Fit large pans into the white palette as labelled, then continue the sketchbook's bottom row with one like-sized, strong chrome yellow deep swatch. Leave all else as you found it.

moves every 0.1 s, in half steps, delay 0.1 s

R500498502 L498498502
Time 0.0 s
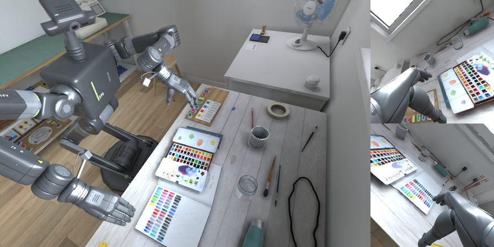C549 R428651299500600500597500475096t515488623i521606624m504606625r487607622l472604602e355546321 L484625395500600500403500525096t515512623i521394624m504394625r487393622l472396602e472588479

Lm500502500
Li498500500m500519499r500511501l500502501
R498496502 Li496500500m500544485r500542494l502524507
Li495500500m502555462r502563467l506554496
Lm502540457r503550448l507561468
Li498500500m502517469l505538455
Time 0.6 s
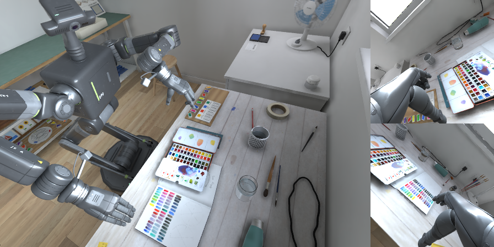C549 R428651299500600500597500475096t515488623i521606624m504606625r487607622l472604602e355546321 L484625395500600500403500525080t515512623i517394624m504440609r488438613l474424609e472588479

Ll501511465
Lm500501494l500500486
L499498504i500501500m500500496r500499495l500499494
L500506510500508500500t500494501i500506501
L502520523500518500500t500489501i500511501
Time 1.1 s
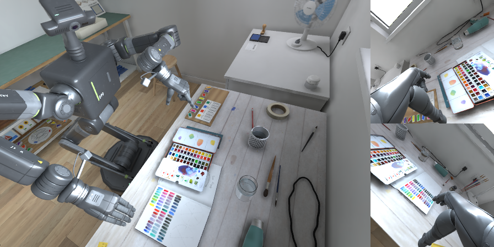C549 R428651299500600500597500475096t515488623i521606624m504606625r487607622l472604602e355546321 L484625395500600500403500525072t515512623i515395624m506456576r490460569l478462562e472588479

L506536537500532500500t500488501i500514501r500500499
L510550550498544500500t500487500i500514500
L511560557498552500500t500487500i500513500
L511564558500556500500t500487500i500513500
L511562558500556500500t500487500i500511500
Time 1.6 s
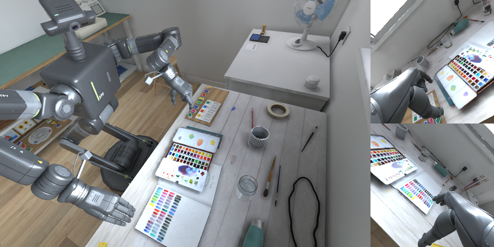C549 R428651299500600500597500475096t515488623i521606624m504606625r487607622l472604602e355546321 L486635404500600500414500552043t515494624i516415625m506456575r490460566l479461560e473597495

L511562558500556500500i500505500e479542592
L511562558500556500500t500498500i500503500e474536585
L511562558500554500500t500498500e472534574
L511562558500554500500t500498500i500504500e471534566
L511562558498554500500t501485497i501515497m500500497r500500498l501499498
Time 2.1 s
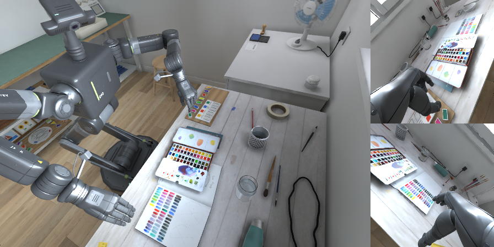C549 R428651299500600500597500475096t515488623i521606624m504606625r487607622l472604602e355546321 L489651418500600500448500585027t515483624i516425625m506456575r490460566l479461560e468607517

L510560552498550500500t500497500i500503500m500500499r500501500l500500499
L509556544500540500500t499502501i499495501m500500501
L505546529500526500500t499507501r500500501l500500501
L502538514500514500500m500500501
L499524504
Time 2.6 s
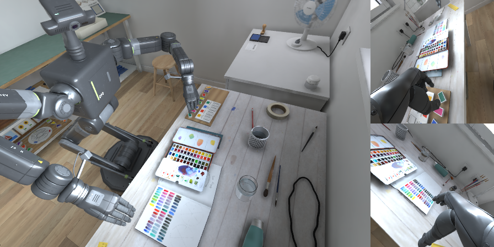C549 R428651299500600500597500475096t515488623i521606624m504606625r487607622l472604602e355546321 L491666429500600500482500598023t515479625i515427626m506456574r490460566l478461559e463615526

hold
hold
L498498502
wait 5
L497496504
hold
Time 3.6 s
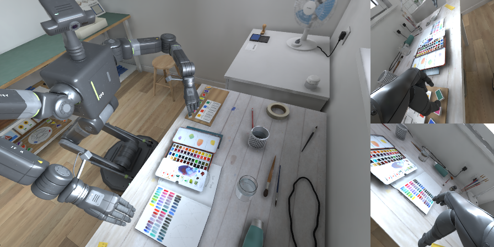C549 R428651299500600500597500475096t515488623i521606624m504606625r487607622l472604602e355546321 L491669429500600500485500599025t515481624i515426626m506456575r490460566l479461560e462617526

hold
hold
L500514502500498500500t500499500i500501499
L500530502500496498500
L498536502i500501500
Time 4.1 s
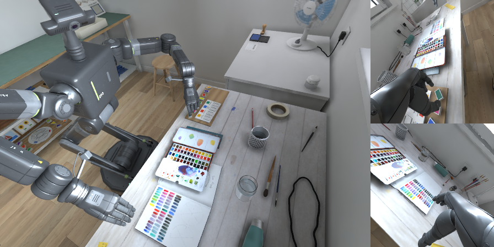C549 R428651299500600500597500475096t515488623i521606624m504606625r487607622l472604602e355546321 L491671430500600500484500599024t515480624i515426625m506456575r490460566l479461560e462617526

L498528502
L500516502
L500506502
L500498502500500500500
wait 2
Lt500495500i500506500
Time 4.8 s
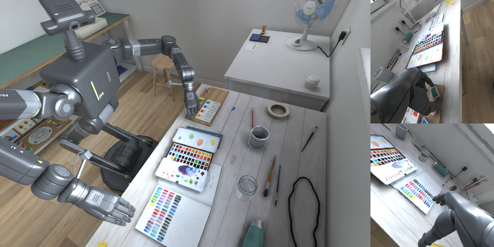C549 R428651299500600500597500475096t515488623i521606624m504606625r487607622l472604602e355546321 L491676430500600500483500599023t515480624i515427626m506456574r490460566l479461560e462620526

Lt500490500i500511500
Lt500499500i500502500
Lt501495499i501506498m500500499r500500499l500500499
Lt501491498i501510497m500500497r500500497l500500497
Lt501488497i501511497l501500497
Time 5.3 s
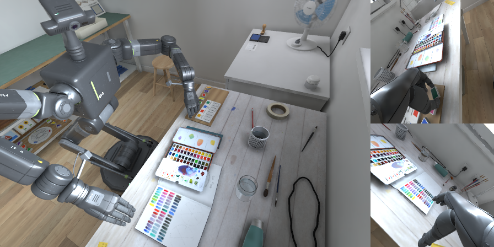C549 R428651299500600500597500475096t515488623i521606624m504606625r487607622l472604602e355546321 L491676430500600500483500599015t515475624i516433625m506456574r490460566l479461559e462620526

L498486502m500500497r500500497
L500464502m500500497r500500497l501499498e504480503
L511454506500492500500m500500497l500500498e503474505
L530460517500480500500m500500497r500500497l500500498e501478508
L554476529500464500500m500500497r500500497l500500498e496484512
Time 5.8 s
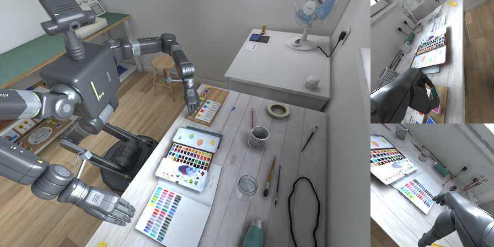C549 R428651299500600500597500475096t515488623i521606624m504606625r487607622l472604602e355546321 L493670430500600500480500598014t515474624i515434625m506456569r490460561l479460555e462617526

L575488539500450500500
L586496543500442500500m500500497r500499497l500499498
L592498545500438500500
L593498548500438498500
L592498545500440498500m500499498r499499499l500499499
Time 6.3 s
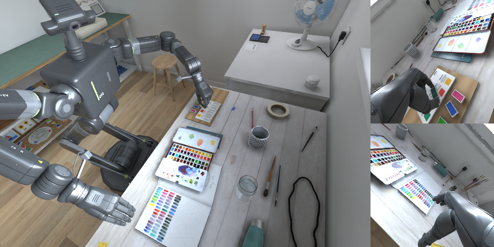C549 R428651299500600500597500475096t515488623i521606624m504606625r487607622l472604602e355546321 L513668440499600500438499579014t515474624i515434625m506456565r491459557l479459552e461614528

L580500542500446498500
L567502533500454498500
L543512523500468500500t500490498r500498499
L522522512e506504491
L503524505
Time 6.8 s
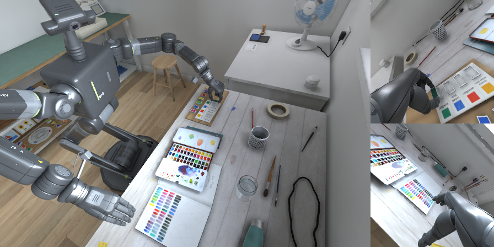C549 R428651299500600500597500475096t515488623i521606624m504606625r487607622l472604602e355546321 L530670448499600500413499550015t515474624i515434625m506455563r490457556l478459551e463615525

L500514502500500498500
hold
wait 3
L498498500
L496498497
hold
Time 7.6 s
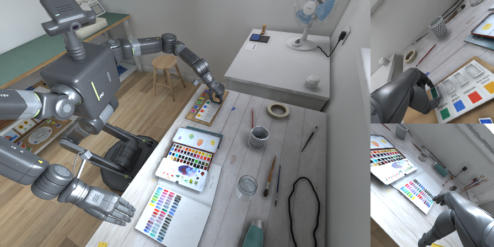C549 R428651299500600500597500475096t515488623i521606624m504606625r487607622l472604602e355546321 L530673448500600500413500549015t515474624i515434625m506455563r490457556l478459551e463616524

L498500500
L500502502
L500504502
hold
L498502502
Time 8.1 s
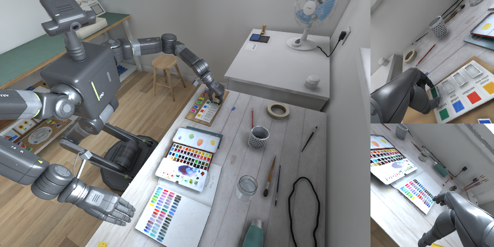C549 R428651299500600500597500475096t515488623i521606624m504606625r487607622l472604602e355546321 L530673448500600500413500549015t515474624i515434625m506455563r490457556l478459551e464616524

L498502502
hold
L500500502
hold
hold
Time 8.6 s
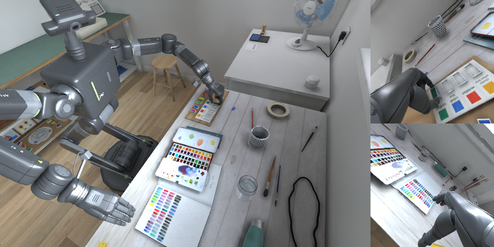C549 R428651299500600500597500475096t515488623i521606624m504606625r487607622l472604602e355546321 L530674448500600500413500549014t514474624i515434625m506455563r490457556l478459551e464617524

hold
Lt501495499i501505499
Lt500501500i500501500
Li500499500
Lt500501500i500498500
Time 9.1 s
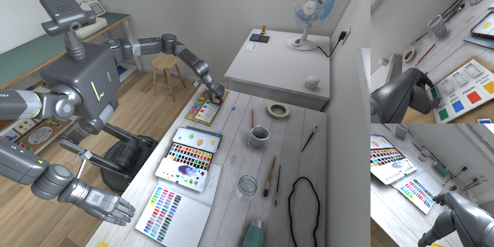C549 R428651299500600500597500475096t515488623i521606624m504606625r487607622l472604602e355546321 L530674448500600500413500549016t515475624i515433625m506455563r490457556l478459551e464617524

Lt500502500i500498500
Lt500503500i500497500
Lt500505500i500494500m500501504r500502504l500501502
Lm500502507r500501503l501502505
Lm500502507r500502507l500501504
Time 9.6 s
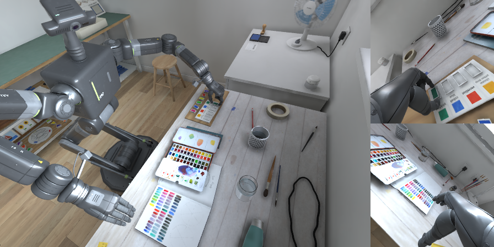C549 R428651299500600500597500475096t515488623i521606624m504606625r487607622l472604602e355546321 L530674448500600500413500549021t514479624i515429625m506456564r490457557l478459552e464617524

Lm500500506
L498486502m500499504r500500504l500500502
L497466504m500499503r500500502
L494458521500492500500r500500502l500500502
L489470555500478500500l500500502
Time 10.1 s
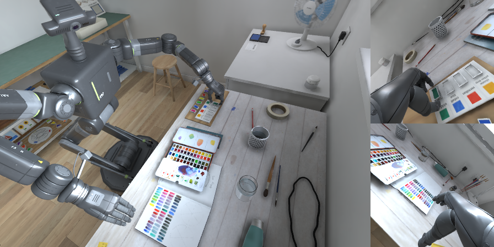C549 R428651299500600500597500475096t515488623i521606624m504606625r487607622l472604602e355546321 L530672448500600500413500549025t514481624i515426625m506457573r490459564l478460557e463616525

L486486587500466500500
L482496609500458500500
L481502616500454500500e453490565
L479504616500452500500e451488561
L480502608500456500500r500501501l501501501
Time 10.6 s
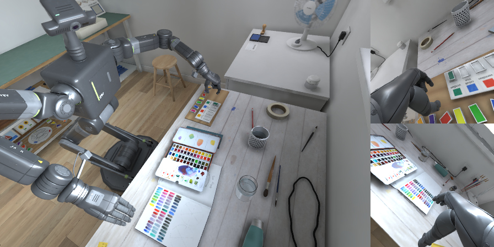C549 R428651299500600500597500475096t515488623i521606624m504606625r487607622l472604602e355546321 L526668468500600500403500523025t514481624i515426625m506456574r490459565l478460559e455613538

L483502592500462500500
L489500569500472500500
L493500543500482500500
L496500526500490500500
hold
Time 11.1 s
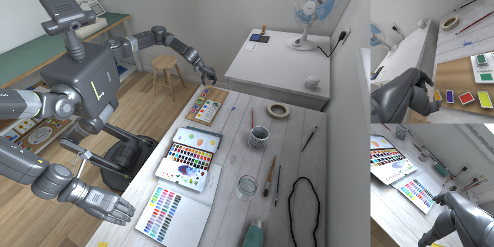C549 R428651299500600500597500475096t515488623i521606624m504606625r487607622l472604602e355546321 L523669489501600500400500493025t514481624i515426625m506456574r490460566l479461560e446612547

L497498504
hold
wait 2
L500514500
L500530498502498502500
L500536498
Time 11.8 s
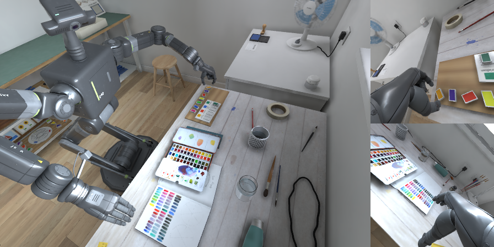C549 R428651299500600500597500475096t515488623i521606624m504606625r487607622l472604602e355546321 L523670490501600500400500492025t514481624i515426625m506456574r490460566l479461560e446612548

L500528498500500500500
L500516500
hold
hold
hold
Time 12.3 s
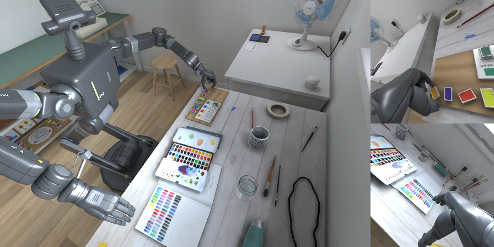C549 R428651299500600500597500475096t515488623i521606624m504606625r487607622l472604602e355546321 L523676490500600500400500491025t514481624i515426625m506456574r490460566l479461560e447615547

hold
Lt501498500i500502500
Lt501492500i500507500
Lt500489500i500511500
Lt500489500i500510500
Lt500498499i500502499r500500499
L498500502t501494498i501506498m500500498r500500497l500500498
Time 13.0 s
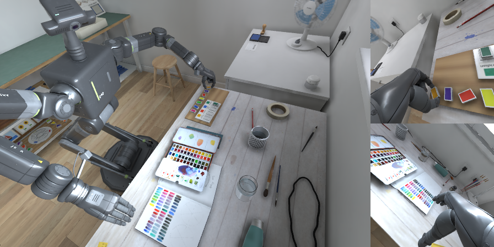C549 R428651299500600500597500475096t515488623i521606624m504606625r487607622l472604602e355546321 L523676490500600500400500491014t515474625i515432626m506456574r490460566l479461560e447615547

L498496502t501491497i501510497m500500497l501500497
L498478500i501509498m500500497r500500497
L499458496t501490498i502510498m500500497r500500497l501499497
L498456477500506500500i502510498m500500497r500500497
L494464452500512500500m500500497r500500497l500500498e519488485
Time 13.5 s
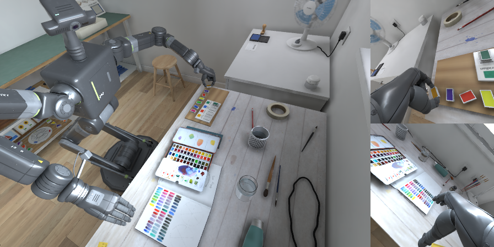C549 R428651299500600500597500475096t515488623i521606624m504606625r487607622l472604602e355546321 L523671489500600500400500491014t515473624i516433625m507456570r490460562l479461556e446614547

L491480421500520500500m500500497r500500497l500500498e531494471
L488490399500526500500e539500460
L486498386500530500500m500500497r500499498l500499498e545508449
L486500386500528500500e544510444
L486500388500528500500e542508442
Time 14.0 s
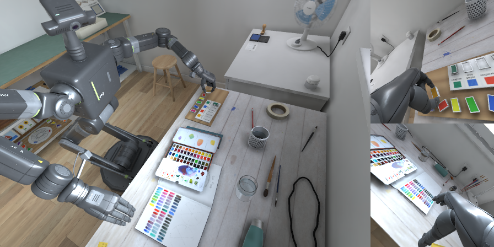C549 R428651299500600500597500475096t515488623i521606624m504606625r487607622l472604602e355546321 L520668467500600501401500511014t515473624i516433625m507456565r491460558l479460553e454613539

L486498388500528500500m500499498r499499498l500499499
L486498388500530500500
L486496390498528500500
L485498392498528500500r500498499l500499499e534504431
L487498396498526500500e530502430
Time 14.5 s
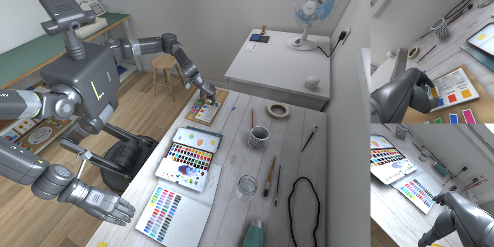C549 R428651299500600500597500475096t515488623i521606624m504606625r487607622l472604602e355546321 L517668439499600501406499535014t515473624i516433625m507455563r490459556l478459551e464615523

L490502413500522500500e524502439
L491508434500518500500
L494518465
R499496504 L498522488498504500500
L498518502
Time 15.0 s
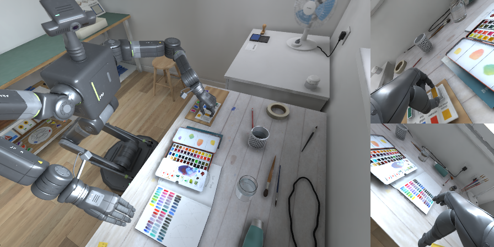C549 R428651299500600500597500475096t515488623i521606624m504606625r487607622l472604602e355546321 L515671421499600501413499549014t515473624i516433625m507455563r490457556l478458551e470616509

hold
L500500502
hold
hold
hold
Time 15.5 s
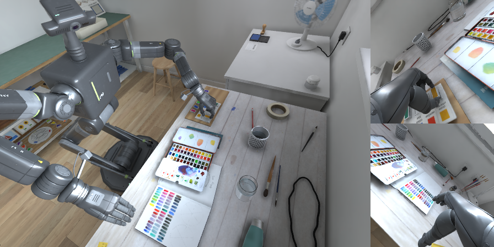C549 R428651299500600500597500475096t515488623i521606624m504606625r487607622l472604602e355546321 L515673421499600500413499549014t515473624i516433625m507455563r490457556l478458551e469618509

L497498504500498498500
hold
L497500504500498500500
hold
L498502502
L498502502
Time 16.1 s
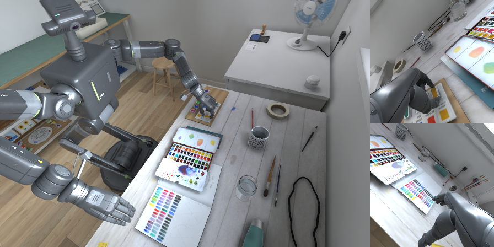C549 R428651299500600500597500475096t515488623i521606624m504606625r487607622l472604602e355546321 L515673422500600501412499548014t515473624i516433625m507455563r490457556l478458551e469618509

L498502502t502490498
L500502502
hold
hold
hold
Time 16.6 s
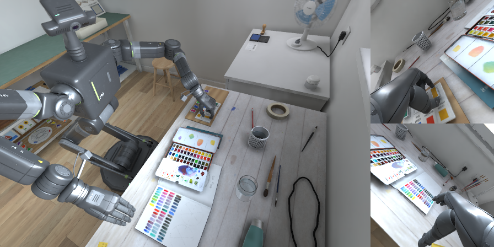C549 R428651299500600500597500475096t515488623i521606624m504606625r487607622l472604602e355546321 L515674422500600501412499548014t516473624i516433625m507455563r490457556l478458551e469619509

Lt501493498i501508498
Lt500498500i500503500
Lt500501500i500499500
Lt500501500i500499500
Lt500501500i500498500
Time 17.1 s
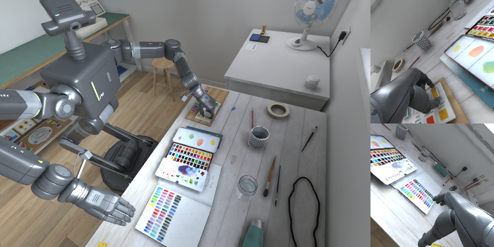C549 R428651299500600500597500475096t515488623i521606624m504606625r487607622l472604602e355546321 L515674422500600501412499548016t516474624i515432626m507455563r490457556l478458551e469619509

Lt500502500i500498500
Lt500505500i500495500m500500502r500501501l500501501
Lt500505500m500501506r500503503
Lr500502506l501502505
Lm500500506r500501504l500501503
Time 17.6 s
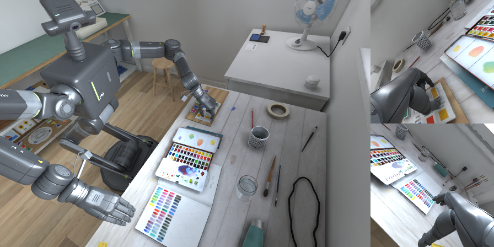C549 R428651299500600500597500475096t515488623i521606624m504606625r487607622l472604602e355546321 L515674422500600501412499548023t516479624i515427625m507456565r490459557l478459551e469619509

L500494502t500501500i500499500m500500505r500500503l501501506
L497478504m500500505r500500502
L495462507r500500502l501501504
L483464530500510500500r500500502
L467478553500520500500r500500502
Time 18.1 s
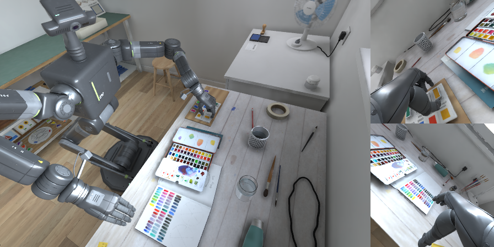C549 R428651299500600500597500475096t515488623i521606624m504606625r487607622l472604602e355546321 L515670422500600501412500548025t515481624i515425625m507456574r490460563l479461558e469617510

L455492578498528500500r500500502e465486591
L448500585498530500500r500500502
L452502581498528500500
L459504566500524500500
L472502548500518500500
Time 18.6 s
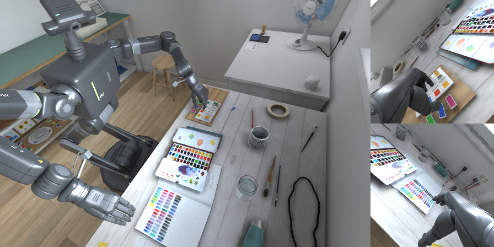C549 R428651299500600500597500475096t515488623i521606624m504606625r487607622l472604602e355546321 L505668439501600500425501566025t515481624i515425625m507456574r490460566l479461560e461614530

L481500531500512502500
L491498515
hold
L498500502
hold
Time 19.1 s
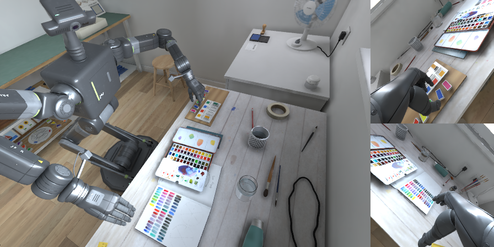C549 R428651299500600500597500475096t515488623i521606624m504606625r487607622l472604602e355546321 L501669446500600500431501572025t515481624i515425625m507456574r490460566l479461560e455614537

hold
hold
L498514498t500498500i500502500
L499528496t500494499i500506499m500500499r500500499l500500499
L498536498502500500500t500499500i500501500m499500500r499500500l500499500
L500528500t500495499i500505499m500500499r500500499l500500499
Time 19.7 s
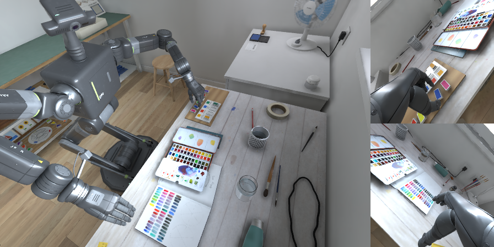C549 R428651299500600500597500475096t515488623i521606624m504606625r487607622l472604602e355546321 L500672445500600500431500572022t516479624i515428625m507456574r490460566l479461559e456615537

L500518502t499501500i499499500m500500501r500500501l500500501
L498506502t500498500i500503500m500501500r500499500l500501500
Lt500502501i500498501m500500501r500500501l500500501
hold
hold
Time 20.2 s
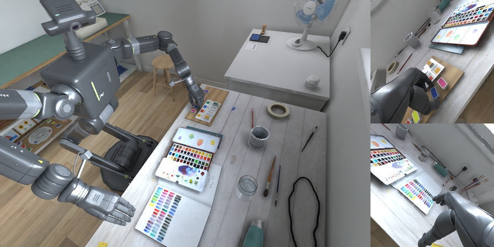C549 R428651299500600500597500475096t515488623i521606624m504606625r487607622l472604602e355546321 L500676445500600501431500572020t515477624i515428626m506457574r490460566l478461560e456617536

Lt500495500i500506500
hold
Lt500495500i500506500
Lt500499499i500503499
Lt500494499i500507498m500500499r500500499l501500499
Lt500490497i501511497m500500497r500500497l501500497
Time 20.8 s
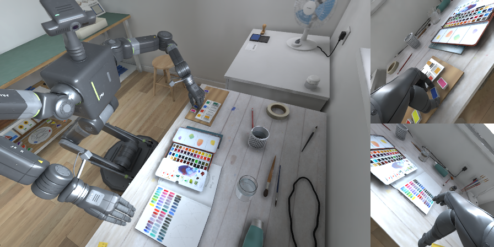C549 R428651299500600500597500475096t515488623i521606624m504606625r487607622l472604602e355546321 L500676445500600501431500572015t515475625i515432626m506456574r490460566l478461560e456617536

L500486502t501487497i502511497
L500466500i502511497m500500497r500500497l501500497
L515454496500496500500m500500497r500500497l501500497
L538458490500488500500m500500497r500500497e517480481
L568474483500478500500m500500497r500500497l500500498e529488460
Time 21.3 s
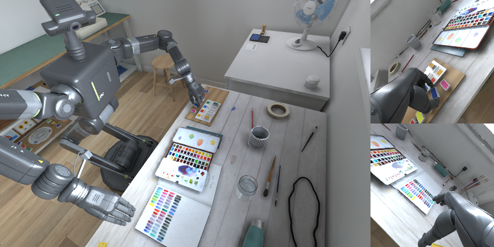C549 R428651299500600500597500475096t515488623i521606624m504606625r487607622l472604602e355546321 L501671445500600501430500572014t515474624i516434625m507456570r490460562l479461556e456615536

L591488476500468500500m500500497r500500497l500500498e538496443
L595498475500466500500e539504435
L584504479500470498500m500500497r500499498l500499498e532506440
L557512487498480498500
L527522494498490498500m500500497
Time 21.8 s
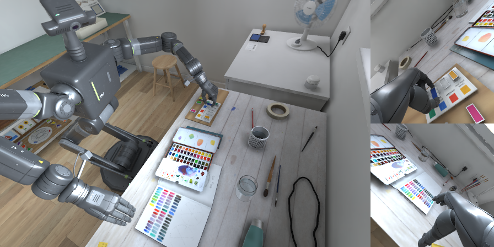C549 R429651299500600500597500475096t515488623i521606624m504606625r487607622l472604602e355546321 L521668440499600501415499553014t515474624i516434625m507456566r490460558l479460553e465614523

L506524501m500499498r499499499l500499499
L500514502
hold
Lr500499499l500499499
hold
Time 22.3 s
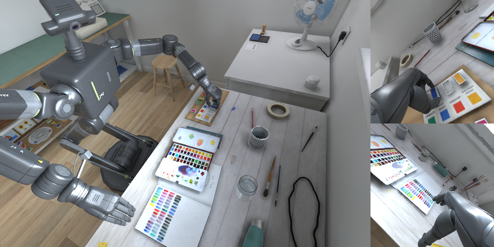C549 R428651299500600500597500475096t515488623i521606624m504606625r487607622l472604602e355546321 L525672439500600500413500550014t515474624i516434625m507455563r490459557l478459551e465616520

hold
L498498502500498500500
L496498501500496500500
hold
L496500499
hold
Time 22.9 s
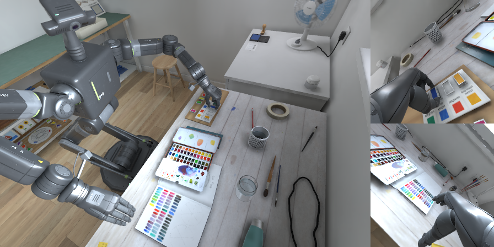C549 R428651299500600500597500475096t515488623i521606624m504606625r487607622l472604602e355546321 L525672439500600500412500548014t515474624i516434625m507455563r490458556l478458551e465616520

L498502502
L500502502
L500502502
L500502502
hold
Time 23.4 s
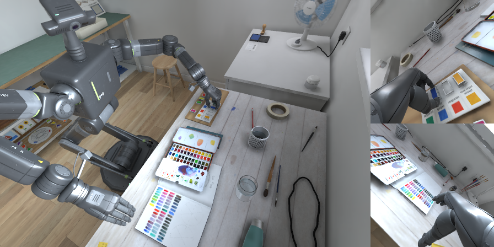C549 R428651299500600500597500475096t515488623i521606624m504606625r487607622l472604602e355546321 L525673439500600500412500548014t515474624i516434625m507455563r490458556l478458551e465617520

L498500502
hold
hold
hold
Lt502491498i501508498r500499500
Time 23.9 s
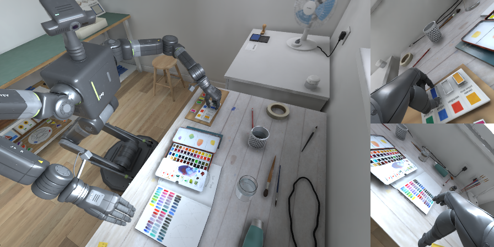C549 R428651299500600500597500475096t515488623i521606624m504606625r487607622l472604602e355546321 L525674439500600500412500548014t515474624i515434625m507455563r490458556l478458551e465617520

Lt500497499i500503499
Lt500501500i500499500r500501500
Lt500501500i500499500r500501500
Lt500502500i500499500
Lt500503500i500498500
Lt500504500i500496500
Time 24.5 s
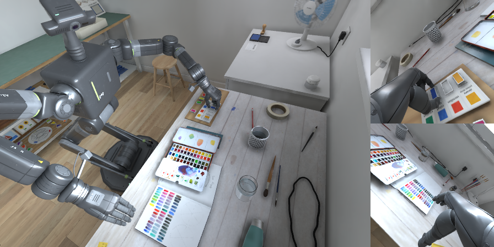C549 R428651299500600500597500475096t515488623i521606624m504606625r487607622l472604602e355546321 L525674439500600500412500548017t515475624i515431625m507455563r490459556l478458551e465617520

L500498502m500500501r500500501l500500501
Lm500501505r500501502l500502504
Li500499500m500502507r500501506l501503504
L498494502i500499500m500501507l500501504
L498478502m500500506l500500502
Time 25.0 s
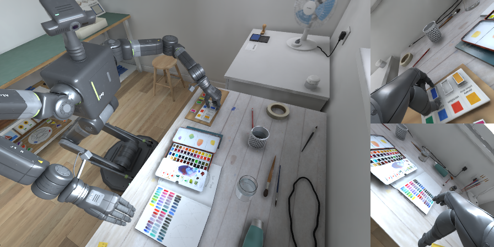C549 R428651299500600500597500475096t515488623i521606624m504606625r487607622l472604602e355546321 L525674439500600500412500548022t515479624i515427625m507456567r490460559l478460554e465617520

L497462506500498500500r500500502l500500502
L492464527500490500500r500500502
L483478552500480500500m500500501r500500502l501500502
L475490577500470500500r500500502
L469498592500462500500r500500502l500500502e466488561
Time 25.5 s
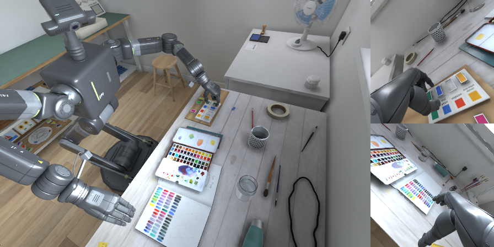C549 R428651299500600500597500475096t515488623i521606624m504606625r487607622l472604602e355546321 L523668443500600500409500542023t515479624i515427625m507457573r490460564l478461557e464615524

L466502596500460500500
L469502590500462500500l500500501
L473502579500468502500
L477502563500474502500
L482502546502482500500
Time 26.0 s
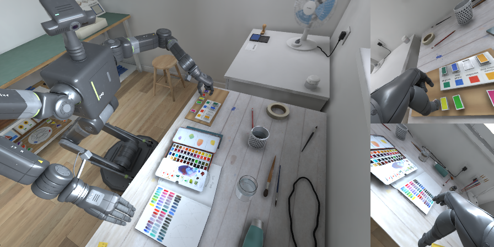C549 R428651299500600500597500475096t515488623i521606624m504606625r487607622l472604602e355546321 L516668465500600500401500512023t515479624i515427625m507457574r490460566l478460559e454613539

L489500529502488500500
L496498513
hold
L498498502
hold
hold
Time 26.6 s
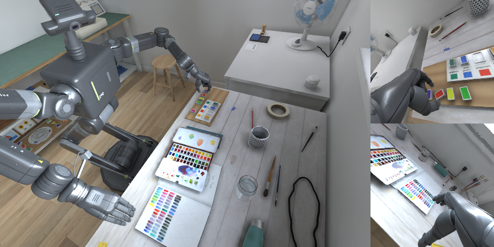C549 R428651299500600500597500475096t515488623i521606624m504606625r487607622l472604602e355546321 L513669472500600500400500503023t515479624i515427625m507457574r490460566l478460559e451613542

hold
Li500502500
Lt501496499i501505499
Lt501498500i500502500
Li500501500
Lt500496500i500504500m500500499r500500499l501500499
Lt500501500i499500500m500500501r500500501l501501501
Lt500497500i500504500m499500500r499500500l500501500
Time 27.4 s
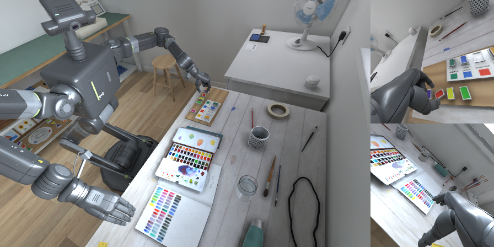C549 R428651299500600500597500475096t515488623i521606624m504606625r487607622l472604602e355546321 L513669472500600501400500503017t515476624i516431625m507457573r490460565l479460559e451613542

Lt500500501i500499500m499500501r500500501l500500501
L500506500t500498500i500503500r500500499
L502522500498500500500t500501500i500499500r501500500
L502534500r500500501
L500534500r500500501
L498524500
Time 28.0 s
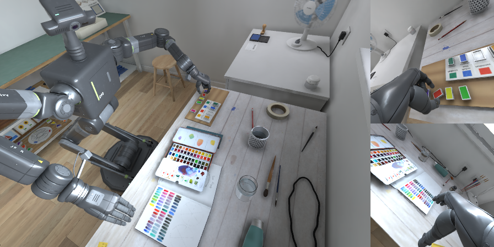C549 R428651299500600500597500475096t515488623i521606624m504606625r487607622l472604602e355546321 L514673472500600500400500503016t515476624i516431625m506457574r491460566l479461560e451615542

hold
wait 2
Lt500498500i500502500
Lt500496500i500504500
Lt500496500
Lt500496500i500504500
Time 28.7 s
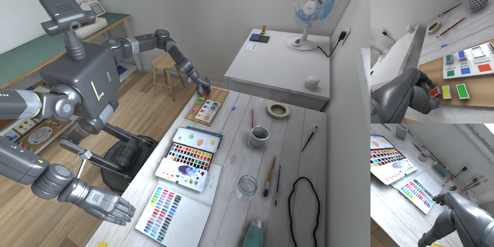C549 R428651299500600500597500475096t515488623i521606624m504606625r487607622l472604602e355546321 L514676472500600500400500503015t515474624i516433625m506457574r490460567l479461560e451616542

Lt500497500i500505500
Lt500497500
Lt500497500i500505500
Lt500499500
Lt500497499i500504498r500500499l500500499
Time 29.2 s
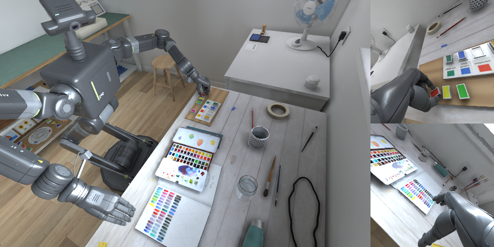C549 R428651299500600500597500475096t515488623i521606624m504606625r487607622l472604602e355546321 L514676472500600500400500503007t516470624i516438626m506457574r490460567l479461560e451616542

Lt500492498i501508497m500500497r500500497l500500497
L500496500t501488497i502510497
L500478500m501500497r500500497l501500497
L500458500500502500500i501510497m501500497r500500497l501499498
L499454492500512500500i501511496m500500497r500500497l501499498
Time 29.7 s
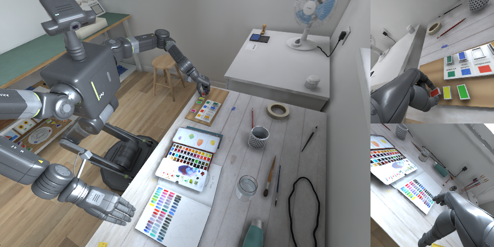C549 R428651299500600500597500475096t515488623i521606624m504606625r487607622l472604602e355546321 L514674471500600500400500503006t515469624i516440625m506457571r490460563l479461556e451616542

L501466482500526500500m500500497r500500497l500500498e502482502
L503482472500542500500e502484500
L506492466500552500500t501489497m500500497r500500497l500500498
L506496463500556500500
L505498460498558500500
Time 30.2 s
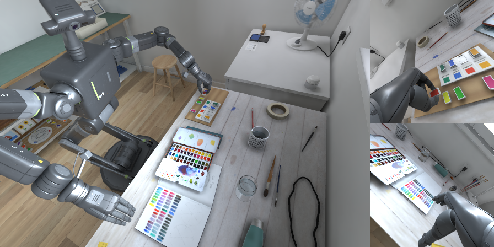C549 R428651299500600500597500475096t515488623i521606624m504606625r487607622l472604602e355546321 L515668465500600500406499533006t515469624i516440625m507456567r491460559l479460553e452612542

L505498460498560500500m500500497r499499498l500499498
L506498463498558500500
L506498461500558498500
L505498460500558498500m500499499r500498499l500499499
L505498460500560500500
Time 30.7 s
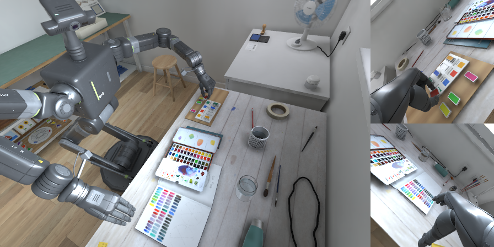C549 R428651299500600500597500475096t515488623i521606624m504606625r487607622l472604602e355546321 L516668455500600500433500574006t515469624i516440625m507456563r490459556l478459551e455612538

L505498460498560500500e529506460
L505498460498560500500
L504498462500560498500
L505496460500560500500
L505498460500558500500
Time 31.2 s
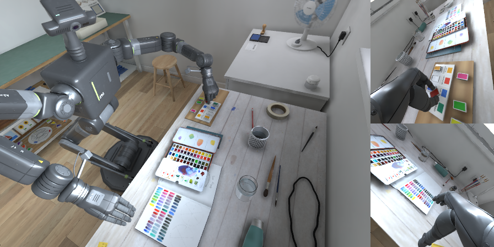C549 R429651299500600500597500475096t515488623i521606624m504606625r487607622l472604602e355546321 L518668445500600500479500598006t515469624i516440625m507455563r490458556l478458551e462615527

L505498460500558500500
L504498462500560498500
L504498462500560498500
L506498463500556498500
L503502468500548500500e519490408
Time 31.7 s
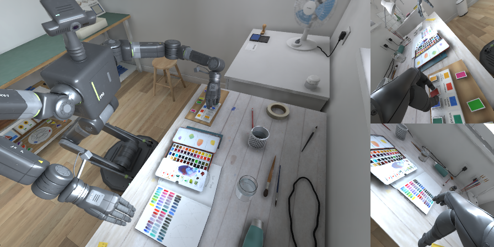C549 R428651299500600500597500475096t515488623i521606624m504606625r487607622l472604602e355546321 L519668435500600500529500596006t515469624i516440625m507455563r490458556l478458551e470618508

L502508478500536500500
L502516490500520500500
L501524496
L500518502
L500508502500500498500
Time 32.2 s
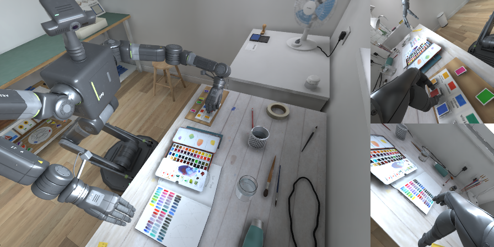C549 R428651299500600500597500475096t515488623i521606624m504606625r487607622l472604602e355546321 L520672430499600500549500587006t515469624i516440625m507455563r490458556l478458551e472618492

hold
hold
Lt501488496i501510497r500499500
hold
hold
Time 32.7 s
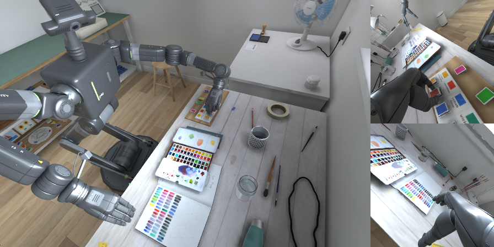C549 R428651299500600500597500475096t515488623i521606624m504606625r487607622l472604602e355546321 L520673430500600500549500587006t515469624i516440625m507455563r490457556l478458551e472618492

L496498501
L494498501500498500500
hold
L498500502
hold
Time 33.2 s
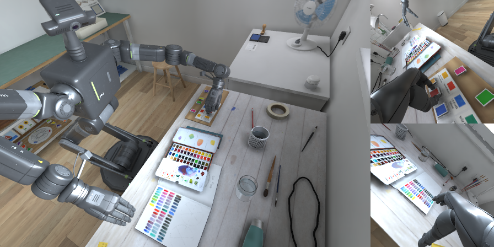C549 R428651299500600500597500475096t515488623i521606624m504606625r487607622l472604602e355546321 L520673430500600501548499588006t515468624i515439625m507455563r490457556l478458551e472618493

L498502502
L498502502
L500502502
L500502502
hold
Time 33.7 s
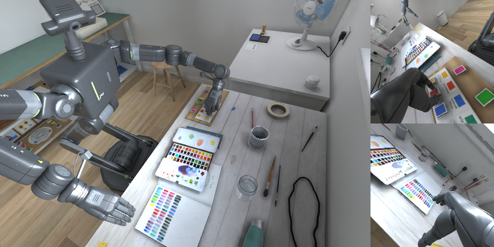C549 R428651299500600500597500475096t515488623i521606624m504606625r487607622l472604602e355546321 L520674430500600501548500588006t515468624i515439625m507455563r490457556l478458551e472619493

L498500502
hold
hold
R496488497500512500500 Lt500495499i501506499
R495480493500522500500 Lt501500500i500501500
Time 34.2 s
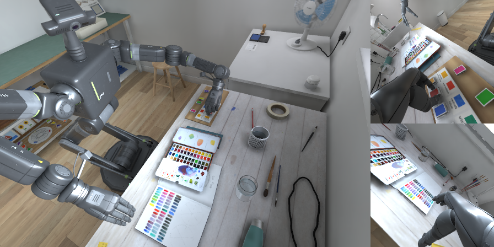C549 R428651299500600500597500475096t515488623i521606624m504606625r487607622l472604602e355546321 L520674430500600501548500588006t515468624i515439625m507455563r490457556l478458551e472619493

R497480491498524500500 L498492502t500501500i500499500
R497484495498518500500 L497488504t500501500i500498500
R497488495500514500500 L499484504t500502500i500498500
R497488495500514500500 L498482502t500502500i500497500
R499488496500514500500 L498482502t500503500i500497500m500500501
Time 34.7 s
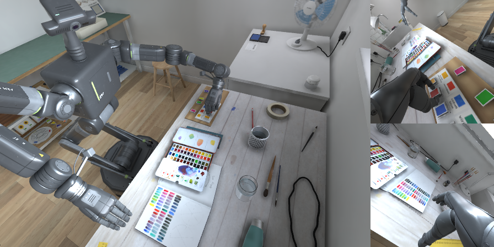C549 R428648297500600500591500459096t515488623i521606624m504606625r487607622l472604602e359540326 L520672430500600501548500588010t515471624i515437626m507455563r490457556l478458551e472618493

R498486498500514500500 L498484502t500501500i500497500m500502504r500500503l500501501
R498486498500512500500e506492511 L499484504t500501500m500501507r500503506l501502505
R498488498498512500500e501494506 L497482506500498500500m500500505r500502504l500502504
R499486496498514498500e493498503 L492484509500492500500m500500503r500502506l501501506
R495486495500516500500e489498502 L488486514498488500500m500500502r500501505
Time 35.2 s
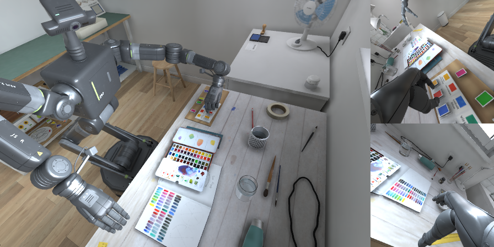C549 R428645295500600500586500449096t515488623i521606624m504606625r487607622l472604602e362537330 L519668431500600501547499588013t515473624i515433626m507456569r490459561l478460555e472617494

R494488497500516500500e489500502 L485488518498486500500m500500502l501501504
R496488497500514502500e491500503 L485486518500486500500m500500502l500500502
R496488497500514500500e493500503 L483488517500486500500m500500502l500500501
R497488495500514500500e495498503 L485486518500488500500m499500502
R497486495500516500500e495498503 L480484523500482500500m499500502
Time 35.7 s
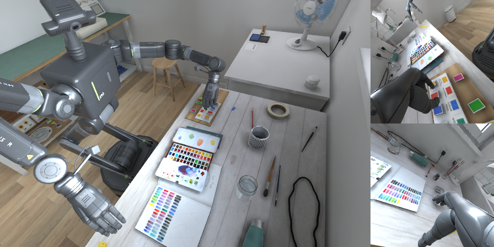C549 R427643294500600500579500438096t515488623i521606624m504606625r487607622l472604602e359537331 L516666434500600500537500593013t515473624i515433626m507457572r490460566l479461559e471617505

R497482493500520500500e493498503 L463476541500466500500m500500502
R495478491500526500500e488498502 L443466564500448500500e451478628
R495480495500522500500e488502498 L431460576498440500500e433470639
R496486497500516500500e490504496 L427458577498438502500e424468627
L428462571498438502500
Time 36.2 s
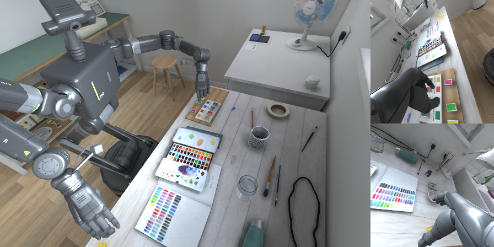C549 R426639292500600500567500426096t515488623i521606624m504606625r487607622l472604602e357537331 L504658448501600500500500600013t515473624i516433626m507457574r490460566l479461559e461612529

L429462572500438502500
R500498500 L428460571500438502500
L429460572500438502500
L431460572500440500500
L436464567500444500500
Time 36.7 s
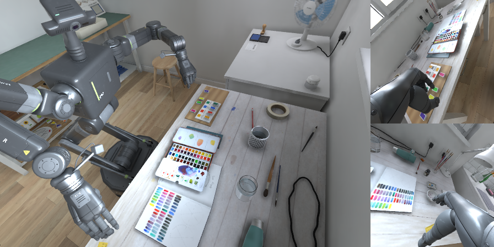C549 R426639292500600500565500424096t515488623i521606624m504606625r487607622l472604602e356537331 L487649466501600500449500586013t515473624i516433626m507457574r490460566l479461559e440606553

L447470554500454502500
L459478540500464502500
L475486526500476502500
L488492514500486502500
L495496505
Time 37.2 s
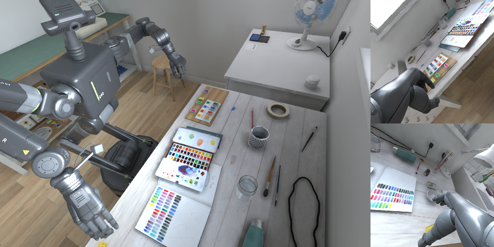C549 R426639292500600500565500424096t515488623i521606624m504606625r487607622l472604602e356537331 L476643477501600499424501565013t515473624i516433626m507457574r490460566l479461559e423603563

L498498502
hold
L500498500
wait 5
L500500498
hold
hold
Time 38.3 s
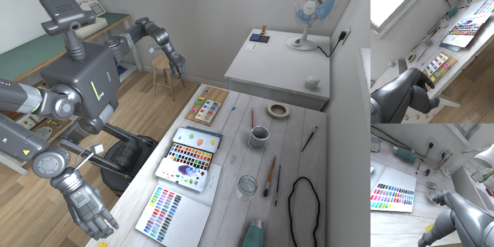C549 R426639292500600500565500424096t515488623i521606624m504606625r487607622l472604602e356537331 L476643477500600499423500564013t515473624i516433626m507457574r490460566l479461559e422603563

hold
B501500503
B505500509
B510501519
L504500501 B515501529
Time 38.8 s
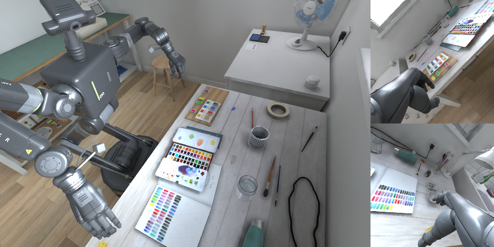C549 R429638293500600500566500425096t515488623i521606624m504606625r487607622l472604602e358537331 L476643479500600499422501562013t515473624i516433626m507457574r490460566l479461559e422603563

B520501539
B525502547
B529503556
B532503563
B535503569
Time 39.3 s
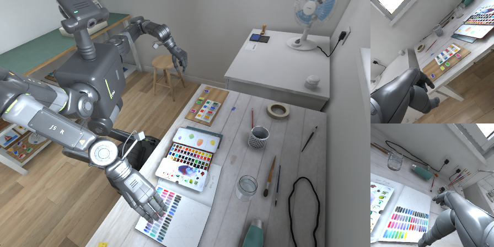C549 R465639304500600500578500437096t515488623i521606624m504606625r487607622l472604602e385537329 L480643495500600500413500549013t515473624i516433626m507457574r490460566l479461559e413603569

L502500500 B537504573
B540504577
B541504581
B542505583
B542505582
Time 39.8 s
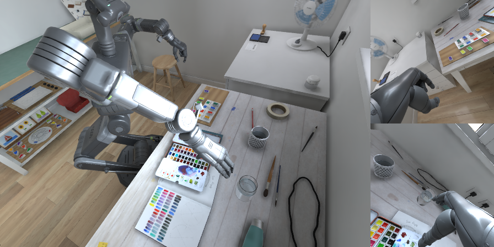C549 R519639336500600500592500462096t515488623i521606624m504606625r487607622l472604602e434537337 L480643523500600500402500522013t515473624i516433626m507457574r490460566l479461559e395603575

B542505582
B541505581
B540504578
B538503573
B535503568
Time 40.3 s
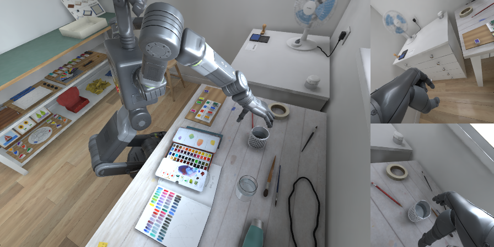C549 R564639384500600500600500491096t515488623i521606624m504606625r487607622l472604602e482537361 L471643552500600499400500493013t515473624i516433626m507457574r490460566l479461559e375603577

B531503561
B528503555
B524502547
B519502538
B515501529
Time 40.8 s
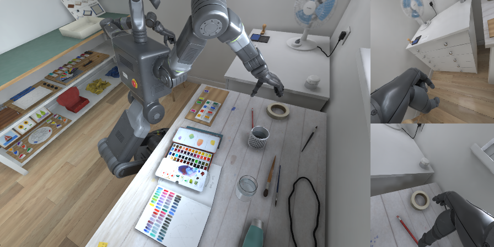C549 R585639425500600500599500511096t515488623i521606624m504606625r487607622l472604602e512537387 L460643570500600499404500472013t515473624i516433626m507457574r490460566l479461559e360603574

B510500519
B505500509
hold
hold
hold
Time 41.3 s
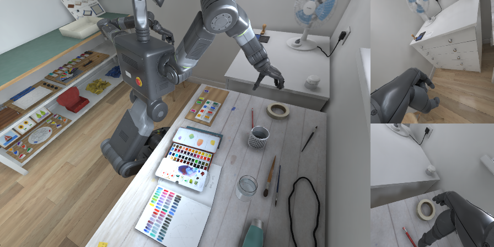C549 R589639434500600500599500516096t515488623i521606624m504606625r487607622l472604602e519537395 L457643574500600500405500468013t515473624i516433626m507457574r490460566l479461559e356603572

hold
hold
hold
Ri499500500m500490500r500497501
Ri497500500m500466493r500476499l501488505
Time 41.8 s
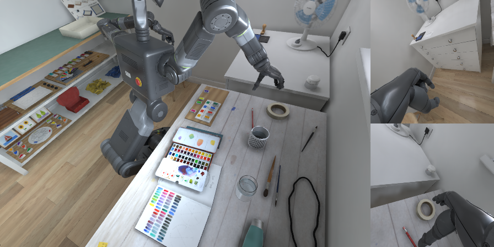C549 R589639434500600500599500516096t515488623i521606624m504606625r487607622l472604602e519537395 L457643573500600500405500468013t515473624i516433626m507457574r490460566l479461559e356603572

Ri495500500m501445471r501442481l505457504
Ri495500500m502452457r502441455l507438480
Rm502474462r503463450l505451456
Rm501493480l503479459
Rm500498493r501499489
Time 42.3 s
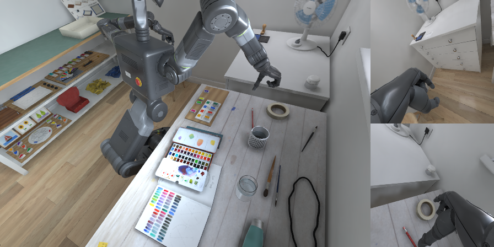C549 R589639434500600500599500516072t515488623i515605624m506544581r490540575l479538574e519537395 L457643573500600500405500468013t515473624i516433626m507457574r490460566l479461559e356603572

Rm500500495l500501492
Rm500500496r500500498
Rr500501496l500501497
hold
hold
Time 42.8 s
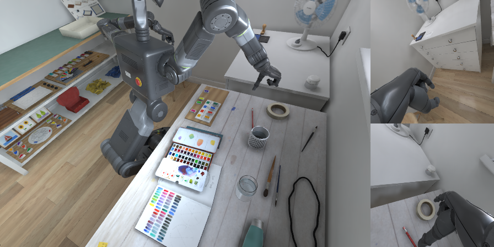C549 R589639434500600500599500516072t515488623i515605624m506544574r490540567l479539560e519537395 L457643573500600500405500468013t515473624i516433626m507457574r490460566l479461559e356603572

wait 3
R515508484500508500500t500503501i500492502e511516482
R532518467500518500500t500508502i500486502e525536459
R553530448500528500500t500511501i500484497e539562437
R567536436500534500500t500512500i500488493e544576432
R574542429500538500500t500509498i500490486e546572453
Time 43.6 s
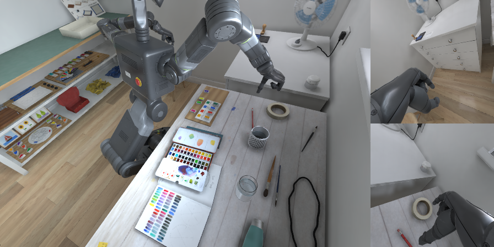C549 R594642429500600500600500506057t515495625i515591625m506544574r490540566l479539560e523543388 L457643574501600500405500468013t515473624i516433626m507457574r490460566l479461559e356603572

R573542427500540500500t500509493i501489486
R571540428498540500500t500512486i501490490
R572538431498540498500t500511485i501490496
R574540429498538498500t500510489i501491499e548550506
R574540429500538498500t501510495i501495500e546554505
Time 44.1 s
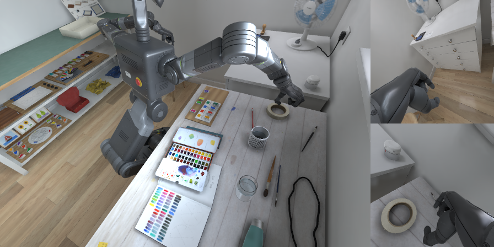C549 R612652411499600500596501472030t516514612i516573608m506544574r490540566l479539560e535559382 L457643573500600500405500468013t515473624i516433626m507457574r490460566l479461559e356603572

R572540429500540500500t502510498i501495500e548564506
R572540431500540500500t502510499i501495500e545570507
R570538432498536498500i500496500e545572511
R565536436498534498500t500501498i501493497m500500499r500500499l500500499e541568519
R551532450500528498500t499496500i500499500m501500500r499500500
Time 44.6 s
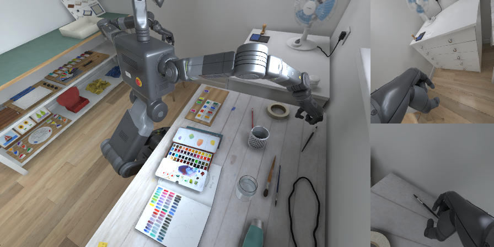C549 R631663393499600500582501442011t518528606i518564608m506544574r490540566l479539560e546575384 L457643573500600500405500468013t515473624i516433626m507457574r490460566l479461559e356603572

R536532463500520500500t500501500m500500501
R521530483498510498500m500500501
R507528495498504498500i500499500
R500516502t501508496i502491495m500500498r500500498l501500499
Rt500501500i500501500m500500499r501500500l501500500
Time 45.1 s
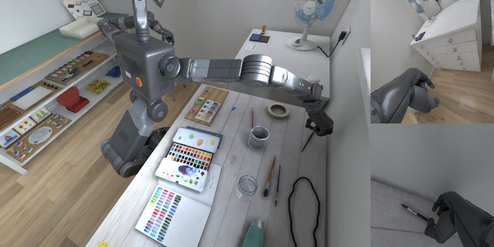C549 R639672384500600500572500430009t518530606i518563608m506544574r490540566l478539559e553586389 L457643573500600500405500468013t515473624i516433626m507457574r490460566l479461559e356603572

Rm500500501
Rm500500501r500500501l500500501
hold
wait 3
R498496502
R496494501
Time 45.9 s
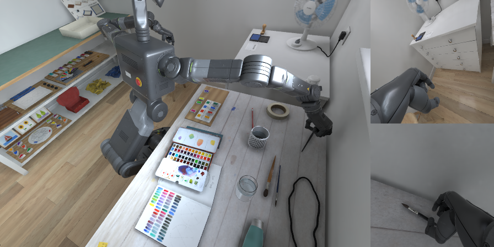C549 R639673385500600500572500430008t518531606i518564608m506544574r490540566l479539559e553586389 L457643573500600500405500468013t515473624i516433626m507457574r490460566l479461559e356603572

hold
hold
hold
R500512500500498500500
R500526500500496500500
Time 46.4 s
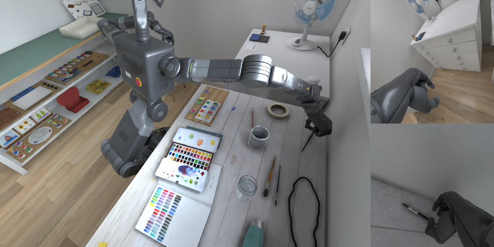C549 R639672385500600500572500430008t518531606i518564608m506544574r490540566l479539559e553586389 L457643573500600500405500468013t515473624i516433626m507457574r490460566l479461559e356603572

R498536498
R498536500500498500500
R498530500
R498520502
R498512502
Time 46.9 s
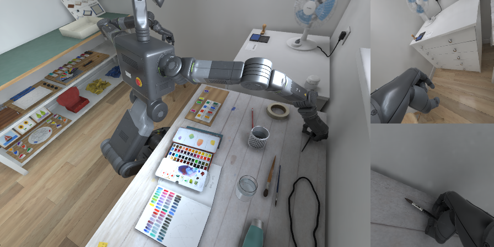C549 R639681384500600500573500432008t518531606i518564608m506544574r490540566l479539559e555590391 L457643573500600500405500468013t515473624i516433626m507457574r490460566l479461559e356603572

R500506502
R500502500
hold
hold
Rt500505501i500496501
hold
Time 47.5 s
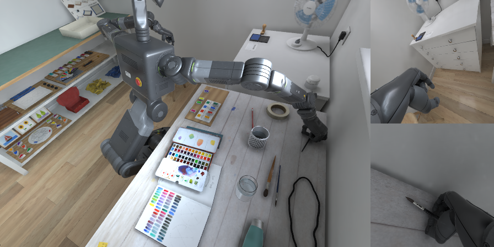C549 R639683384500600500573500432007t518531606i518563607m506544574r490540566l479539559e555591391 L457643573500600500405500468013t515473624i516433626m507457574r490460566l479461559e356603572

Rt500504500i500496500
Ri501495500
Rt500501500
Rt500501500i501496501
Ri500500501
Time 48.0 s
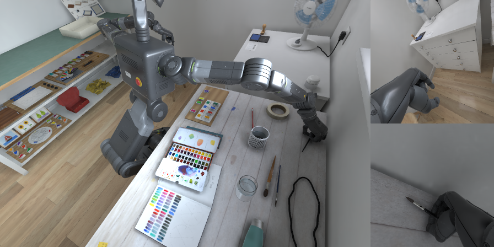C549 R639682384500600500573500432000t518536607i519557607m506543574r490540566l479539559e555591391 L457643573500600500405500468013t515473624i516433626m507457574r490460566l479461559e356603572

Rt500500499i500499499
Rt500502498i500497498m500500497r500500497l500500498
Rt501504497i501495497l501500497
Rm500500497r500500497
R496496499t501505498i501495499m500500497r500500497l501501498
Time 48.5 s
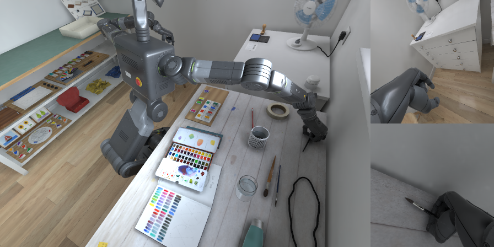C549 R639683384500600500573500432000t518536605i519556606m506544572r490540563l479539557e555591391 L457643573500600500405500468013t515473624i516433626m507457574r490460566l479461559e356603572

R498488502m500500497r500500497l501500498
R498480502m500500497r500500497l500500498
R498472502t500505498i500495497m500500497r500500497l500500498
R498466500t500506498i500494497m500500497l500500498
R500466500m500500497r500501497l500501498
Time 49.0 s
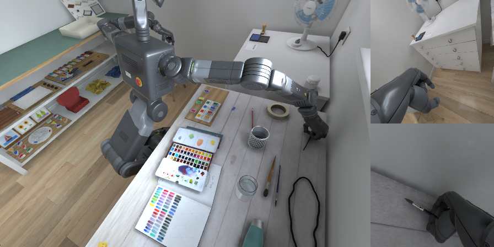C549 R639679385500600500573500432000t518537606i519555607m506544567r490540559l479540554e554589390 L457643573500600500405500468013t515473624i516433626m507457574r490460566l479461559e356603572

R500470500
R498480500m500501498l500501498
R498488500
Rm500501498r500501499l500501499
hold
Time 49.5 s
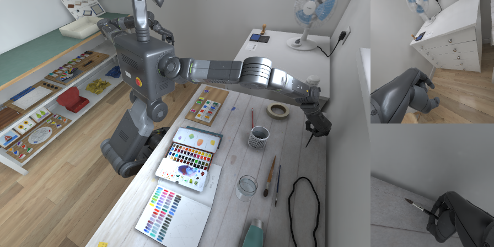C549 R639674384500600500573500432000t518537606i519555608m506545564r490541557l478541551e553587388 L457643573500600500405500468013t515473624i516433626m507457574r490460566l479461559e356603572

hold
Rr499502499
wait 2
R497484516492490501500t502511494i503488492m500500502r500500501l501500501
R495468530481480503500t503519488i505482486r500499502l501499501e501466520
R492450547471468505500t503523484i505478482m500500501r500500501e501448533
R491442555465460506500
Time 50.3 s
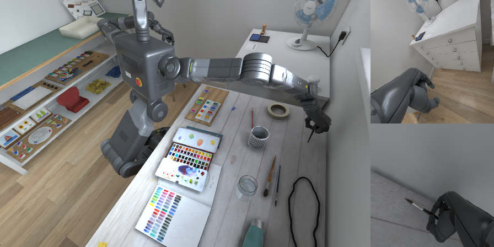C549 R639671388499600492579496439000t518538606i519555608m507545564r490542557l479541552e553584389 L457643573500600500405500468013t515473624i516433626m507457574r490460566l479461559e356603572

R490436561460456508500t503523484i506477481m500500499r500501499l500501499
R488436561458456507500
R488438561458456507500
R488438561458454507500
R488438561460456508500e488446549
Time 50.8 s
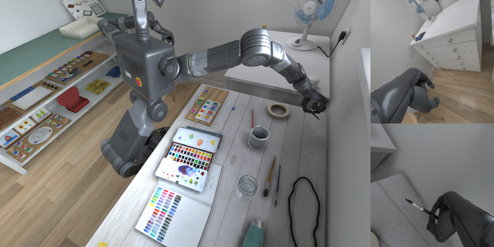C549 R636655401502591458596486476000t518538606i519555608m507545563r490543556l478542551e552570400 L457643573500600500405500468013t515473624i516433626m507457574r490460566l479461559e356603572

R486440559461456506500e487450544
R486438561460456508500e485464520
R486442559460456508500e487480496
R489442555462458508500e487486490
R488446551465460506500e487486490
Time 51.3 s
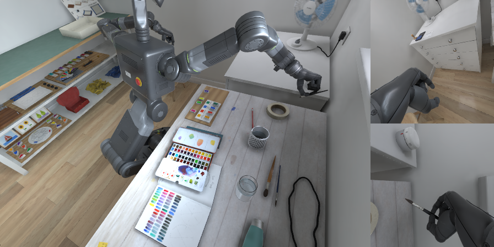C549 R634640415519572433598492518000t518538606i519555608m507545563r490543556l478542551e549560407 L457643574500600500405500468013t515473624i516433626m507457574r490460566l479461559e356603572

R489454543471466505500e490492486
R491464533477474504500e494498485
R495478517486484502500e497500491
R496486510492492501500e498498498
R497494504
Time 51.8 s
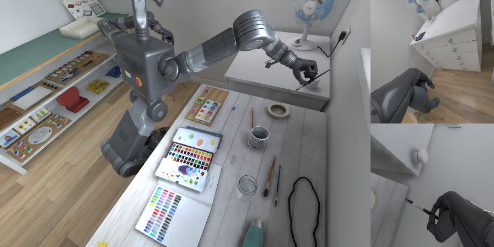C549 R633631424533558426591501541000t518538606i519555608m507545563r490543556l478542551e547558404 L457643573500600500405500468013t515473624i516433626m507457574r490460566l479461559e356603572

R498496502500498500500
hold
hold
Rt503522485i506477480
hold
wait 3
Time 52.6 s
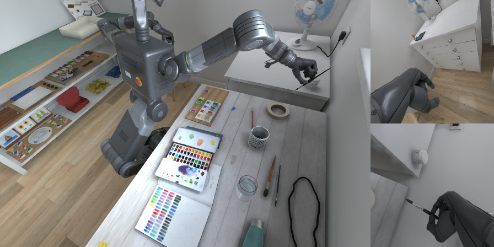C549 R633630424534558426591502542000t518538606i519555608m507545563r490543556l478542551e547558404 L457643574500600500405500468013t515473624i516433626m507457574r490460566l479461559e356603572

R500500498
hold
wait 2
B499500499
B494502493
B483504481
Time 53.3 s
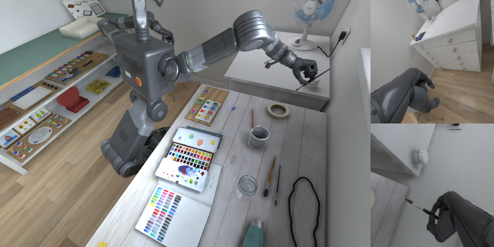C549 R633631424534558426591502542000t518538606i519555608m507545563r490543556l478542551e547558403 L457643573500600500405500468013t515473624i516433626m507457574r490460566l479461559e356603572

B471508467
B459511453
B450514443
B444517435
B439519429
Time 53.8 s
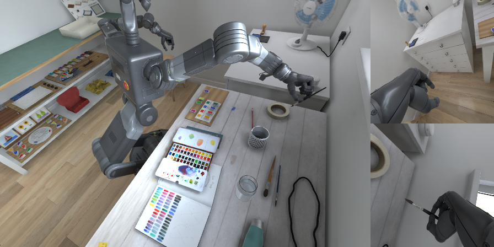C549 R612630389523558422595501530000t518538606i519555608m507545563r490543556l478542551e523558381 L457643561500600500402500480013t515473624i516433626m507457574r490460566l479461559e356603573

B438520427
B437519427
B440518431
B445517436
B453514445
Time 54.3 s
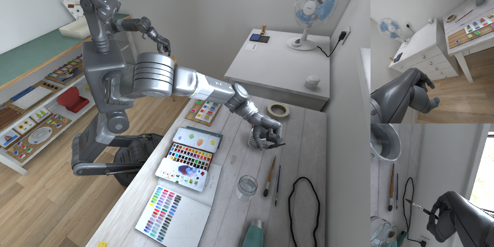C549 R556631331502558418600502504000t518538606i519555608m507545563r490543556l478542551e469558347 L452643538500600499400500507013t515473624i516433626m507457574r490460566l479461559e358603577

B462511455
B473508468
Rt503522486i506477479 B485504483
hold
hold
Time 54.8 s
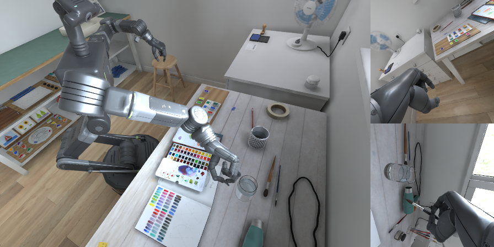C549 R518630307490558419599501489000t518538606i519555608m507545563r490543556l478542551e435558335 L446643526500600499402501522013t515473624i516433626m507457574r490460566l479461559e360603578

hold
hold
hold
hold
hold
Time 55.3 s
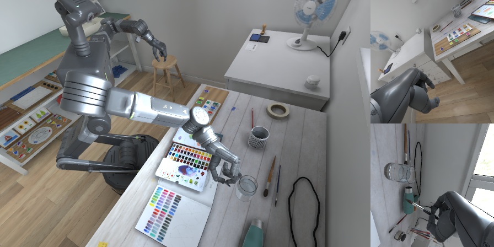C549 R520630307490558419599502489000t518538606i519555608m507545563r490543556l478542551e435558334 L447643526500600499402500522013t515473624i516433626m507457574r490460566l479461559e360603578

hold
R530500503
R560502506502500498500
R590504509504500499500e564538531
R596506510504500499500e566550529
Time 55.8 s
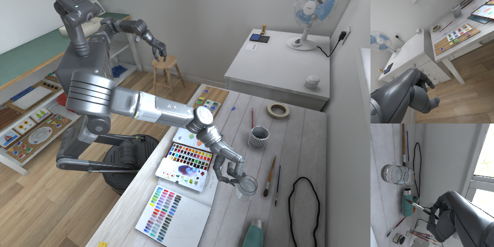C549 R525631307490558419599501489000t518538606i519555608m507545563r490543556l478542551e440560337 L447643526500600499402500521013t515473624i516433626m507457574r490460566l479461559e360603578

R584508506504500499500
R564506504
R534510504
R512514502
R500512500
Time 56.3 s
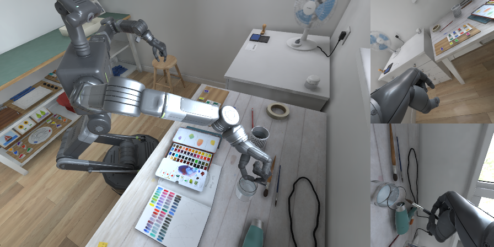C549 R543634309490561421599502488000t518538606i519555608m507545563r490543556l478542551e453569344 L447643526500600499402500522013t515473624i516433626m507457574r490460566l479461559e360603578

Rt503522487i506476478
R498500500
hold
hold
hold
R498520502
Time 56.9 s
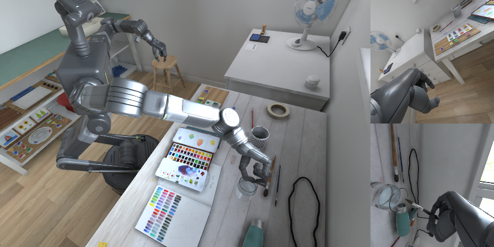C549 R544636309490560421599501489000t518538606i519555608m507545563r490543556l478542551e454571344 L447643526500600499402500522013t515473624i516433626m507457574r490460566l479461559e360603578

R497546504
R497564504
R498564502
R498556502
R498542502
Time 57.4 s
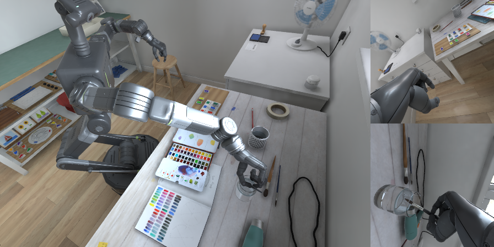C549 R544649309490560421599501489000t518538606i519555608m507545563r490543556l478542551e457576345 L447643526500600499402500522013t515473624i516433626m507457574r490460566l479461559e360603578

R496522501
R494502499
R496470499
R498440500
R500420500
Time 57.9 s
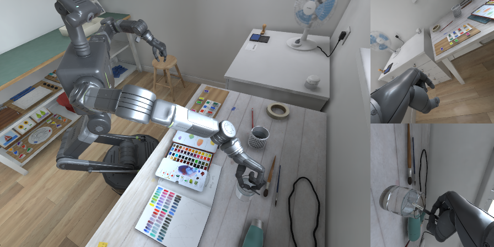C549 R543650309490560421599501489000t518538606i519555608m507545563r490543556l478542551e457578345 L447643526500600499402500522013t515473624i516433626m507457574r490460566l479461559e360603578

R499414506e474470484
R493432533500490500500e469470479
R487458567502478500500
R480488596504468503500
R480506612504464503500
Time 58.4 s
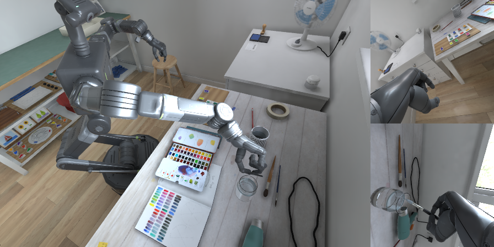C549 R542634318498561421600501499000t518538606i519555608m507545563r490543556l478542551e451569341 L447643526500600499402500522013t515473624i516433626m507457574r490460566l479461559e360603578

R477518618504462503500
R477520616506462503500t502521487i506476476
R477520618506462503500
R477520616506462501500
R479518616506462501500
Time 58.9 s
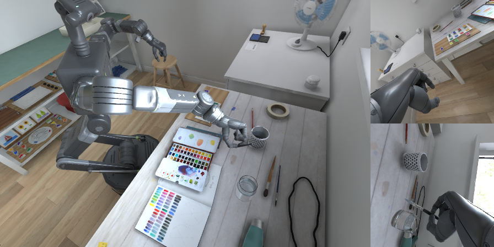C549 R538639348522564426595503531000t518538606i519555608m507545563r490543556l478542551e447565340 L447643526500600499402500522013t515473624i516433626m507457574r490460566l479461559e360603578

R479520616506462503500e510516500
R479520616504462503500e514518502
R478520612504462503500
R477518614506460503500
R479518614506462503500
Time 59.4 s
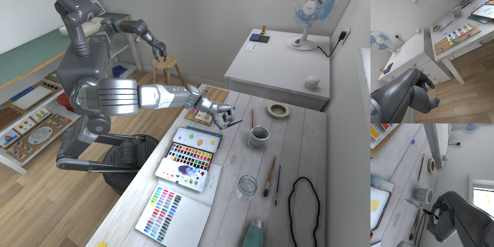C549 R534645377543567440580503560000t518538606i519555608m507545563r490543556l478542551e450567342 L447643526500600499402500522013t515473624i516433626m507457574r490460566l479461559e360603578

R479520614506462503500e526528514
R479520614506462501500
R481518606506462501500
R482518598504464501500
R487528567504476503500
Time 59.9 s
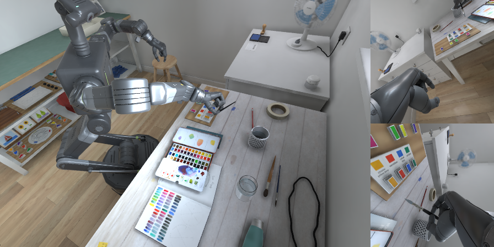C549 R530650407559570459556501583000t518538606i519555608m507545563r490543556l478542551e456571347 L447643526500600499402500522013t515473624i516433626m507457574r490460566l479461559e360603578

R493536533502488500500
R497532508502496500500
R498520500
hold
hold
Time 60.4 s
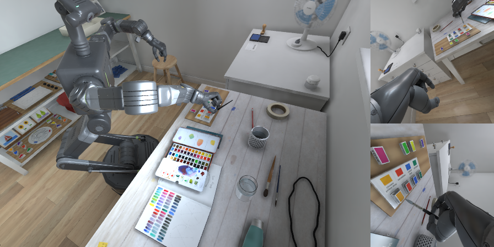C549 R529657414561571465549501587000t518538606i519555608m507545563r490543556l478542551e460576351 L447643526500600499402500522013t515473624i516433626m507457574r490460566l479461559e360603578

hold
R500498498
hold
hold
R498498500
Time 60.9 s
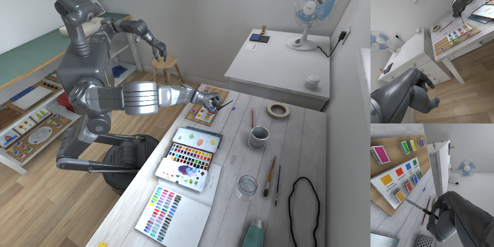C549 R529657414561571465549501587000t518538606i519555608m507545563r490543556l478542551e460576351 L447643526500600499402500522013t515473624i516433626m507457574r490460566l479461559e360603578

hold
Rt502521489
R496502501
R489512504
R489518504
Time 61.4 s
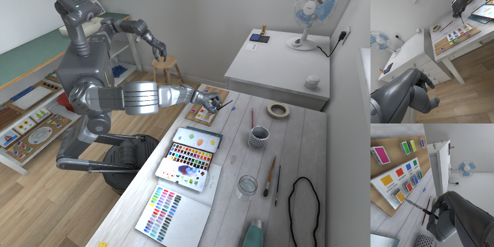C549 R529658414561571465549501587000t518538606i519555608m507545563r490543556l478542551e460576351 L447643526500600499402500522013t515473624i516433626m507457574r490460566l479461559e360603578

R494516501
R502508498
R507504495
R505502495
R498500498
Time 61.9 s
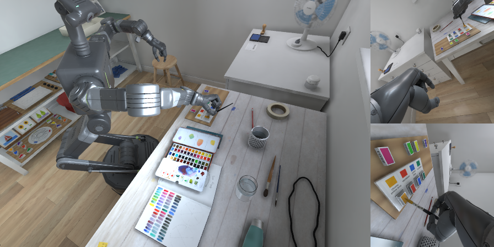C549 R529661414561571465549501587000t518538606i519555608m507545563r490543556l478542551e462579351 L447643526500600499402500522013t515473624i516433626m507457574r490460566l479461559e360603578

R492498501
R489498504
hold
R498498498
R505498495
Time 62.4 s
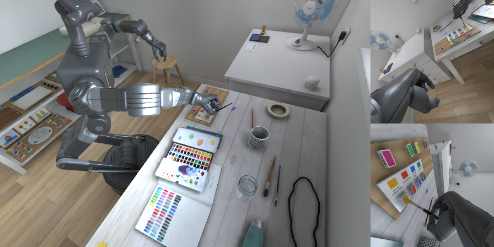C549 R528661415561571465549501587000t518538606i519555608m507545563r490543556l478542551e462579352 L447643526500600499402500522013t515473624i516433626m507457574r490460566l479461559e360603578

R510498491
R505498495
R496498499
R491498503
R489498504
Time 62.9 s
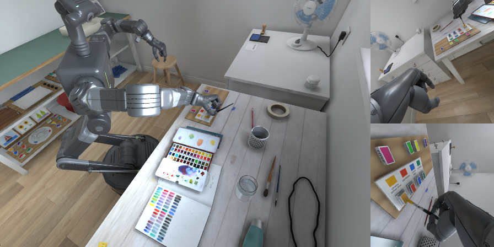C549 R529661414561571465549501587000t517538606i519555608m507545563r490543556l478542551e462579351 L447643526500600499402500522013t515473624i516433626m507457574r490460566l479461559e360603578

hold
R498498498
R505498495
R509498493i507476475
R507494493
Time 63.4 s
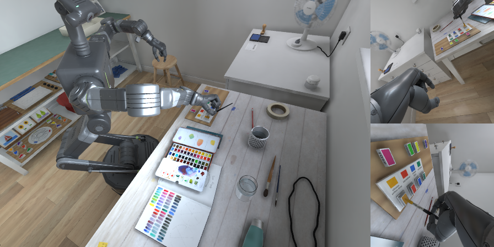C549 R528661414561571465549501587000t517538606i519555608m507545563r490543556l478542551e462579351 L447643526500600499402500522013t515473624i516433626m507457574r490460566l479461559e360603578

R503488494
R499472494
R495454491
R482452471
R462470435500498500500
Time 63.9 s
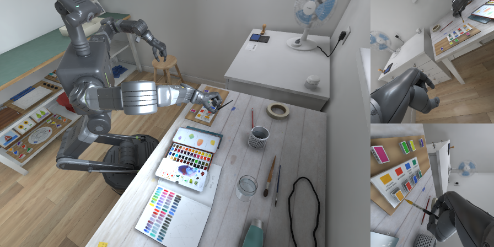C549 R529655413562571465549501587000t517538606i519555608m507545563r490543556l478542551e460576350 L447643526500600499402500522013t515473624i516433626m507457574r490460566l479461559e360603578

R445490406
R439498393500498500500
R439498393500498500500
R438500395500496500500
R448500410e399546414
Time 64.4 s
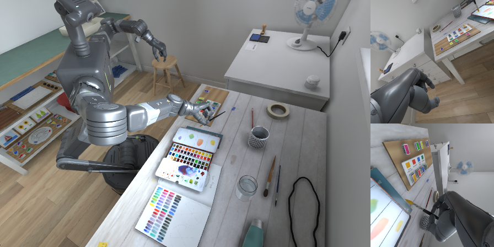C549 R515652389562571467547500588000t517538606i519555608m507545563r490543556l478542551e442577328 L447643526500600499402500522013t515473624i516433626m507457574r490460566l479461559e360603578

R460500437e417548436
R475498457e442550458
R480498462498500502500e445562465
R481500467e441590464
R479502470500498500500e434638467
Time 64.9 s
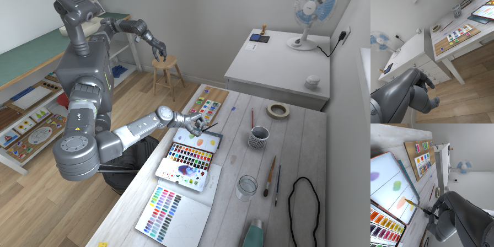C549 R507652375563571467546501589000t517538606i519555608m507545563r490543556l478542551e422590312 L447643526500600499402500522013t515473624i516433626m507457574r490460566l479461559e360603578

R471500455500498500500e412668481
R457500426500498500500e383662495
R448500406498498500500e375626508
R444498400498498500500e377590518
R442500397498496500500
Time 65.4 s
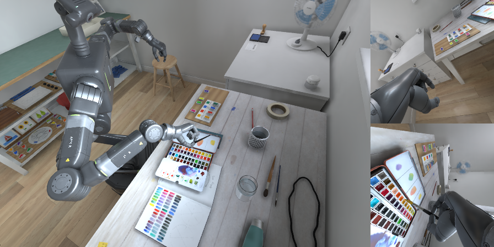C549 R497653360563571469544500590000t517538606i519555608m507545563r490543556l478542551e398626309 L447643526500600499402500522013t515473624i516433626m507457574r490460566l479461559e360603578

R440500395
R440502395498498502500t503520490i507476474
R440500395498498502500
R442500395
R442500395500496500500
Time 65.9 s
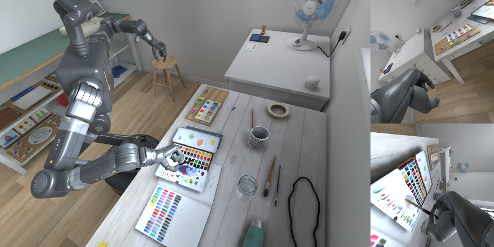C549 R482653334564571471542500591000t518538606i519555608m507545563r490543556l478542551e372637316 L447643526500600499402500522013t515473624i516433626m507457574r490460566l479461559e360603578

R442500395
R442500395498496500500
R445502400
R448506406500498502500
R460514424500498502500
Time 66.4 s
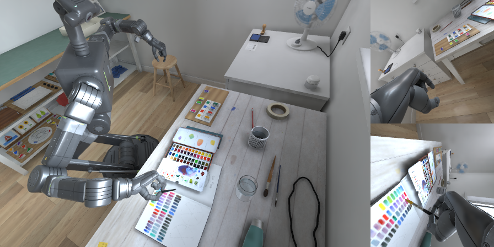C549 R467653308565570472539500592000t518538606i519555608m507545563r490543556l478542551e361641322 L447643526500600499402500522013t515473624i516433626m507457574r490460566l479461559e360603578

R477528456
R493536483
R500530498
R502516500
R502506502
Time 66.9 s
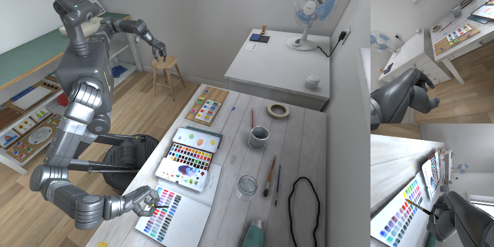C549 R462660300565571473538500592000t518538606i519555608m507545563r490543556l478542551e360644324 L447643526500600499402500522013t515473624i516433626m507457574r490460566l479461559e360603578

R502502502
hold
hold
hold
hold
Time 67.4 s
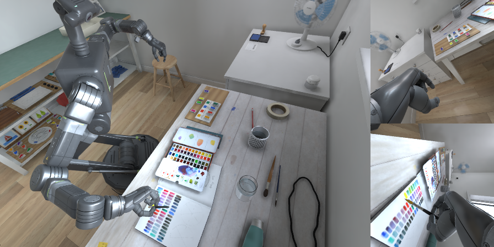C549 R462661300565571473538500592000t518538606i519555608m507545563r490543556l478542551e360644324 L447643526500600500402500522013t515473624i516433626m507457574r490460566l479461559e360603578

hold
R506500503
hold
hold
hold
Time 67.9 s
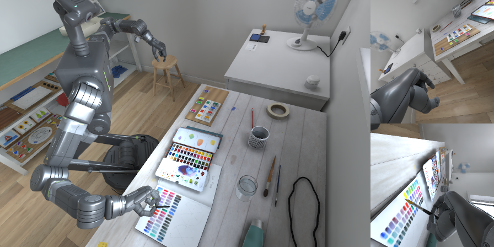C549 R462661300565571473538500592000t518538606i519555608m507545563r490543556l478542551e360644324 L447643526500600500402500522013t515473624i516433626m507457574r490460566l479461559e360603578

R499496504500500502500e495490495
R496496510499500504500
R497502508
R499508504
R502512500
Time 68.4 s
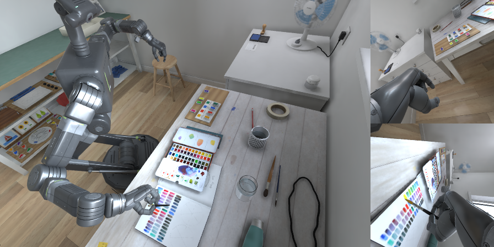C549 R462661301564572472538501592000t518538606i519555608m507545563r490543556l478542551e359643324 L447643526500600500402500522013t515473624i516433626m507457574r490460566l479461559e360603578

R504510501
R506510499
R506510499
R511508498
R513504496
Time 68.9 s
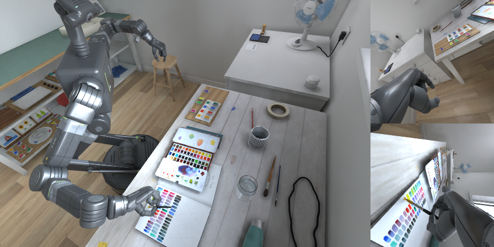C549 R463664301564572473538501592000t518538606i519555608m507545563r490543556l478542551e359644324 L447643526500600500402500522013t515473624i516433626m507457574r490460566l479461559e360603578

R515502494
R515500494
R515500496
R515500496
hold
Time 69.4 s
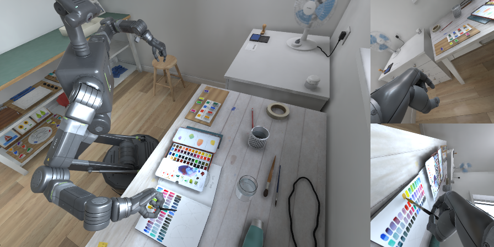C549 R466665300564572473538501592000t518538606i519555608m507545563r490543556l478542551e362643323 L447643526500600499402500522013t515473624i516433626m507457574r490460566l479461559e360603578

R506498499
R504492501
R504482501
R511470498
R517460495
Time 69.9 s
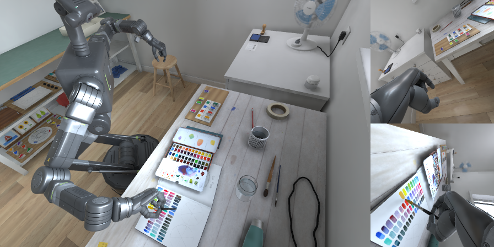C549 R467662299564572473538501592000t518538606i519555608m507545563r490543556l478542551e363643322 L447643526500600500402500522013t515473624i516433626m507457574r490460566l479461559e360603578

R519462493
R517474495
R511486498
hold
hold
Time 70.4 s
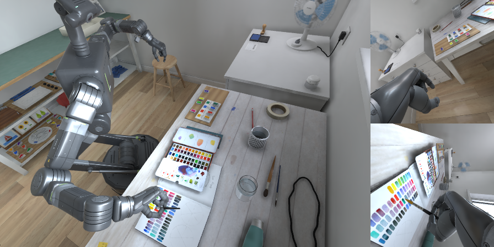C549 R470656298564572473538501592000t518538606i519555608m507545563r490543556l478542551e367640318 L447643526500600500402500522013t515473624i516433626m507457574r490460566l479461559e360603578

hold
hold
R508496499506512503500
R516494499509526506500
R525492498515540509500e502480490
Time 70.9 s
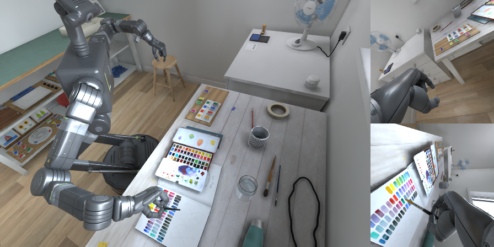C549 R471656297562573471543500590000t518538606i519555608m507545563r490543556l478542551e367640318 L447643526500600500402500522013t515473624i516433626m507457574r490460566l479461559e360603578

R529492497516548511500
R531490495518554513500
R531490495520556513500
R531488495520558511500
R532490493520556511500
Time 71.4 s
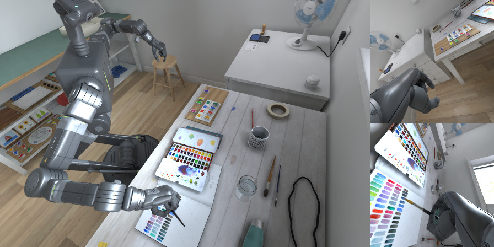C549 R477654295539584461577494563000t518538606i519555608m507545563r490543556l478542551e369634315 L447643526500600499402500522013t515473624i516433626m507457574r490460566l479461559e360603578

R532490493520556511500
R532490491520558513500
R532490493518556513500
R532490491518556511500
R532490491519556507500
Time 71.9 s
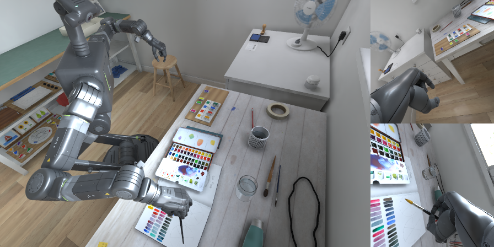C549 R484653293510593464598496519000t518538606i519555608m507545563r490543556l478542551e380627310 L447643526500600500402500522013t515473624i516433626m507457574r490460566l479461559e360603578

R530490491520556501500e544472489
R528490490521556495500e536474492
R526492490520558489500
R524492490518556487500
R526490490519556485500
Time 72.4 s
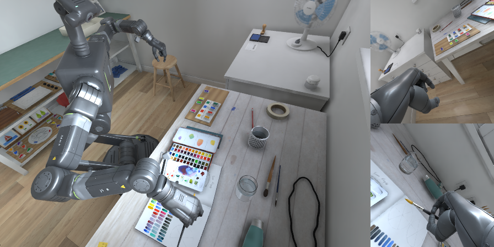C549 R490651291499598480595495470000t518538606i519555608m507545563r490543556l478542551e390620307 L447643526500600500402500522013t515473624i516433626m507457574r490460566l479461559e360603578

R526490490518556487500
R524490490518556487500
R524490492518556487500
R524490490517556485500
R524492492516556486500
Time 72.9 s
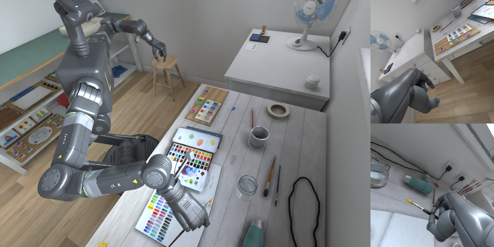C549 R497649289504600495570494429000t518538606i519555608m507545563r490543556l478542551e398617307 L447643526500600500402500522013t515473624i516433626m507457574r490460566l479461559e360603578

R522492491516552486500
R519492493514544488500
R515494494511534492500
R508496499507522495500
R504496501505514497500
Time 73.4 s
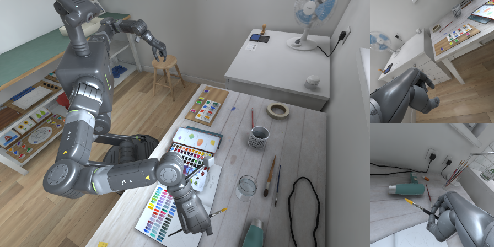C549 R502648287514599504537499407000t518538606i519555608m507545563r490543556l478542551e406611307 L447643526500600500402500522013t515473624i516433626m507457574r490460566l479461559e360603578

R502496500
hold
hold
hold
hold
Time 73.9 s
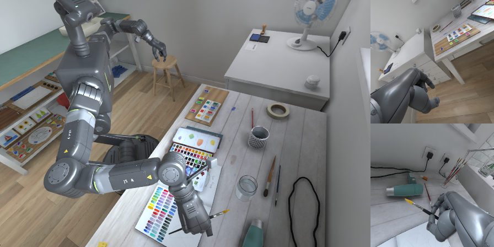C549 R502648287515599505534499406000t518538606i519555608m507545563r490543556l478542551e408610307 L447643526500600500402500522013t515473624i516433626m507457574r490460566l479461559e360603578

hold
R498498502
hold
hold
hold
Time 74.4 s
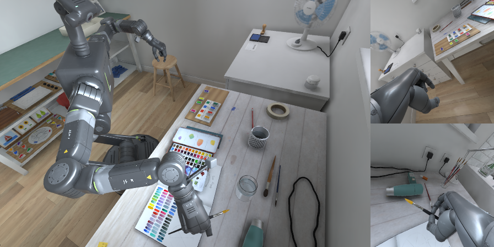C549 R502648287515599505534499406000t518538606i519555608m507545563r490543556l478542551e407610307 L447643526500600500402500522013t515473624i516433626m507457574r490460566l479461559e360603578

B503499503
B511497512
R502498502 B523495525
B535493538
B545491548
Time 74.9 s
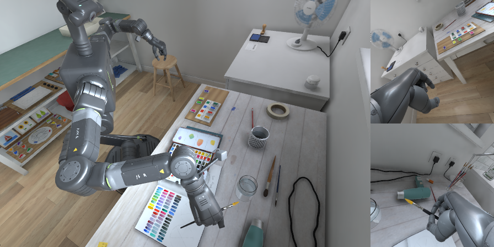C549 R515647293516599506538499408000t518538606i519555608m507545563r490543556l478542551e417610309 L448643530501600500401501517013t515473624i516433626m507457574r490460566l479461559e360603578

B554490558
B560489564
B564489569
B565489570
B564489570
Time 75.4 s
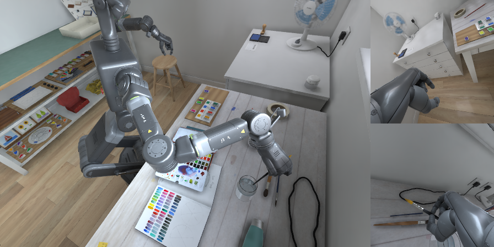C549 R575648334513599509558500419000t518538606i519555608m507545563r490543556l478542551e472610325 L457643549500600500400500494013t515473624i516433626m507457574r490460566l479461559e359603576

B561489566
B555490559
B545492549
B536493539
B524495526
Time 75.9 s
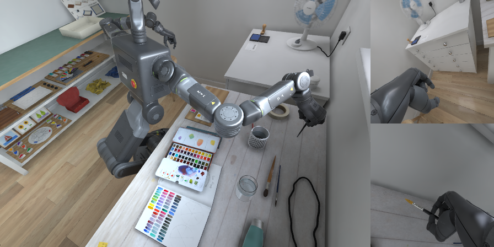C549 R623648385511599511574500433000t518538606i519555608m507545563r490543556l478542551e526610355 L461643569500600499404500473013t515473624i516433626m507457574r490460566l479461559e359603573

B512497513
hold
hold
hold
hold
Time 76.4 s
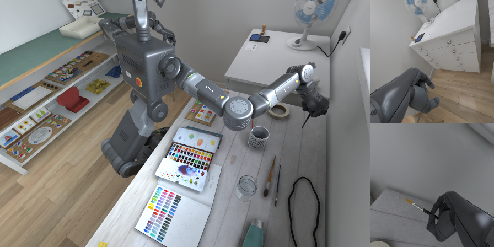C549 R628648393511599512576499436000t518538606i519555608m507545563r490543556l478542551e536611363 L460643572501600500405501469013t515473624i516433626m507457574r490460566l479461559e358603573

hold
hold
hold
hold
R509522493
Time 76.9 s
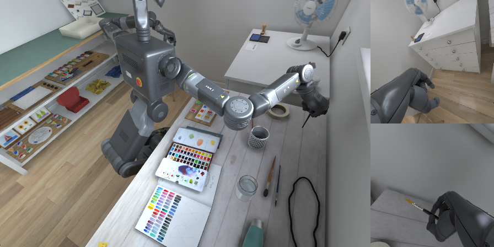C549 R629648393511599512577499436000t518538606i519555608m507545563r490543556l478542551e536610363 L460643572500600500405500469013t515473624i516433626m507457574r490460566l479461559e359603573

R521548485
R532574475500502500500
R537586472
R537590470500502500500
R535582473
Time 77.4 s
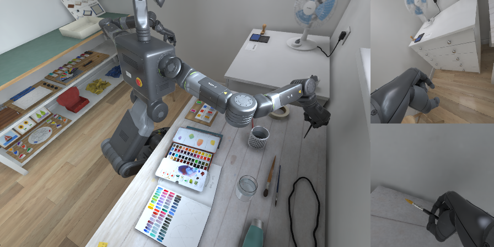C549 R635664388510599512576500435000t518538606i519555608m507545563r490543556l478542551e539608365 L460643572500600500405500469013t515473624i516433626m507457574r490460566l479461559e359603573

R523568482
R512558490
R503544496
R500534500
R500522502
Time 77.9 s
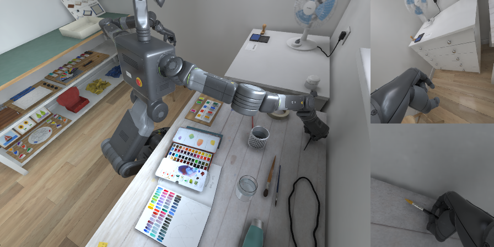C549 R640679384510599512576500435000t518538606i519555608m507545563r490543556l478542551e545602372 L460643572500600500405500469013t515473624i516433626m507457574r490460566l479461559e359603573

R500512502
R500504502
hold
hold
hold
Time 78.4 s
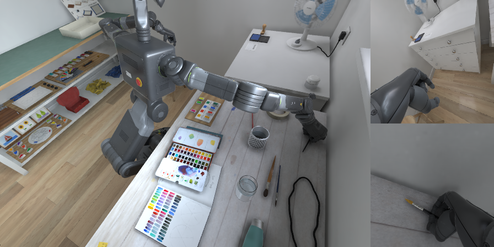C549 R640682385510599512576500435000t518538606i519555608m507545563r490543556l478542551e547601374 L460643572500600500405500469013t515473624i516433626m507457574r490460566l479461559e359603573

Rt501510496i503485489
Rt500499500i500499500
Ri500501500
Rt500499500i500502500
R498498500t500498500i500503500
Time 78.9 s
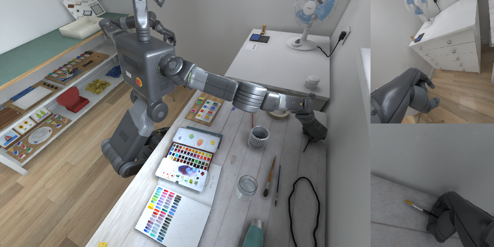C549 R640682385511599512576500435000t518536607i519556608m507545563r490543556l478542551e547601374 L460643572500600500405500469013t515473624i516433626m507457574r490460566l479461559e359603573

Rt500497500i499503500
Rt499491500i498510499m500499504r500498503l501498502
Rt500492501i499508500m500498507r500499503l500499503
Rt500496500m500498507r500498507l501498506
Ri500501500m500500506l500499504
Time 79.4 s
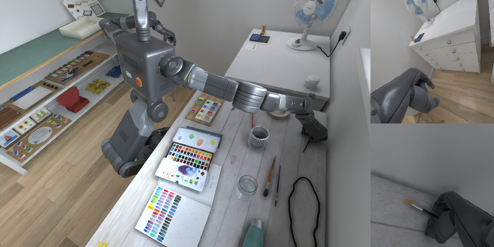C549 R640682385510599512576500435011t517528607i518565608m507543568r490542559l478541553e547601374 L460643572500600500405500469013t515473624i516433626m507457574r490460566l479461559e359603573

R500486502m500501504r500500504
R500464502m500501503r500500502l500500502
R498444502r500500502l501499502
R491438503l500500502
R480434511l500500501
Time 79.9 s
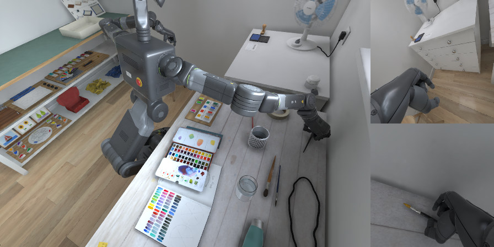C549 R640675385510599512576500435011t518528607i518566608m507544574r490541565l479539558e545602371 L460643572500600500405500469013t515473624i516433626m507457574r490460566l479461559e359603573

R462430520l500500501
R445426529
R434424534
R429422537
R427424539
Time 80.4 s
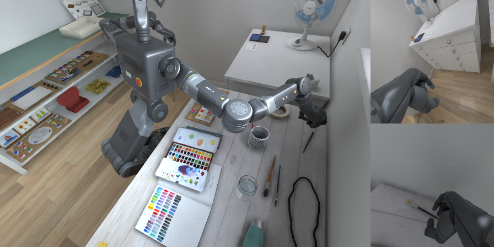C549 R628658391511599512576499435011t518528607i518566608m507544574r490541566l478539560e535613363 L460643572500600500405500469013t515473624i516433626m507457574r490460566l479461559e359603573

R433432536
R445442529
R458458523
R471472518
R484484510
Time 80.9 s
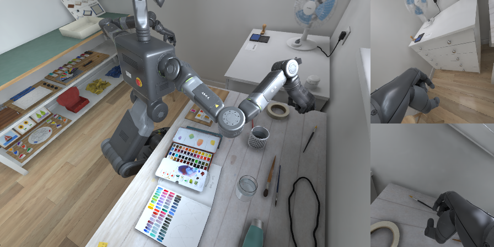C549 R614643398511599512576499435011t518528607i518566608m507544574r490541566l478539560e531619361 L460643572500600500405500469013t515473624i516433626m507457574r490460566l479461559e359603573

R493492505
hold
hold
hold
hold
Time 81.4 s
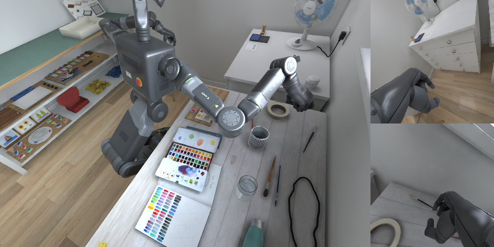C549 R613642398511599512576500435011t518528607i518566608m507544574r490541566l478539560e531619361 L460643572500600500405500469013t515473624i516433626m507457574r490460566l479461559e359603573

hold
hold
hold
hold
hold
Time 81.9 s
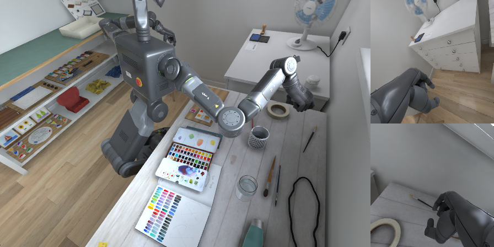C549 R613642398510599512576500435011t518528607i518566608m507544574r490541566l478539560e531619361 L460643572500600500405500469013t515473624i516433626m507457574r490460566l479461559e359603573

hold
hold
hold
hold
hold
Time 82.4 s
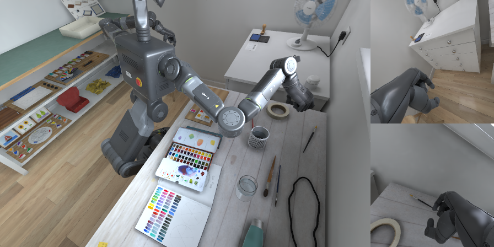C549 R613642398510599512576500435011t518528607i518566608m507544574r490541566l478539560e531619361 L460643572500600500405500469013t515473624i516433626m507457574r490460566l479461559e359603573

hold
hold
hold
hold
hold
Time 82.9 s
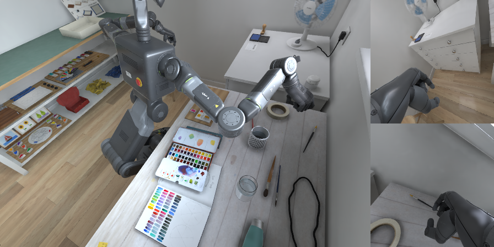C549 R613642398510599512576500435011t518528607i518566608m507544574r490541566l478539560e531619361 L460643572500600500405500469013t515473624i516433626m507457574r490460566l479461559e359603573

done
